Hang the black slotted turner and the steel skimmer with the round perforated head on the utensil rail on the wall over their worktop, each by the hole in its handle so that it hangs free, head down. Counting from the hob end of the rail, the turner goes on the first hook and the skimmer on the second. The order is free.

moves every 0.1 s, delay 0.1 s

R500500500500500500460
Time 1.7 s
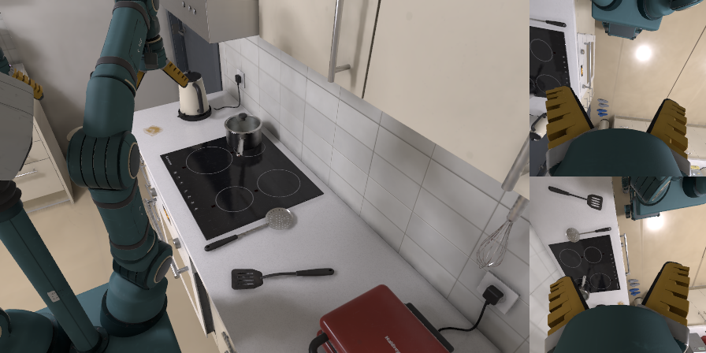C539 R437594443500600500412500452087e434589371 L360594429500600500412500452087e336589360

R501507500500502500460
R502519501499506499460
R503532502498511499500
R504541503497514499460
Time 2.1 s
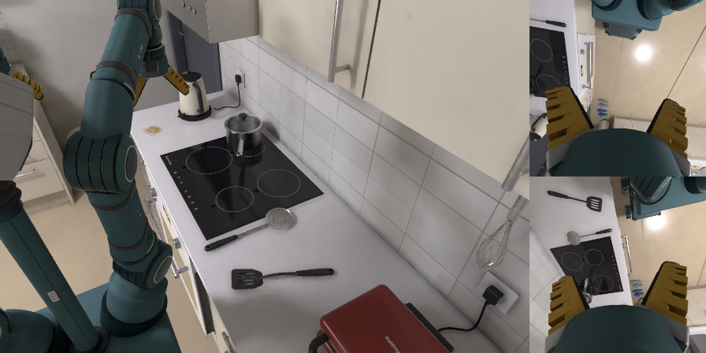C539 R438600444501600499409500458077e433590370 L360594429500600500412500452087e336589360

R506547504497516499470e487501493
R507548504497516499500e486500497
R507549505497517499500e489499501
R507547505497516499500e492499505
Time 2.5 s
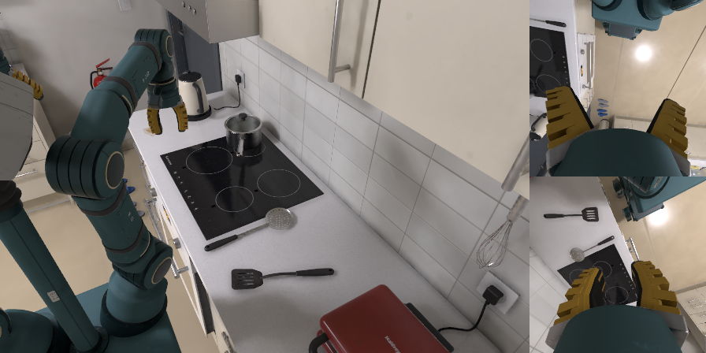C539 R441621445501600493402500481038e428590367 L360594429500600500412500452087e336589360

R507542504497514500500e494498507
R506533504498511500500
R504520502499507500500
R501508500
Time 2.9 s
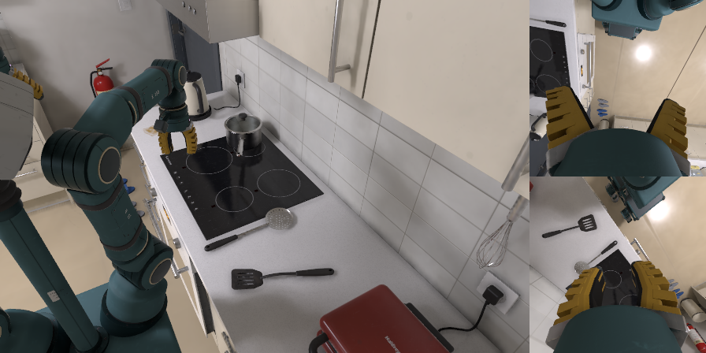C539 R443638447500599489400500500038e426589370 L360594429500600500412500452087e335589360

hold
hold
hold
R500500501
R502502502500501501500
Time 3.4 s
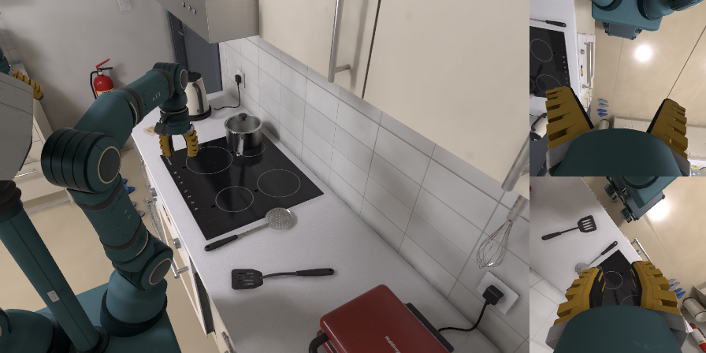C539 R444639447500599489400500501038e426589370 L360594429500600500412500452087e335589360

R504506504500502504500
R505511507501502507500e513499507
R507516510501503509500e520499509
R508520512500505511500e523500513
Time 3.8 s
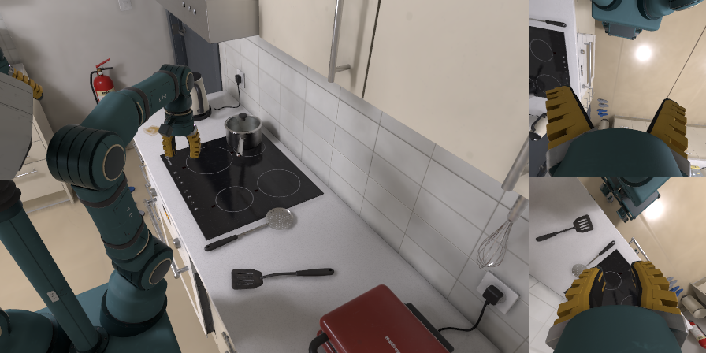C539 R445641449494599490400494503038e429589372 L359594429500600500412500452087e335589360

R508524514500506512500e525500517
R508529516499507513500e527500520
R507534517498509514500e528502525
R506539518497510514500e528504529
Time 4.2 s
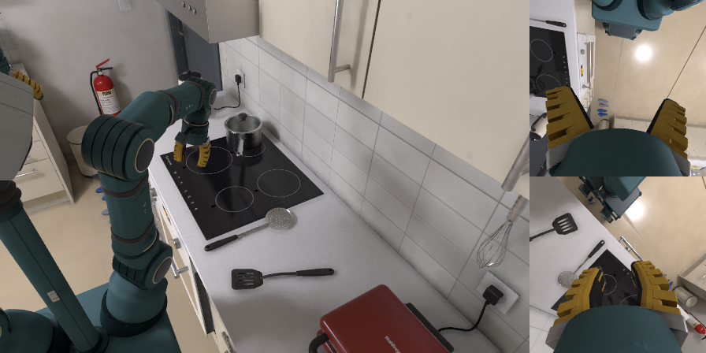C539 R448652455475596490404476512038e440589380 L360594429500600500412500452087e335589360

R505542518496511513500e526505532
R503546517495513511500e524506536
R502550516493515509500e521508540
R501550513492515507500e516510541
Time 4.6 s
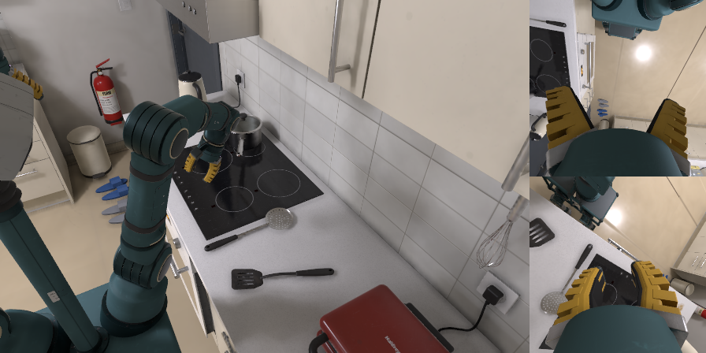C539 R450671463454588490414459531038e452591395 L360594429500600500412500452087e335589360

R501553509491515505500
R501552505491515502500
R503551502490516498500e501512542
R505549499490515495500e495513541
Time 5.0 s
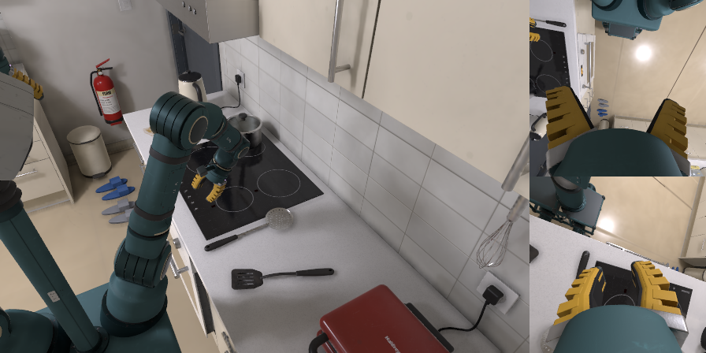C539 R451694468445583490427459555038e457596414 L360594429500600500412500452087e335589360

R506544496490513493500e490512538
R509541493491513491500e488513535
R510534492492512490500e485511530
R512528490493510489500e483510527
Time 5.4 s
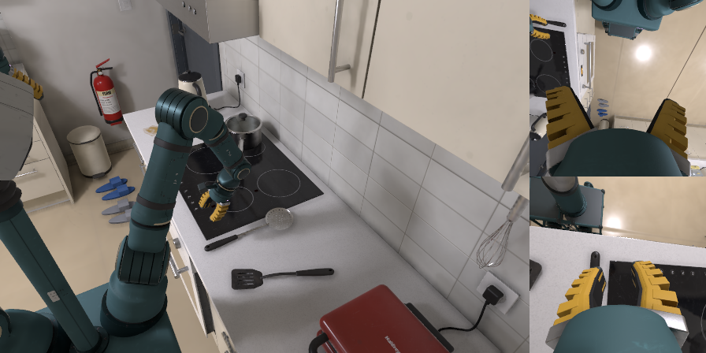C539 R454714466451586488438475575038e453602432 L360594429500600500412500452087e336589360

R513522491494508489500e483509522
R512518492495507489500e484508519
R511514493496506490500e486506515
R510509495498504492500e488505511
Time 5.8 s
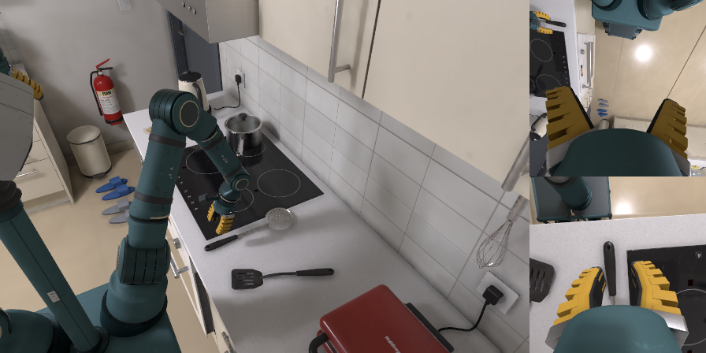C539 R459725462464592485447493584038e446606443 L360594429500600500412500452087e336589360

R507506496498503494500e490504508
R504503498e494502505
R502501499
hold
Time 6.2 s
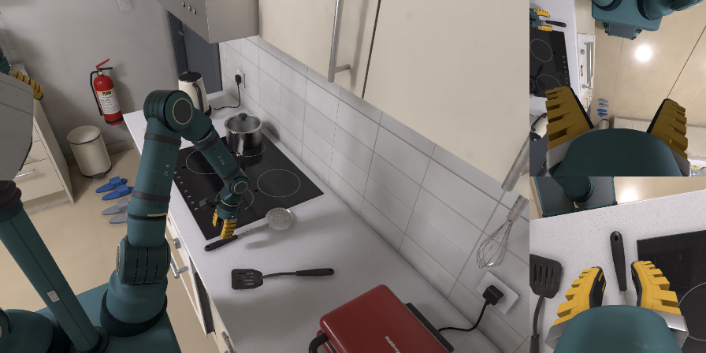C539 R462728460471594484451500587038e442608447 L360594429500600500412500452087e336589360

R500500500
hold
R499500500500500499496
R500503501501500497500
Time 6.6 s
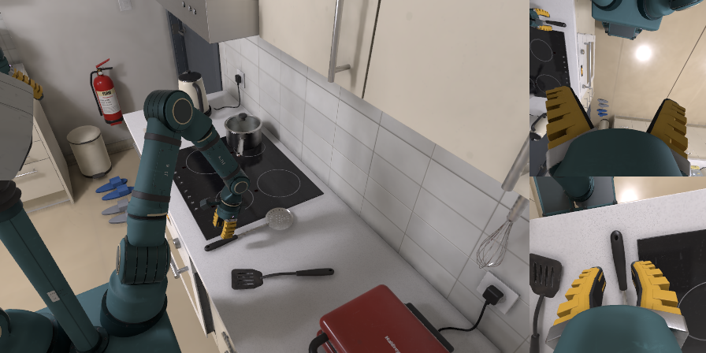C539 R463728460471594484451500587038e442608447 L360594429500600500412500452087e335589360

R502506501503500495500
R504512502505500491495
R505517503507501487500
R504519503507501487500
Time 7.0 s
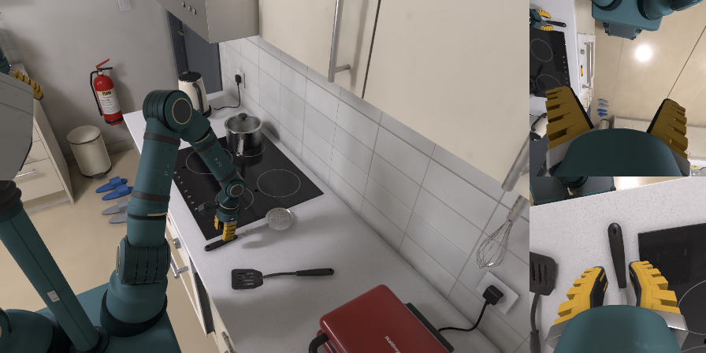C539 R464732461482598489451500587032e441608447 L360594429500600500412500452087e335589360

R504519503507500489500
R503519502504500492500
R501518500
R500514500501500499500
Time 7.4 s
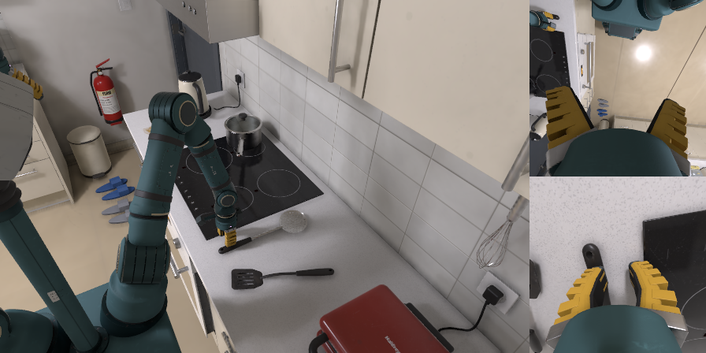C539 R465741462496600497452501587031e443611450 L360594429500600500412500452087e335589360

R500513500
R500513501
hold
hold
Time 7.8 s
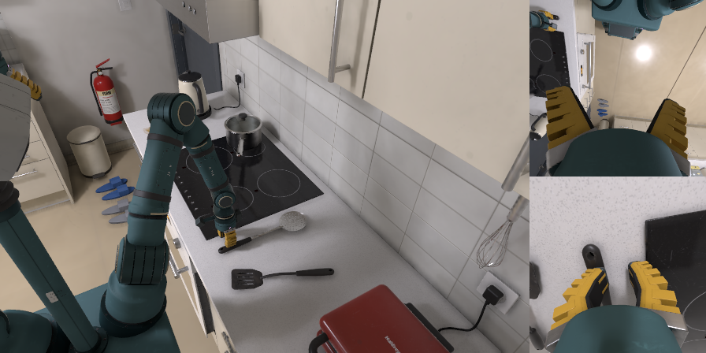C539 R465741462499600496452503587031e442613452 L359594428500600500412500452087e335588360

hold
R500508501
R500502501502500504500
R501492500502500505500
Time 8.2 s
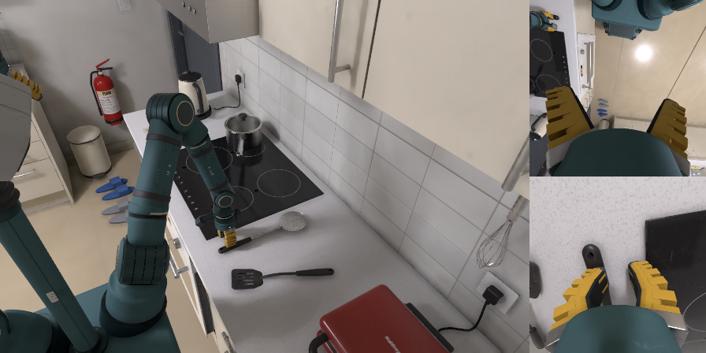C539 R465741462499600496452503587031e441613452 L359594428500600500412500452087e335589360

R503483499501500505503
R507478496498501507500
R511479494496501511504
R515484493494501513500
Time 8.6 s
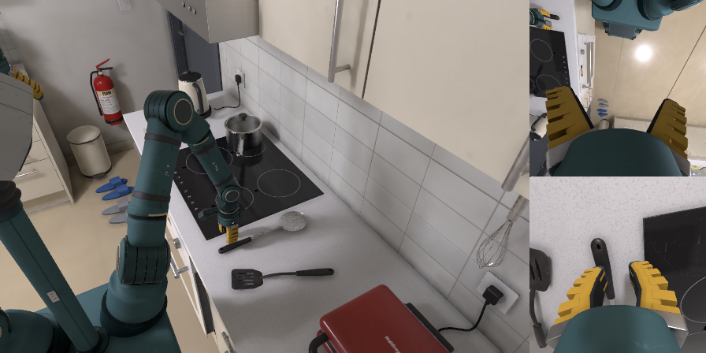C539 R467734461490599494452501588032e442609447 L359594428500600500412500452087e336589360

R517486492493501513500
R513489493494501510500e506506505
R507493495496500507500
R503497498
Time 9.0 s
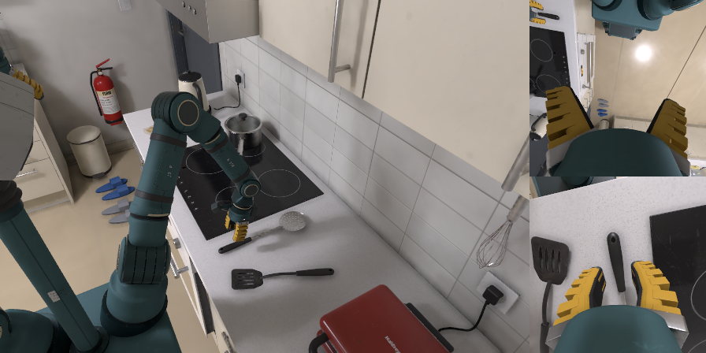C539 R473728458474595486453500589038e446609447 L360594429500600500412500452087e335589360

hold
hold
hold
hold
hold
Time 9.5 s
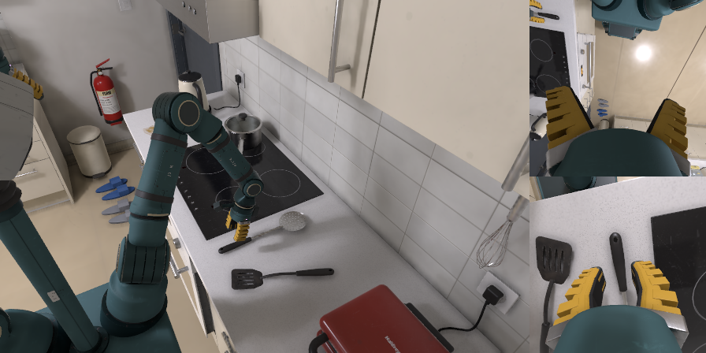C539 R474728458472595485453500588038e446610447 L360594429500600500412500452087e336589360

R502504501501500498500
R503508502503500495500
R504514503506500490500
R506518503507500487500
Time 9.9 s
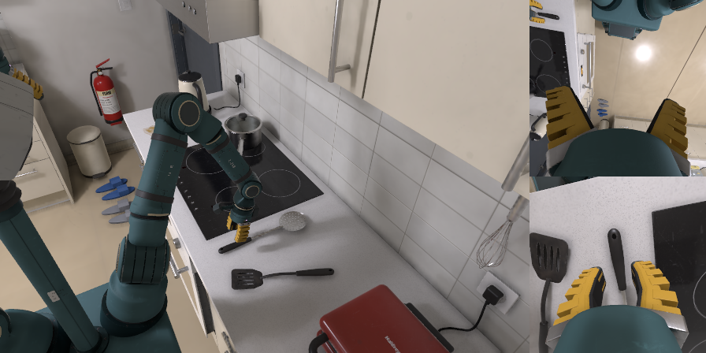C539 R475731458477597488453500588038e446610448 L360594429500600500412500452087e335589360

R507520503507500487500
R506520503506499489500
R503518501503500494500
R501517500501500498500
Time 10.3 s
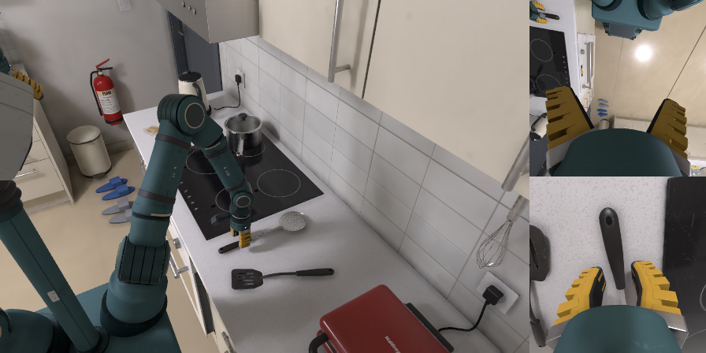C539 R477739460494600497452500588038e448612449 L360594429500600500412500452087e335589360

R500513500
R500509500
hold
hold
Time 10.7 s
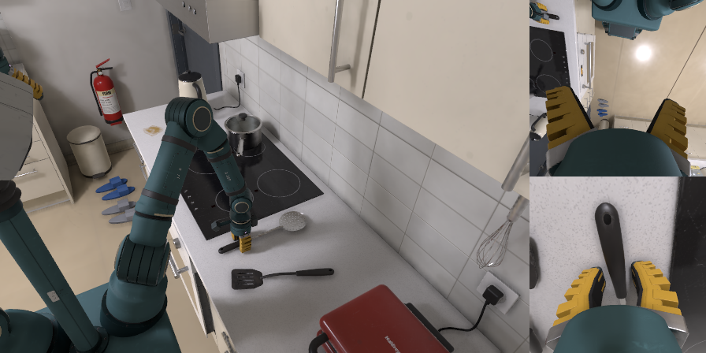C539 R477744459495600498453500588038e452616451 L359594428500600500412500452087e335589360

hold
hold
R500504500500500500490
R500504500500500500490
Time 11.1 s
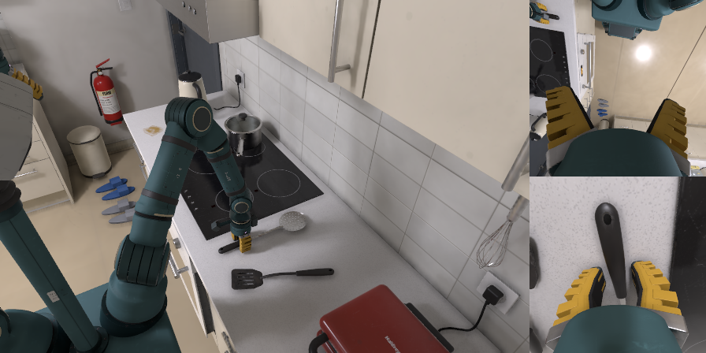C539 R477744459495600498453500588038e452616451 L359594428500600500412500452087e335589360

R500503500500500500490
R500504501499500501490
R499504502500500501490
R499504502500500500490
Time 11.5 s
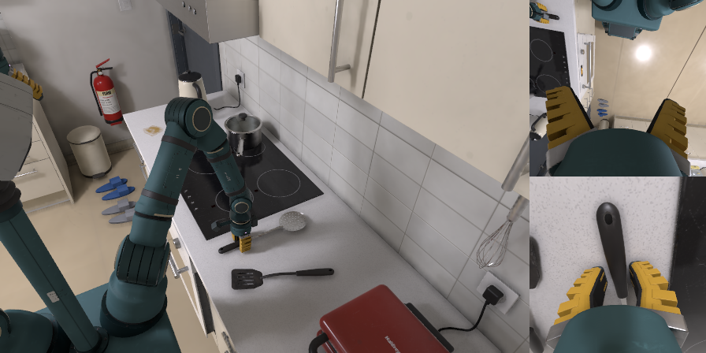C539 R478744459495600497453500588033e452616452 L360594428500600500412500452087e335589360

R499504501500500501490
R499504501500500501490
R499504502500500501490
R499504502500500501490
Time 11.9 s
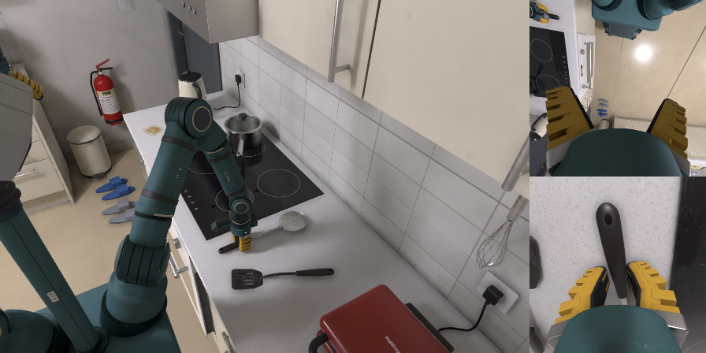C539 R478744459496600497453500588027e452616451 L360594428500600500412500452087e335589360

R499504502500500501490
R499504502500500501481
hold
hold
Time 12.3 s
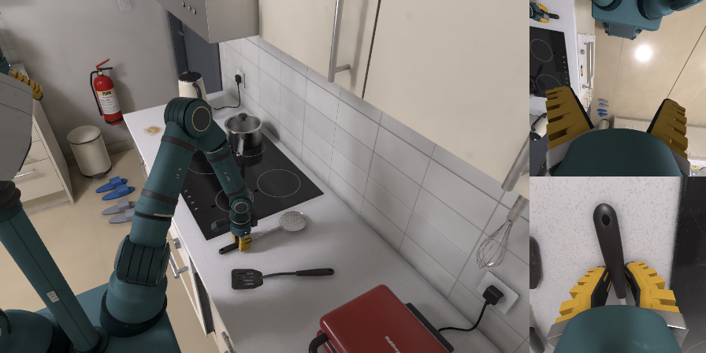C539 R478744459496600497453501588021e452616452 L360594428500600500412500452087e335589360

R499503502
R499501502499499503500
R499499502497499507500
R500498502495500511500
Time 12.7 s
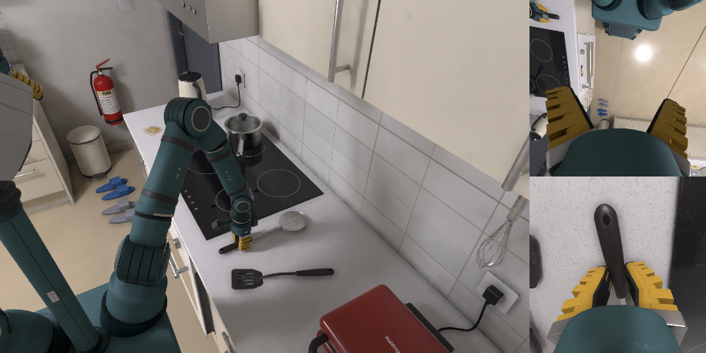C539 R477743459492600496452500588019e451616452 L360594429500600500412500452087e335589360

R501496500493500514500
R501495499491500516500
R500496500491500517500
R500496500491500517500
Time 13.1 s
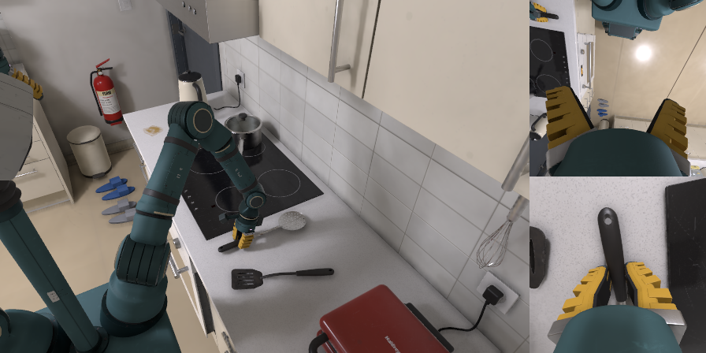C539 R477742460471594484452500588018e452621456 L360594429500600500412500452087e335589360

R500496500491500516500e508521513
R500497500491500516500e509523513
R500497500491500517500
R501497500491500517500
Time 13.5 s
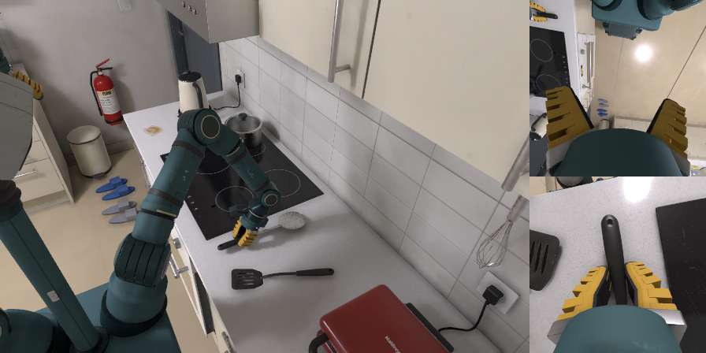C539 R477740460449581472452500588017e456629461 L360594429500600500412500452087e335588360

R501497500491500516500
R500497500492501516500
R500497500492501516500
R500497500493500514500
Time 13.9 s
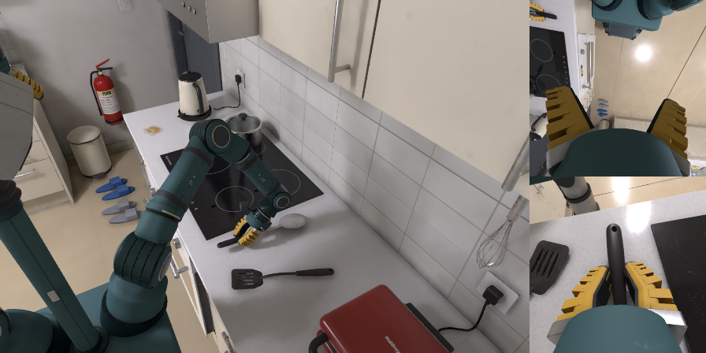C539 R478739460431562463453500588016e462639465 L360594429500600500412500452087e335589360

R500498500494500511500
hold
R498501499497500505500
hold
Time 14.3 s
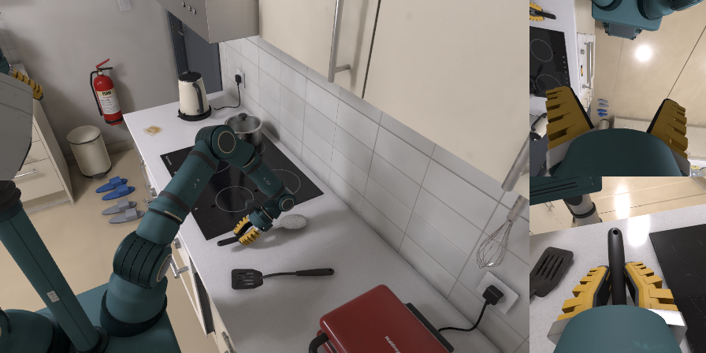C539 R478737460425553460453499588016e465644466 L360594428500600500412500452087e335589360

hold
R499499500
R498496500
R497491499
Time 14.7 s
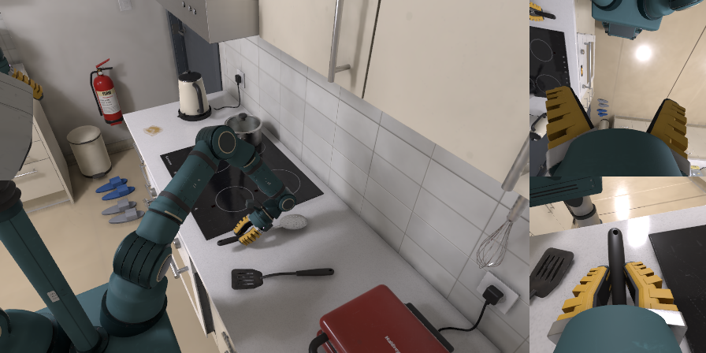C539 R478737460424552460453499588016e465645465 L360594429500600500412500452087e335589360

R497485498499499501500
R494478496501500498500
R491473495502500496500e486469490
R489471494502500495500
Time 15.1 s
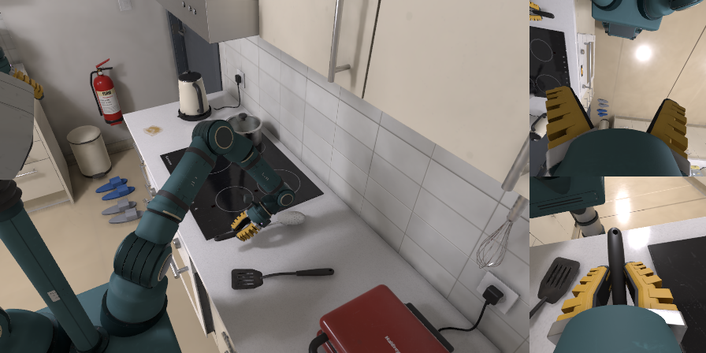C539 R476729459425552460453500588016e464639463 L360594429500600500412500452087e335589360

R489473494502500495500
R492480496502500496500
R495487497
R497494499
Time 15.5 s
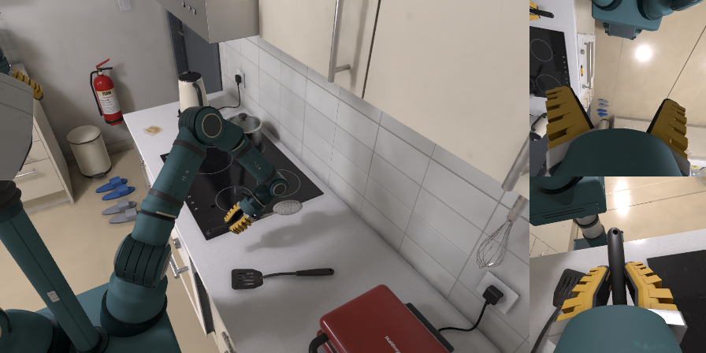C539 R472719456428558462453500588016e458625457 L360594429500600500412500452087e336589360

hold
R500500500
R501500500501500499500
hold
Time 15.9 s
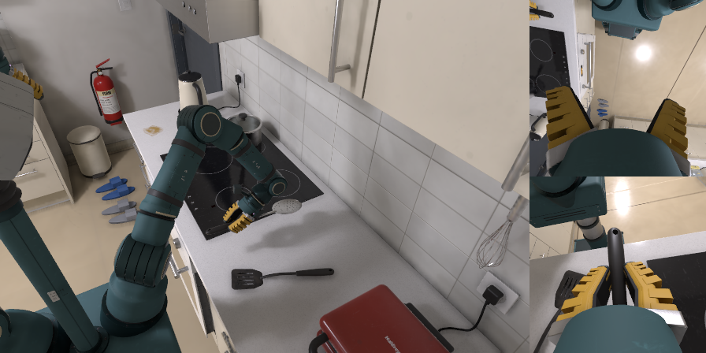C539 R471718456428558461453500588016e457623456 L360594429500600500412500452087e336589360

R500500500
hold
R500498500500501499500
R500496500501504498500
R500493501502507496500
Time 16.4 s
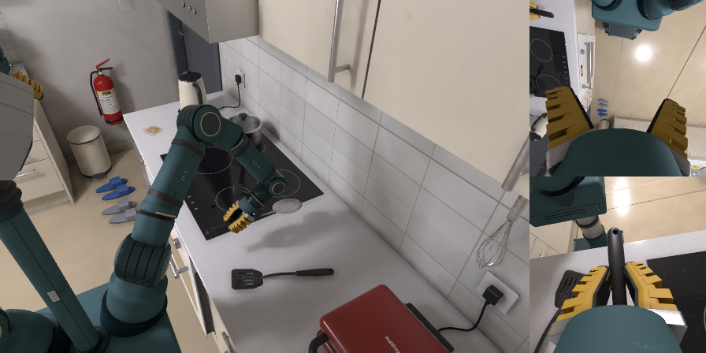C539 R471718456429559462453500588016e457623455 L360594429500600500412500452087e336589360

R500489502502510495500
R500486503502514493500
R500486504502516493500
R500485505502517494500
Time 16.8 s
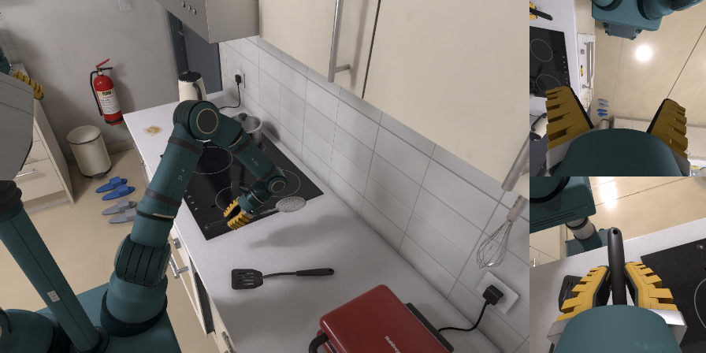C539 R471713457428565475468501595016e457616449 L360594429500600500412500452087e336589360

R500485506501517494500
R500486507501517494500
R500486507501517495500
R500485508500518496500
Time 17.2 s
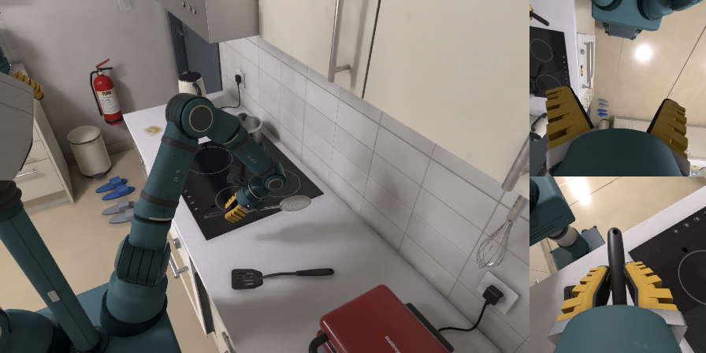C539 R471707460431572496494500600016e456607438 L360594429500600500412500452087e336589360

R500485510500518497500
R501486510500518498500
R502486511500518499500
R502485511500518500500
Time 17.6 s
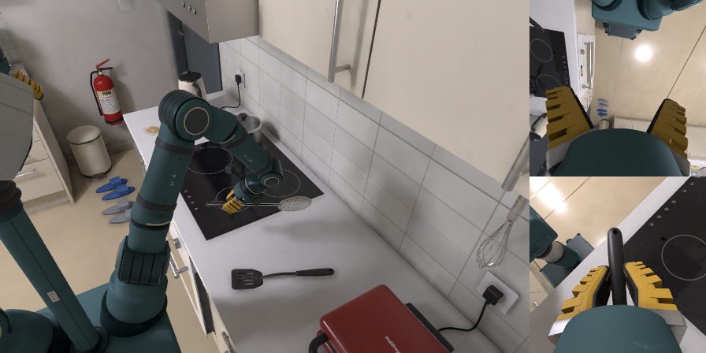C539 R471701464436575514521500598016e456600426 L360594429500600500412500452087e336589360

R503485511500518500500
R504485511501518500500
R504485510501518501500
R504484510502518502500
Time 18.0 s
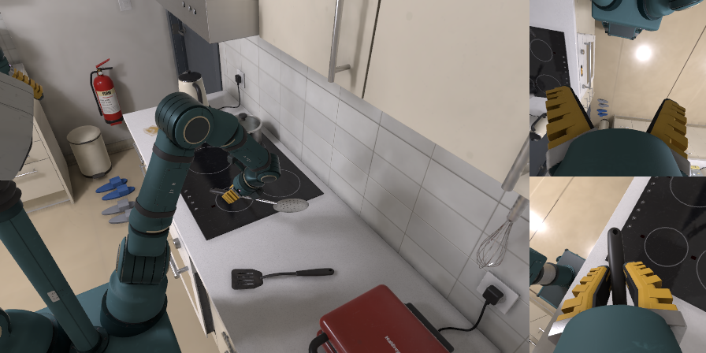C539 R472694469442575531547500588016e459596413 L360594429500600500412500452087e336589360

R505484510502518503500
R507484509503518503500
R508483509504518503500
R508483507504517503500e506501470
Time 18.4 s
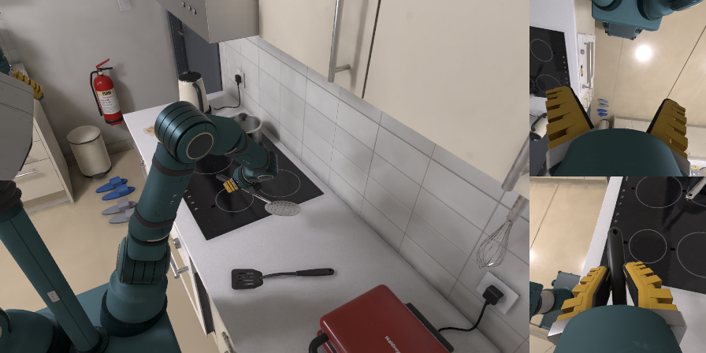C539 R475687473450572549570500571016e462595399 L360594429500600500412500452087e336589360

R510482507504517503500
R510481506505517503500
R511481505506517503500
R513480504507517503500
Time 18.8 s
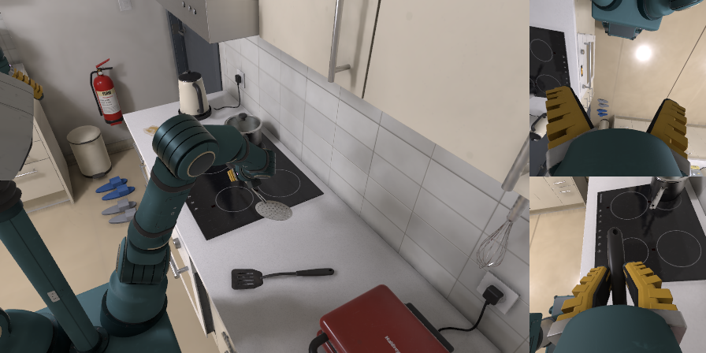C539 R479679476462565565586500551016e464596387 L360594429500600500412500452087e335589360

R514479503507517503500
R514479502507516502500
R515478501507516501500
R517477500508516501500
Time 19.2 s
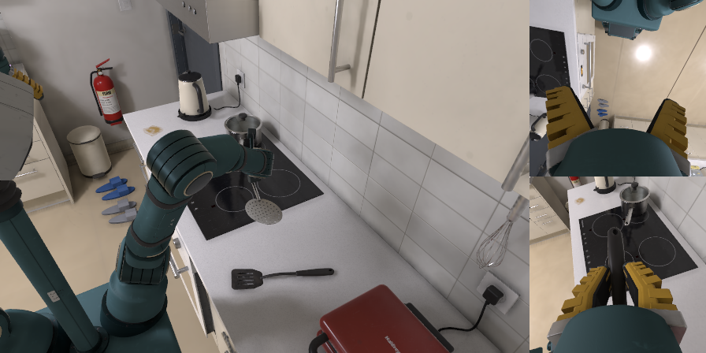C539 R485670478478556580596500527016e464597375 L360594429500600500412500452087e336589360

R518477499509516501500
R519476497509516501500
R520475496508516500500
R522473496508517499500
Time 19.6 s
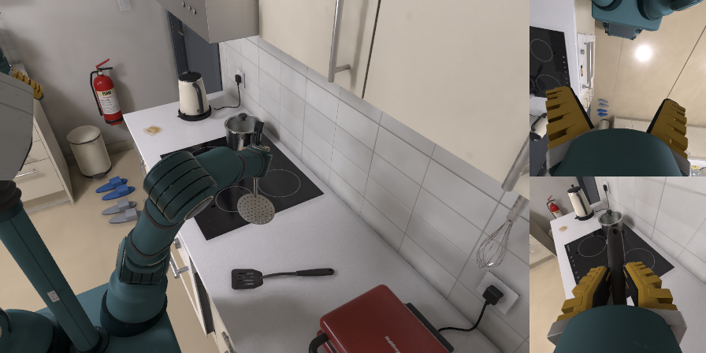C539 R493660478498545589600500503016e465601364 L360594429500600500412500452087e335589360

R522473495509516498500
R525473493509516498500e535543466
R527473491508517499500e530540476
R527471492508517498500e523531485
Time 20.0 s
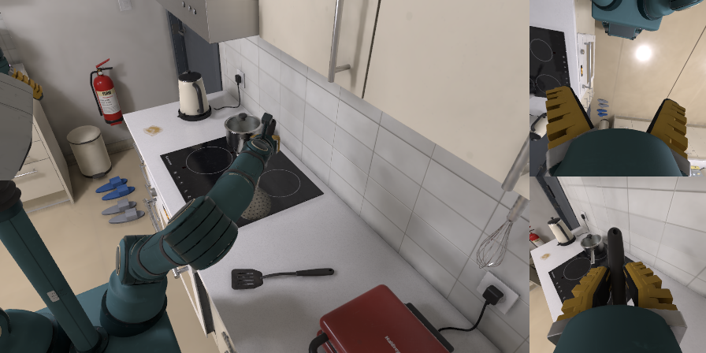C539 R503648475521533592598499478016e476614349 L360594429500600500412500452087e335589360

R527470492507516497500e516521492
R530469490507517496500e509511497
R532469489507517496500e505504500
R533468490506517496500e503499504
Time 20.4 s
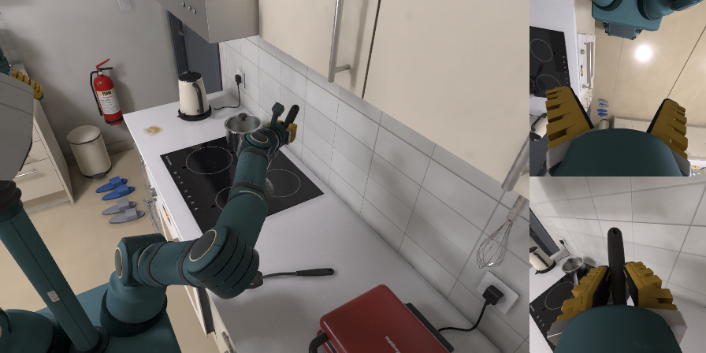C539 R516635471545521587589499454016e483624345 L360594429500600500412500452087e336589360

R533470491505518497500
R535470491504518497500
R535471493502518497500
R534474496501517499500
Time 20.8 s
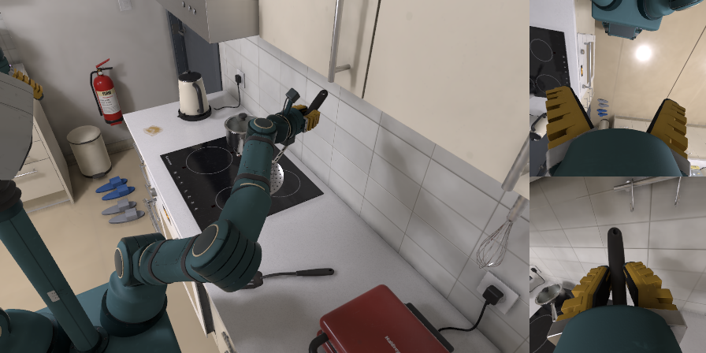C539 R531622467567512573574500432016e483622348 L360594429500600500412500452087e335589360

R531478499500516500500
R526484502499514501500
R521489503499511501500
R514493503499508501500
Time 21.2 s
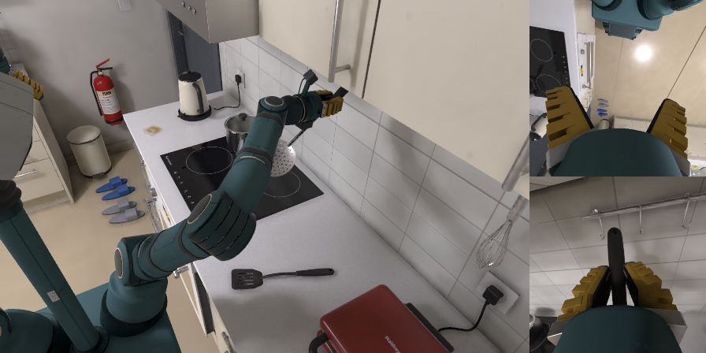C539 R545612466583512555555500417016e481613358 L360594429500600500412500452087e335589360

R509496502499505501500
R503499502499502501500
hold
hold
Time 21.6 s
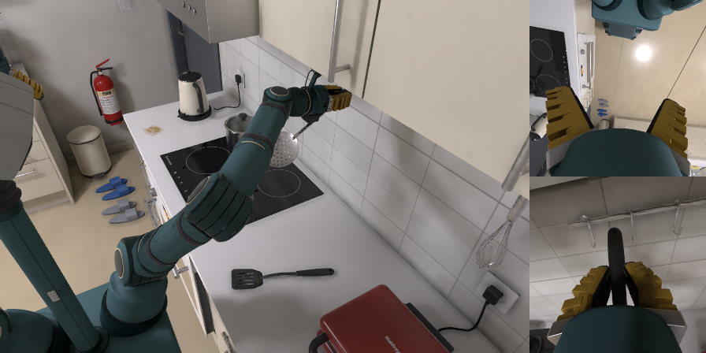C539 R549610467587513548548500412016e480610364 L360594429500600500412500452087e335589360

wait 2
R503500499500500501500
R508500497499500502500
R514501495
R519501494499499502500
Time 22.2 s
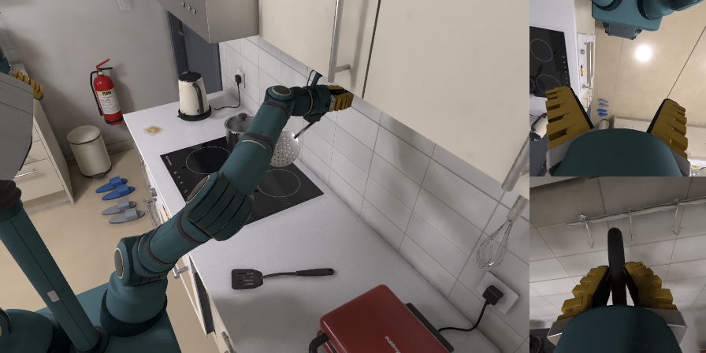C539 R551610467587515547548500412016e480610364 L360594429500600500412500452087e335589360

R521501493499499503500
R520501493499500503500
R515500495
R509500497499500501500
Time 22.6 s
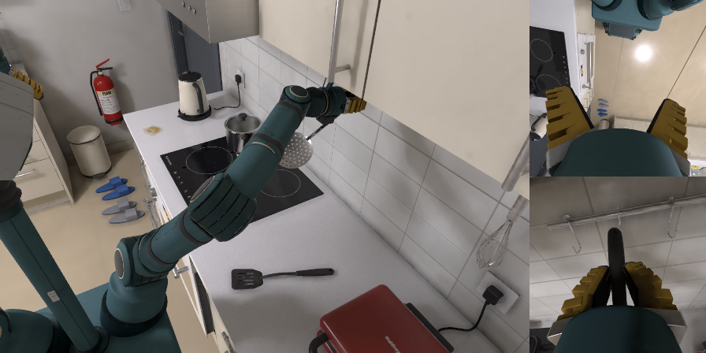C539 R560611464586519548549500413016e482611365 L360594429500600500412500452087e335589360

hold
R501500499
R500499500
hold
hold
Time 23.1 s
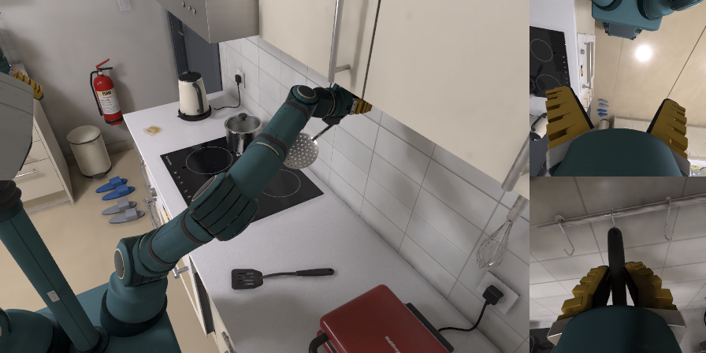C539 R562610463586520548549500413016e482611365 L360594429500600500412500452087e335589360

hold
R500500500500500501500
R500501500499501502500
R501502500498501502500
R501502501498500503500
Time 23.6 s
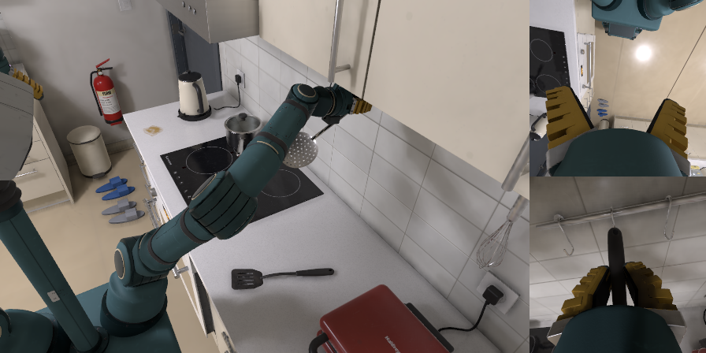C539 R562611463586521547548500412016e482611366 L360594429500600500412500452087e335589360

R500503501498500505500
R500503500498500505500
R501503500498500505500
R500503500497500505500
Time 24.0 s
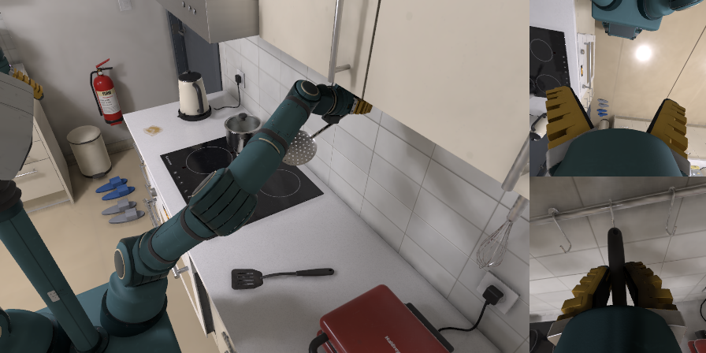C539 R563612464584528546548500412016e482610367 L360594429500600500412500452087e335589360

R500503500497500505500
R500502500498500504500
R500504500
R501506500501500498500
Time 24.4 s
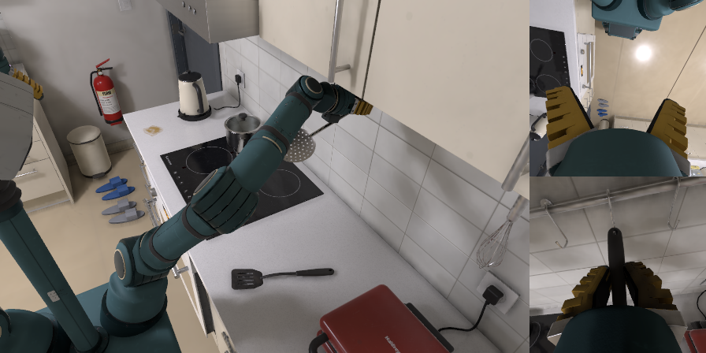C539 R563613464582535545548500412016e482610368 L360594429500600500412500452087e335589360

R503508500504500493500
R503510501506500488500
R503511502507500486500
R504511502507500486500
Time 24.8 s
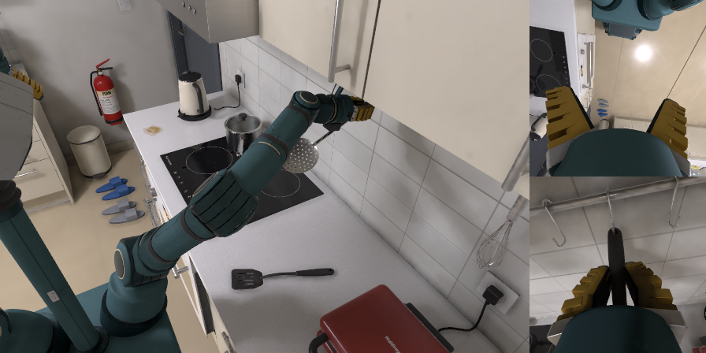C539 R564617464586520547548500412016e482611367 L360594429500600500412500452087e335589360

R506510503508500486500
R506509503508500486500
R506509503508500485500
R507509504508500485500
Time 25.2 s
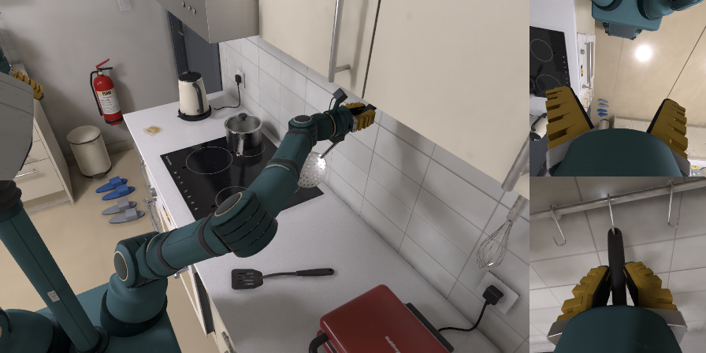C539 R566622465588496548548500412016e491620364 L360594429500600500412500452087e335589360

R508509504508500485500
R508508504508500485500
R508507505508500485500
R509506505508500485500
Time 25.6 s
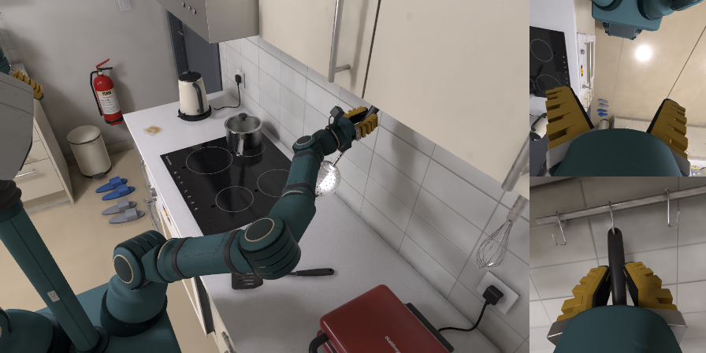C539 R570626467584471546548500412016e502637364 L360594429500600500412500452087e335589360

R509506505508500485500
R510506505508500485500
R510505505508500485500
R511504505507500486500
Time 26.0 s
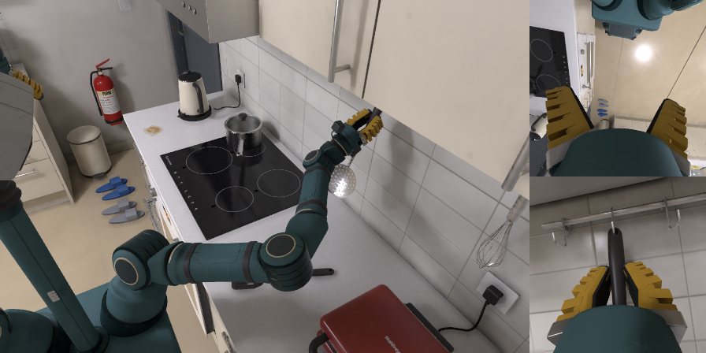C539 R574628470575447541548500412016e511653368 L360594429500600500412500452087e335589360

R512504506507500486500
R511503506508500486500
R509503505506500489500
R505501504504500493500
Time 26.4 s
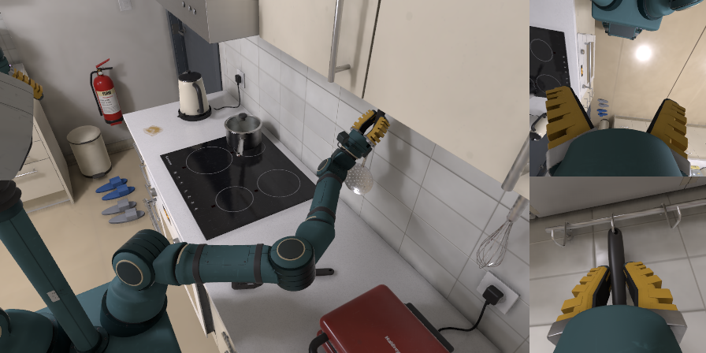C539 R579630472562429534548500412016e515666377 L360594429500600500412500452087e335589360

R502500501502500496500
hold
hold
hold
R500500500500500500536
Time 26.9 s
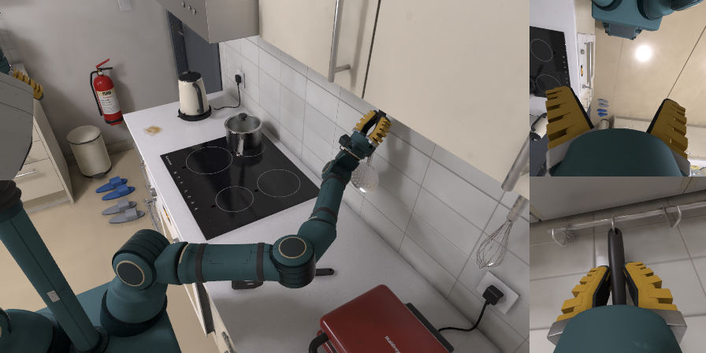C539 R580630473558425532548500412016e516669381 L360594429500600500412500452087e335589360

hold
hold
hold
hold
hold
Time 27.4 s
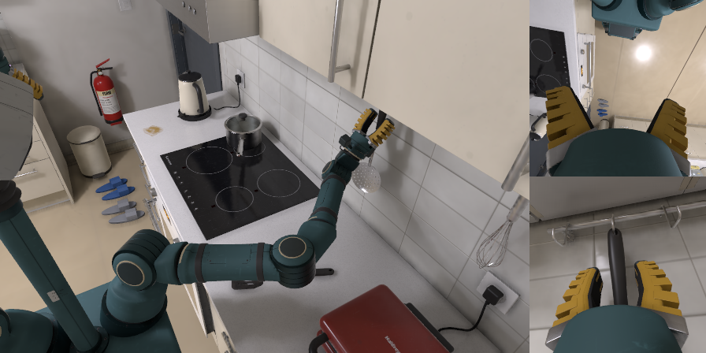C539 R580630473558425532548500412049e516669381 L360594429500600500412500452087e335589360

R498500499
R495500498
R490501495e498497490
R484502491e497494485
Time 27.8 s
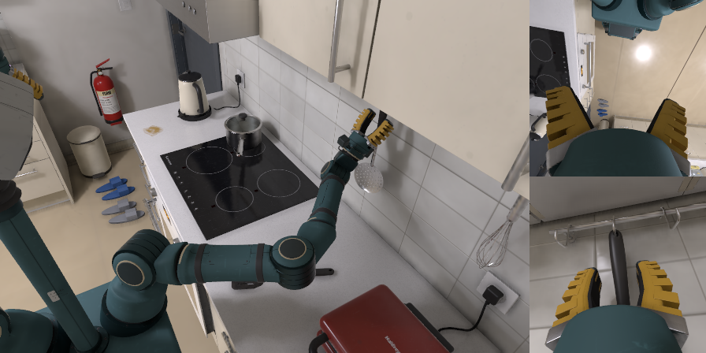C539 R578630472558425532548500412049e516669380 L360594429500600500412500452087e335589360

R479504488499500502500e496496479
R476507485497499505500
R477511484495497509500
R479514484493497512500
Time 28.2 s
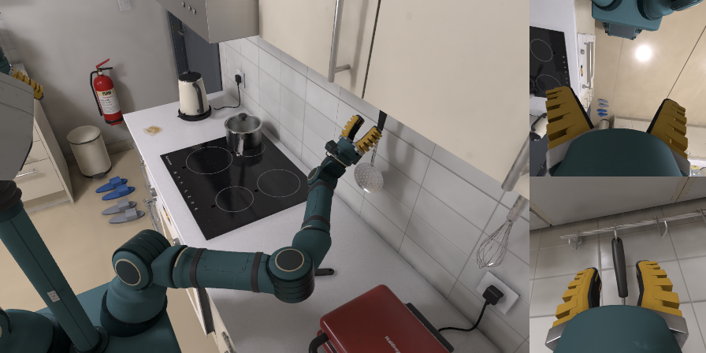C539 R569633466562429535549500413049e514667370 L360594429500600500412500452087e336589360

R483519484492497514500
R487523484491497515500e486485470
R490527484490498516497
R492529484490499516500
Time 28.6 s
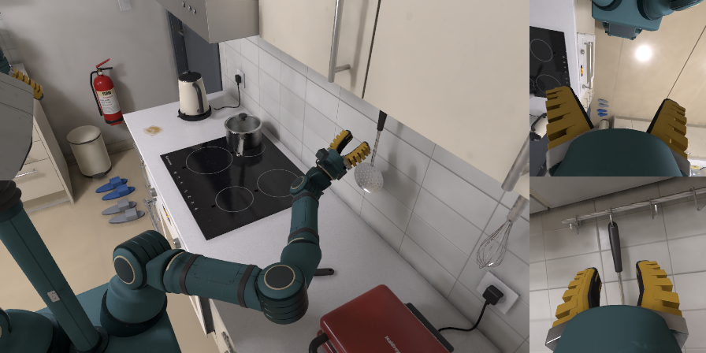C539 R562642459573450546553500415049e509662356 L360594429500600500412500452087e336589360

R494531484490500516490
R496532485490500516500
R496534484490501516500e485480485
R495536484490502516500e486479489
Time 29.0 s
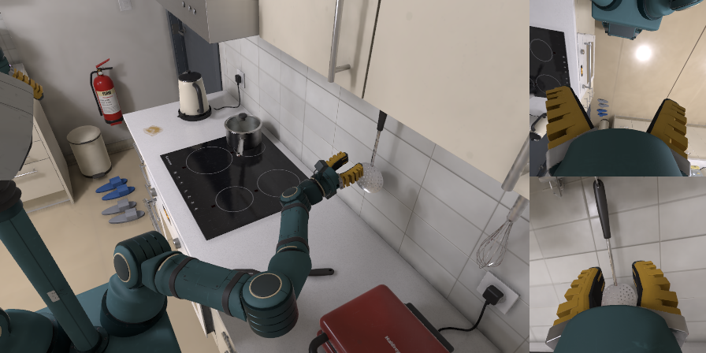C539 R559656452582476552553500415040e502656346 L360594429500600500412500452087e335589360

R493536484491503516500e487480491
R492536484491503516500
R490538484491504517500
R489537484491504516500
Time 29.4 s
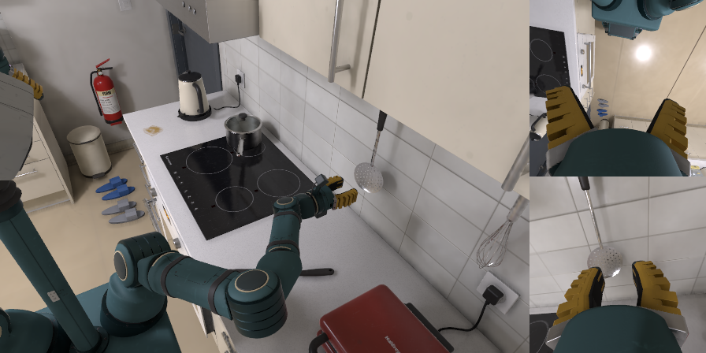C539 R556673445587504550550500413040e496648341 L360594429500600500412500452087e335589360

R486538484491505516500
R483536484492506516500
R480536484492506516500e494482506
R477536485493507516500e496484508
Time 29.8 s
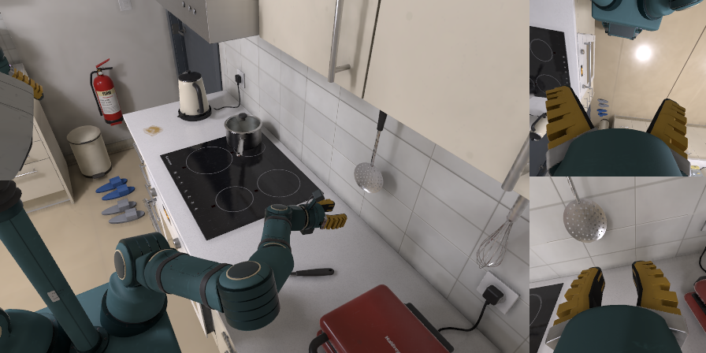C539 R549689437586531540542500409040e493641341 L360594429500600500412500452087e335589360

R474537485494508516500
R472536486494508516500
R470536487495510516500
R470538488496511515500
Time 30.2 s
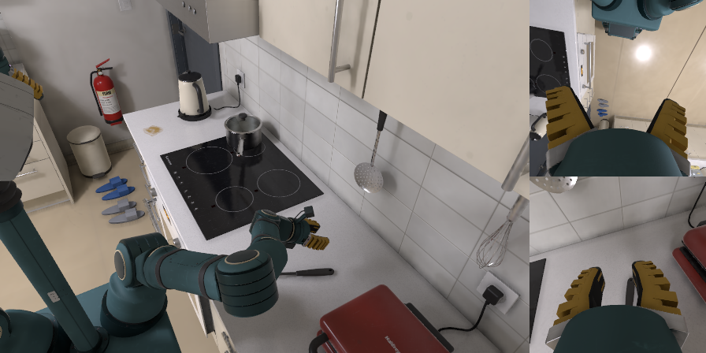C539 R537706430580554526531500405040e492637344 L360594429500600500412500452087e336589360

R474538490496511513500
R481534493497511510500
R487528496498509508500
R494520498499506505500
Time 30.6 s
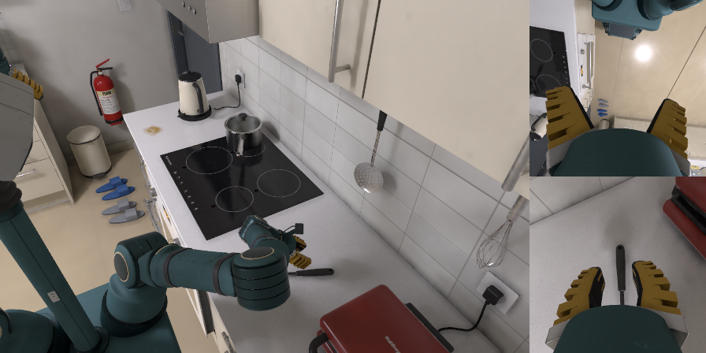C539 R527721426572568511515500401040e498641350 L360594429500600500412500452087e336589360

R498511499500504502500
hold
hold
hold
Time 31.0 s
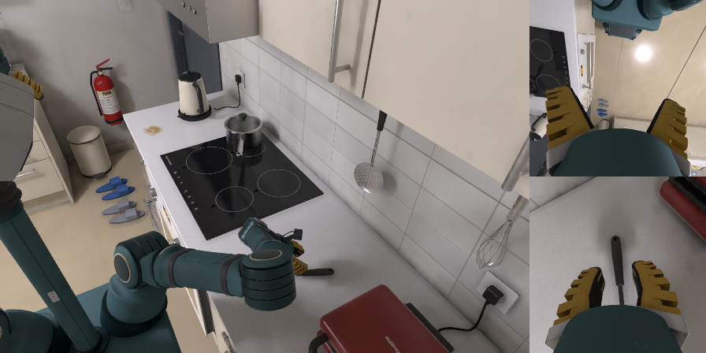C539 R526725426570571507510500401040e501645352 L360594429500600500412500452087e336589360

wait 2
R497504500
R493509500
R488516501
R484521501
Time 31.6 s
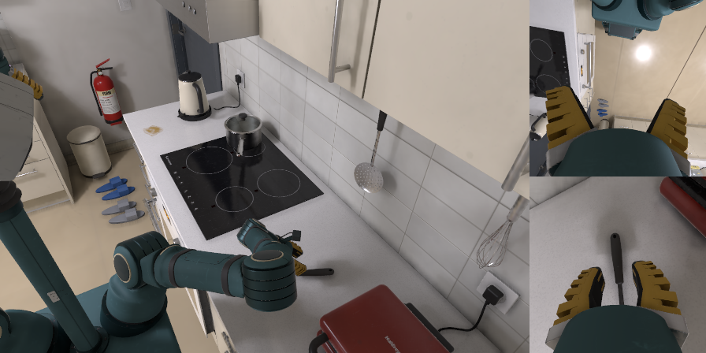C539 R524727426570571508510500401040e502647352 L360594429500600500412500452087e336589360

R485523501500501500500
R489522501
R494520500
R498517500
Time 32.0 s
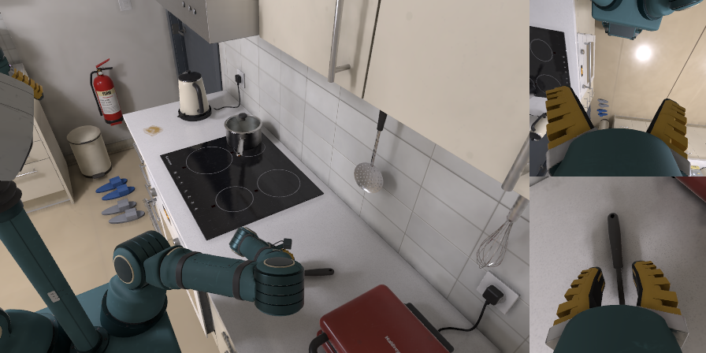C539 R518737426571570507510500400040e507657356 L360594429500600500412500452087e336589360

R499512500
R499507500
R500504500
hold
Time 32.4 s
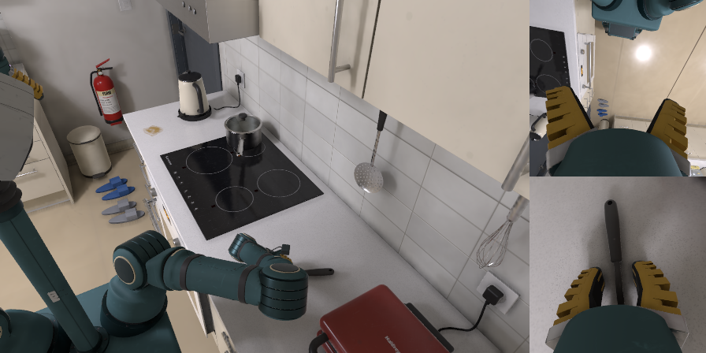C539 R517742426571571507510500400040e509662357 L360594429500600500412500452087e336589360

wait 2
R500500500500500500490
R500500500500500500490
R500500500500500500490
hold
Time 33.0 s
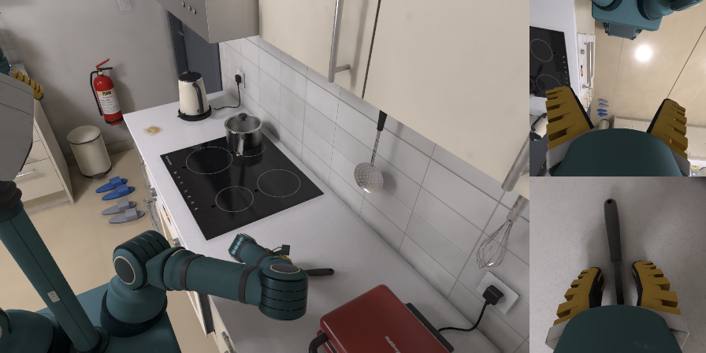C539 R517743426571571507510500400040e509662357 L360594429500600500412500452087e336589360

R500501500500500500465
hold
hold
hold
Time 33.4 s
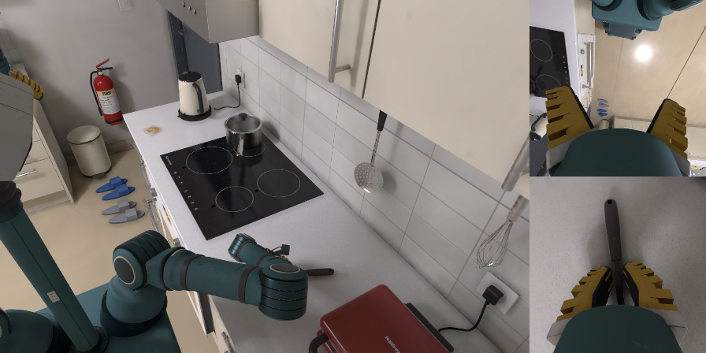C539 R517742426571570507510500400004e509662357 L359594429500600500412500452087e336589360

hold
hold
R501499500
R501496500
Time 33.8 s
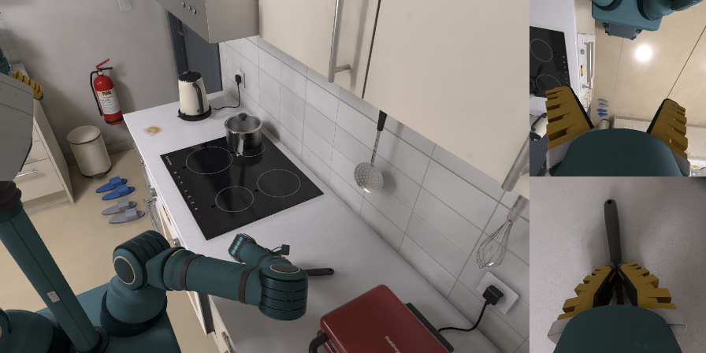C539 R517743426571570507510500400002e509663357 L360594429500600500412500452087e336589360

R500490500
R500484500
R505479500500500501500
R511475501
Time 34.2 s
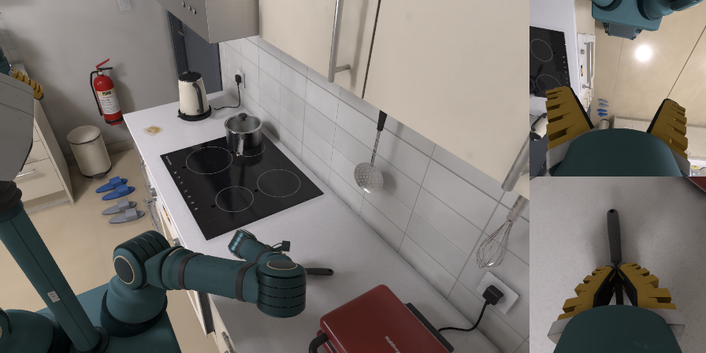C539 R518737426570571507510500400001e508659356 L360594429500600500412500452087e336589360

R517471502500500501500
R521469502500500501500
R520472501
R515480501
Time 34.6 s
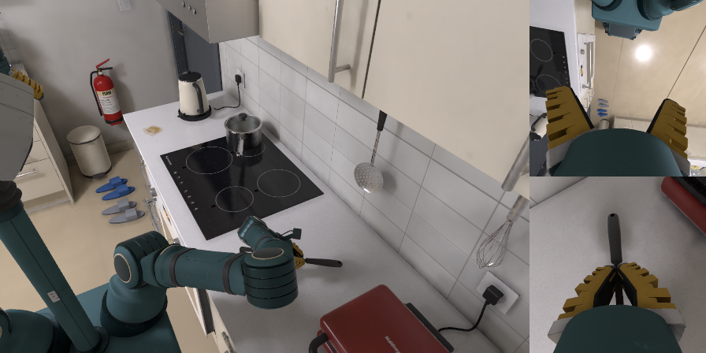C539 R526725427569572506509500400001e502646353 L360594429500600500412500452087e336589360

R509488501
hold
hold
hold
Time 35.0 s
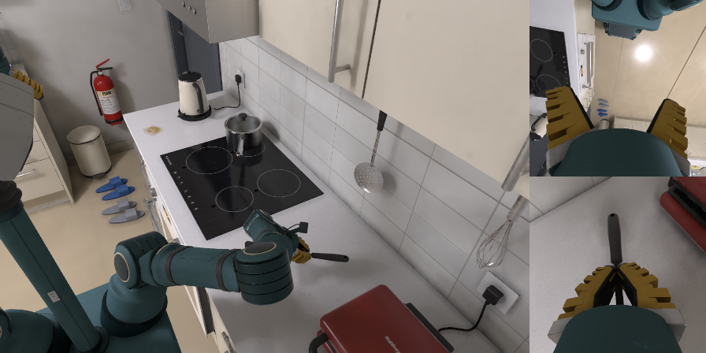C539 R529720427569572507509500400001e499641352 L360594429500600500412500452087e336589360

R500494501500501499500
R501487502500501497500
R501477506500502493500
R502467511500503489500
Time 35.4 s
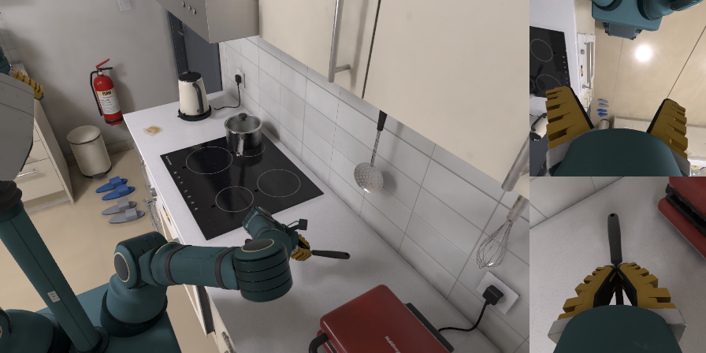C539 R529716428572569506508500400001e499639353 L360594429500600500412500452087e336589360

R502459517500504487500
R503454522501503486500
R502453526501501486500e496480523
R501453527500500487500e496481522
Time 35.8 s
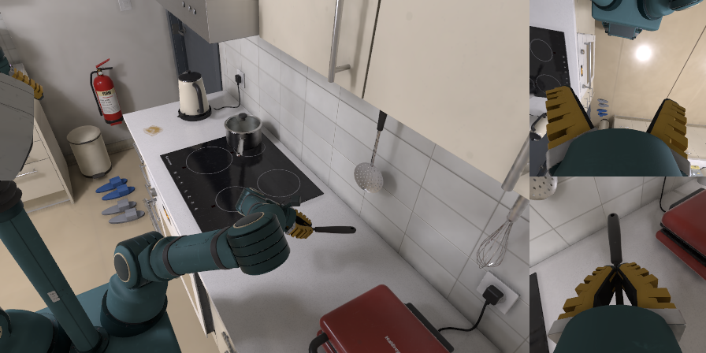C539 R530698436584554503504500400000e497630361 L360594429500600500412500452087e336589360

R499453527500499488500e493481521
R498454527500498489500e491481517
R497453526501496490500e490483512
R495453524501495491500e490485507
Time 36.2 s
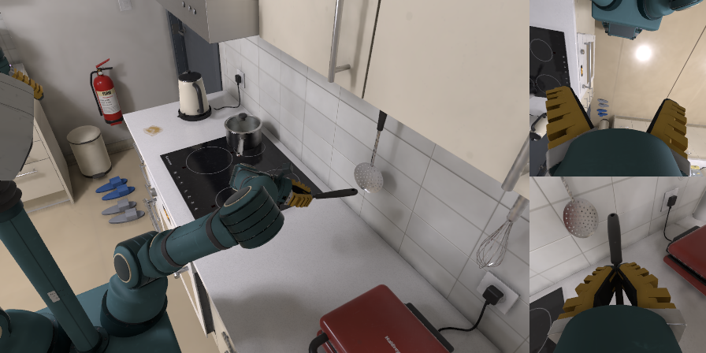C539 R529677448592539505506499400000e494622370 L360594429500600500412500452087e336589360

R495452522501495492500e490488504
R495451521501495493500e491490501
R494450520501494493500e492492499
R494450519501493494500e494495497
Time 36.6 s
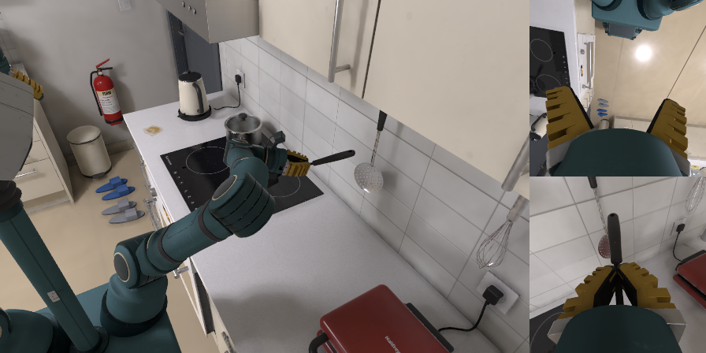C539 R527655458595528514514500401000e490616372 L360594429500600500412500452087e336589360

R496451517501492495500
R498450517501490495500
R502451518501489495500
R506452518502488496500e503504495
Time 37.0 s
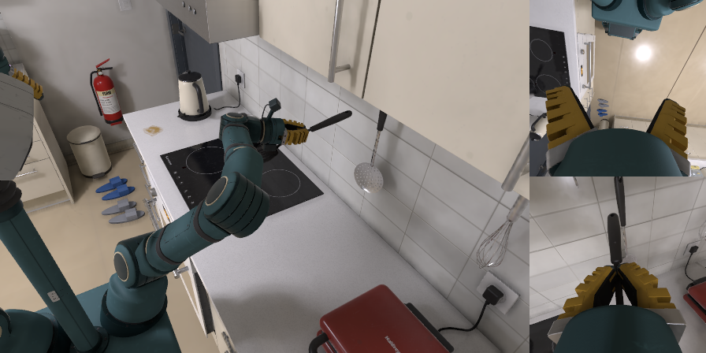C539 R525633466594521527527500404000e487614370 L360594429500600500412500452087e336589360

R513458519501487497500e507508496
R519467519501487498500
R522478517501490499500
R521488513500493499500
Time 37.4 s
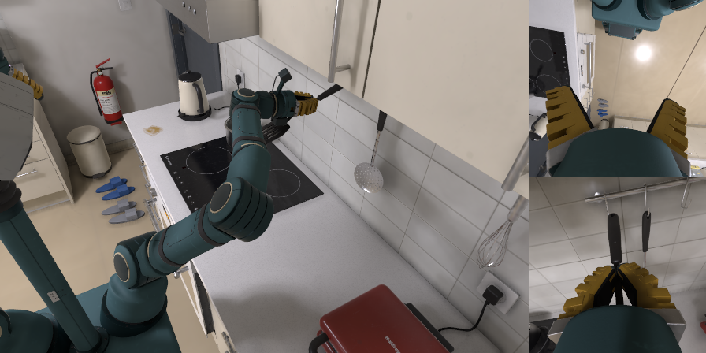C539 R532616474588517543544500410000e489617369 L360594429500600500412500452087e335589360

R515495509
R508500505
R503501502
hold
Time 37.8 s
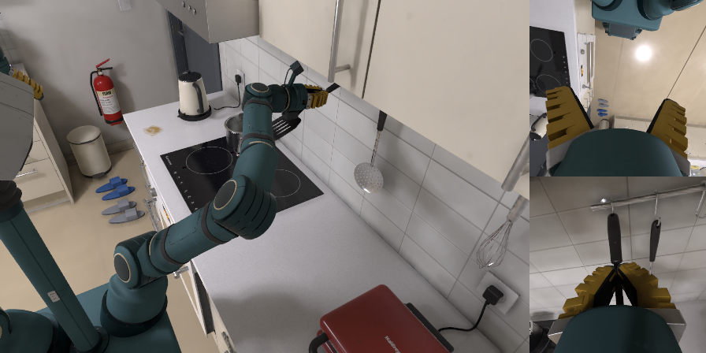C539 R537614478587517547548499412000e490617371 L360594429500600500412500452087e336589360

hold
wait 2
R500500500500500501500
hold
R500500499500500502500
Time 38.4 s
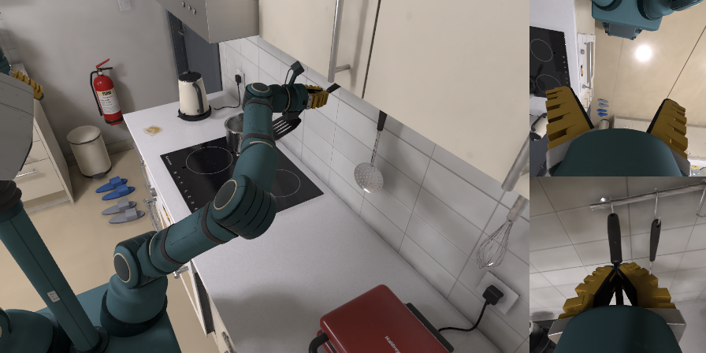C539 R537614478586517547548500412000e490617371 L360594429500600500412500452087e336589360

R501501500499500503500
R501502500499500503500
R500502501499500503500
R500502500498500503500
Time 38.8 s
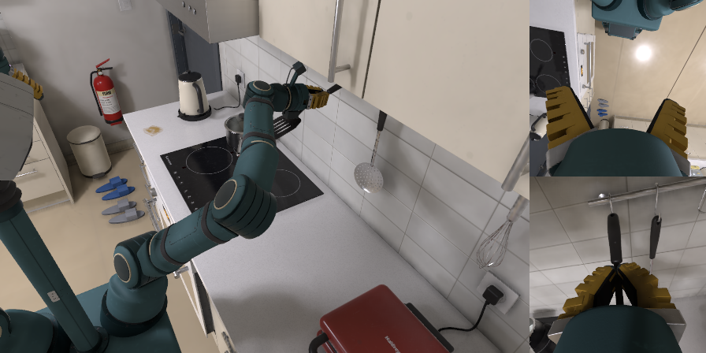C539 R538615478586521547548501412000e490617371 L360594429500600500412500452087e336589360

R500502500498500503500
R500502500499500503500
R501503500499500502500
R501507500500500499500
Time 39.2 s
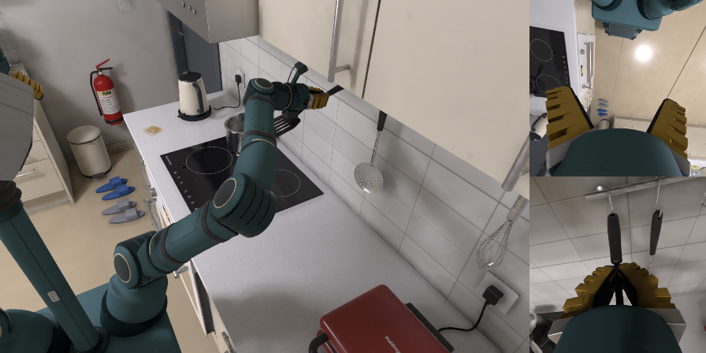C539 R538616478585526547548501412000e490617372 L360594429500600500412500452087e336589360

R502511501503500495500
R505516502505500490500
R506518503507500487500
R507519504508500486500
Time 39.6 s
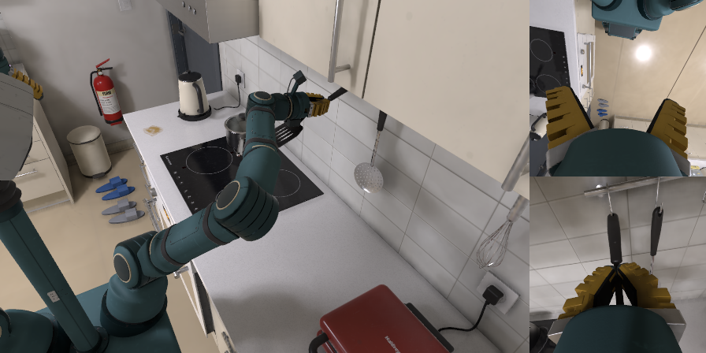C539 R539622478587515547548500412000e491618371 L360594429500600500412500452087e336589360

R508519505508500486500e515516504
R509518505508500486500
R510517506508500485500
R511516506508500485500
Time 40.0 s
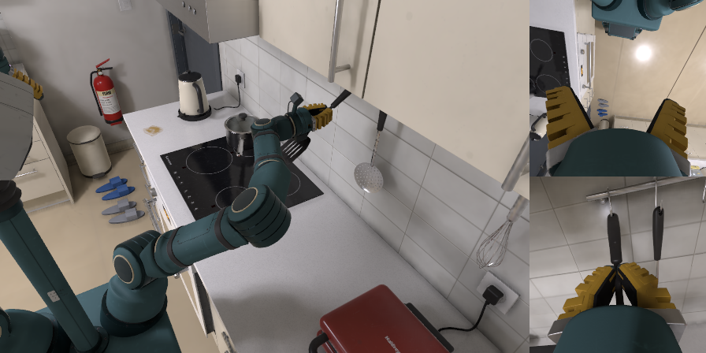C539 R543630481587489547548501412000e497625373 L360594429500600500412500452087e335589360

R511515507507500485500
R513515507508500485500
R514514508508500485500
R515513508508500485500
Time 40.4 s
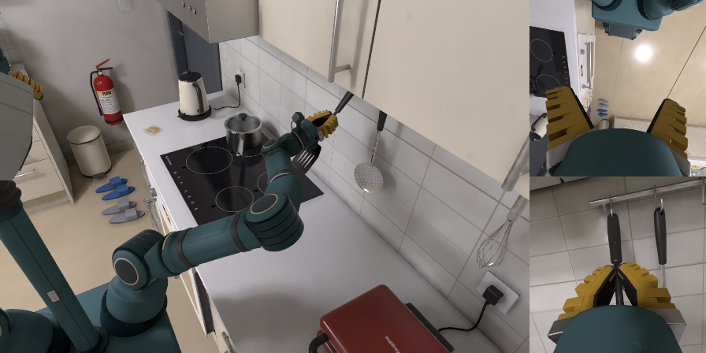C539 R548637484582464545548501412000e505635379 L360594429500600500412500452087e335589360

R515511508508500485500
R516510509508500485500
R517509509508500486500
R518509510508500486500
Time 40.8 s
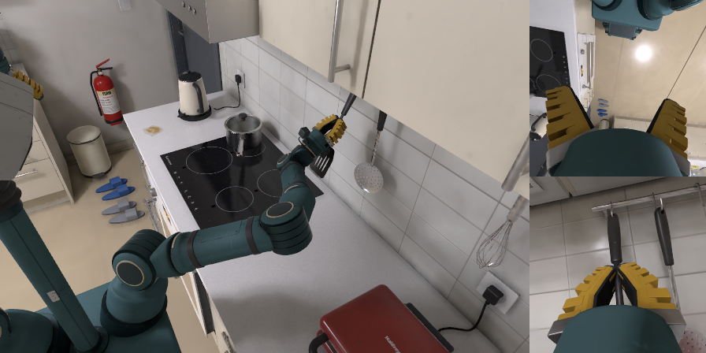C539 R555642488571441538548501412000e511647386 L360594429500600500412500452087e335589360

R518507510507500485500
R519506510507500485500e504522525
R518505510507500486500
R514504508506500490500
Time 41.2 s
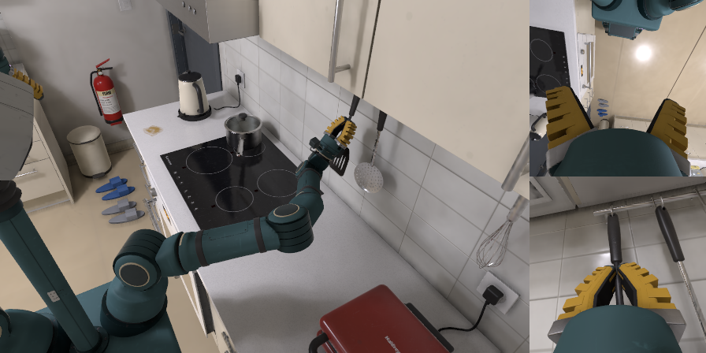C539 R564645492556423530548500412000e514659397 L360594429500600500412500452087e335589360

R510503505504500494500
R504500502502500497500
R501500500
R500500500500500500500
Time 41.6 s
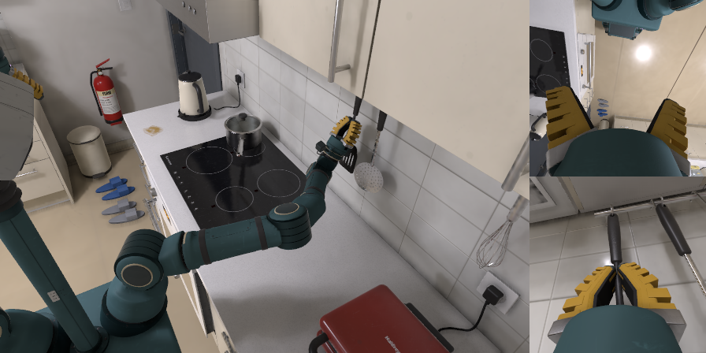C539 R567646494549417526548501412000e515665405 L360594429500600500412500452087e335589360

hold
R500500500500500500529
hold
hold
hold
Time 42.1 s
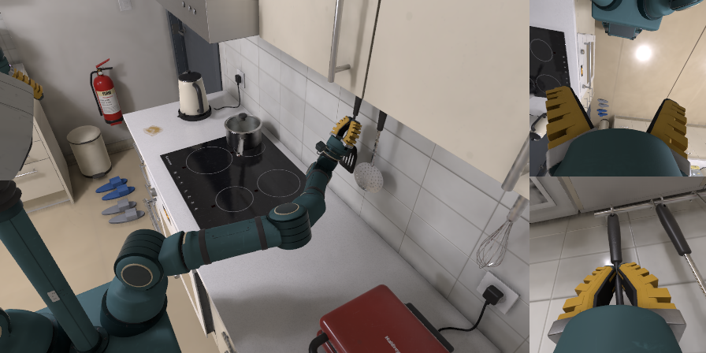C539 R567646494549417526548501412010e515665405 L360594429500600500412500452087e335589360

hold
hold
hold
R498500498
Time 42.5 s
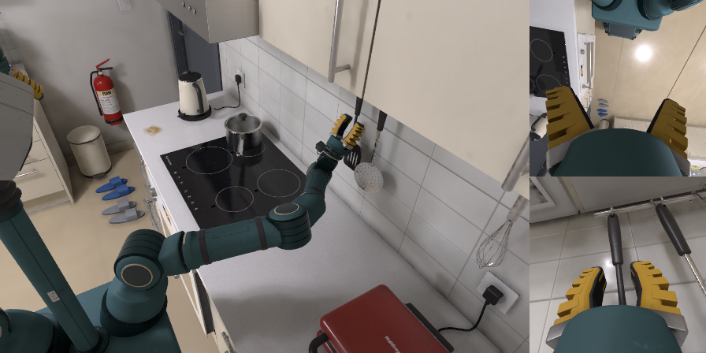C539 R567646494549417526548501412036e515665405 L360594429500600500412500452087e335589360

R494500497
R489501494
R484502491499500500500
R478504487498500501500
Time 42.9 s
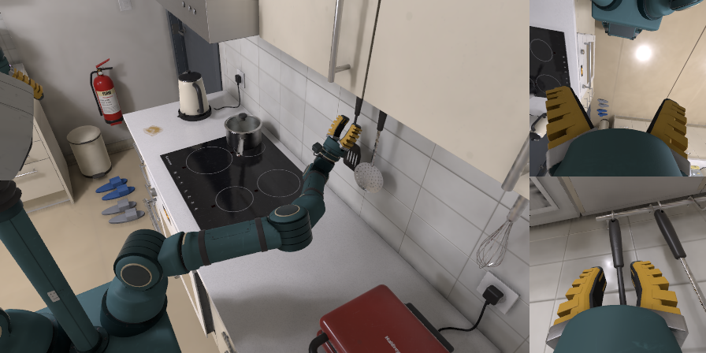C539 R563646492549417527548501412036e515665402 L360594429500600500412500452087e335589360

R471505485497500504500e499486477
R466505482496500507500e498484474
R464506481495500509500e497484473
R467506482495500509500e496485476
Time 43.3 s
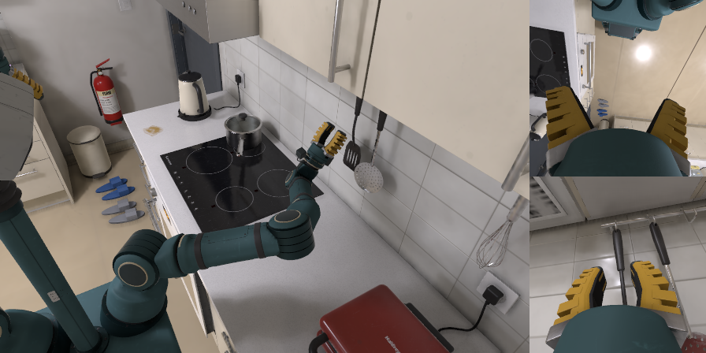C539 R550649485556423531548500412036e515659392 L360594429500600500412500452087e336589360

R472506485495500509500e496488480
R481504490497500506500e497492487
R488502494498500504500
R495501497
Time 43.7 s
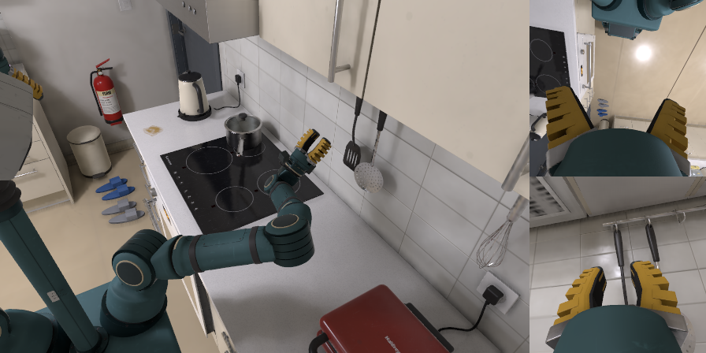C539 R539651479564432536548499413036e513654383 L360594429500600500412500452087e335589360

R499500499
hold
hold
hold
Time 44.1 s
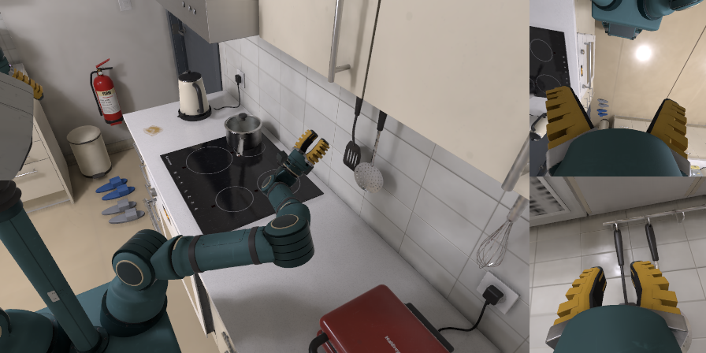C539 R539651479565433536548499413036e513653382 L360594429500600500412500452087e335589360

hold
hold
hold
hold
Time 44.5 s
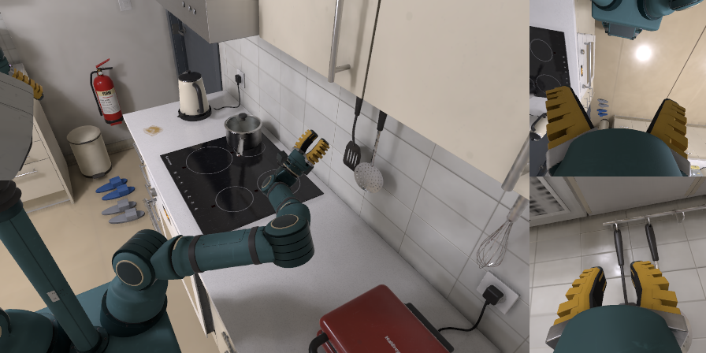C539 R539651479565433536548499413036e513653382 L360594429500600500412500452087e335589360

hold
hold
hold
hold
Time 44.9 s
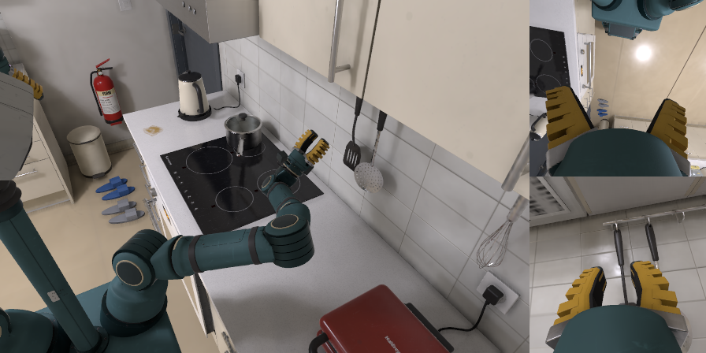C539 R539651479565433536548499413036e513653382 L360594429500600500412500452087e335589360

done
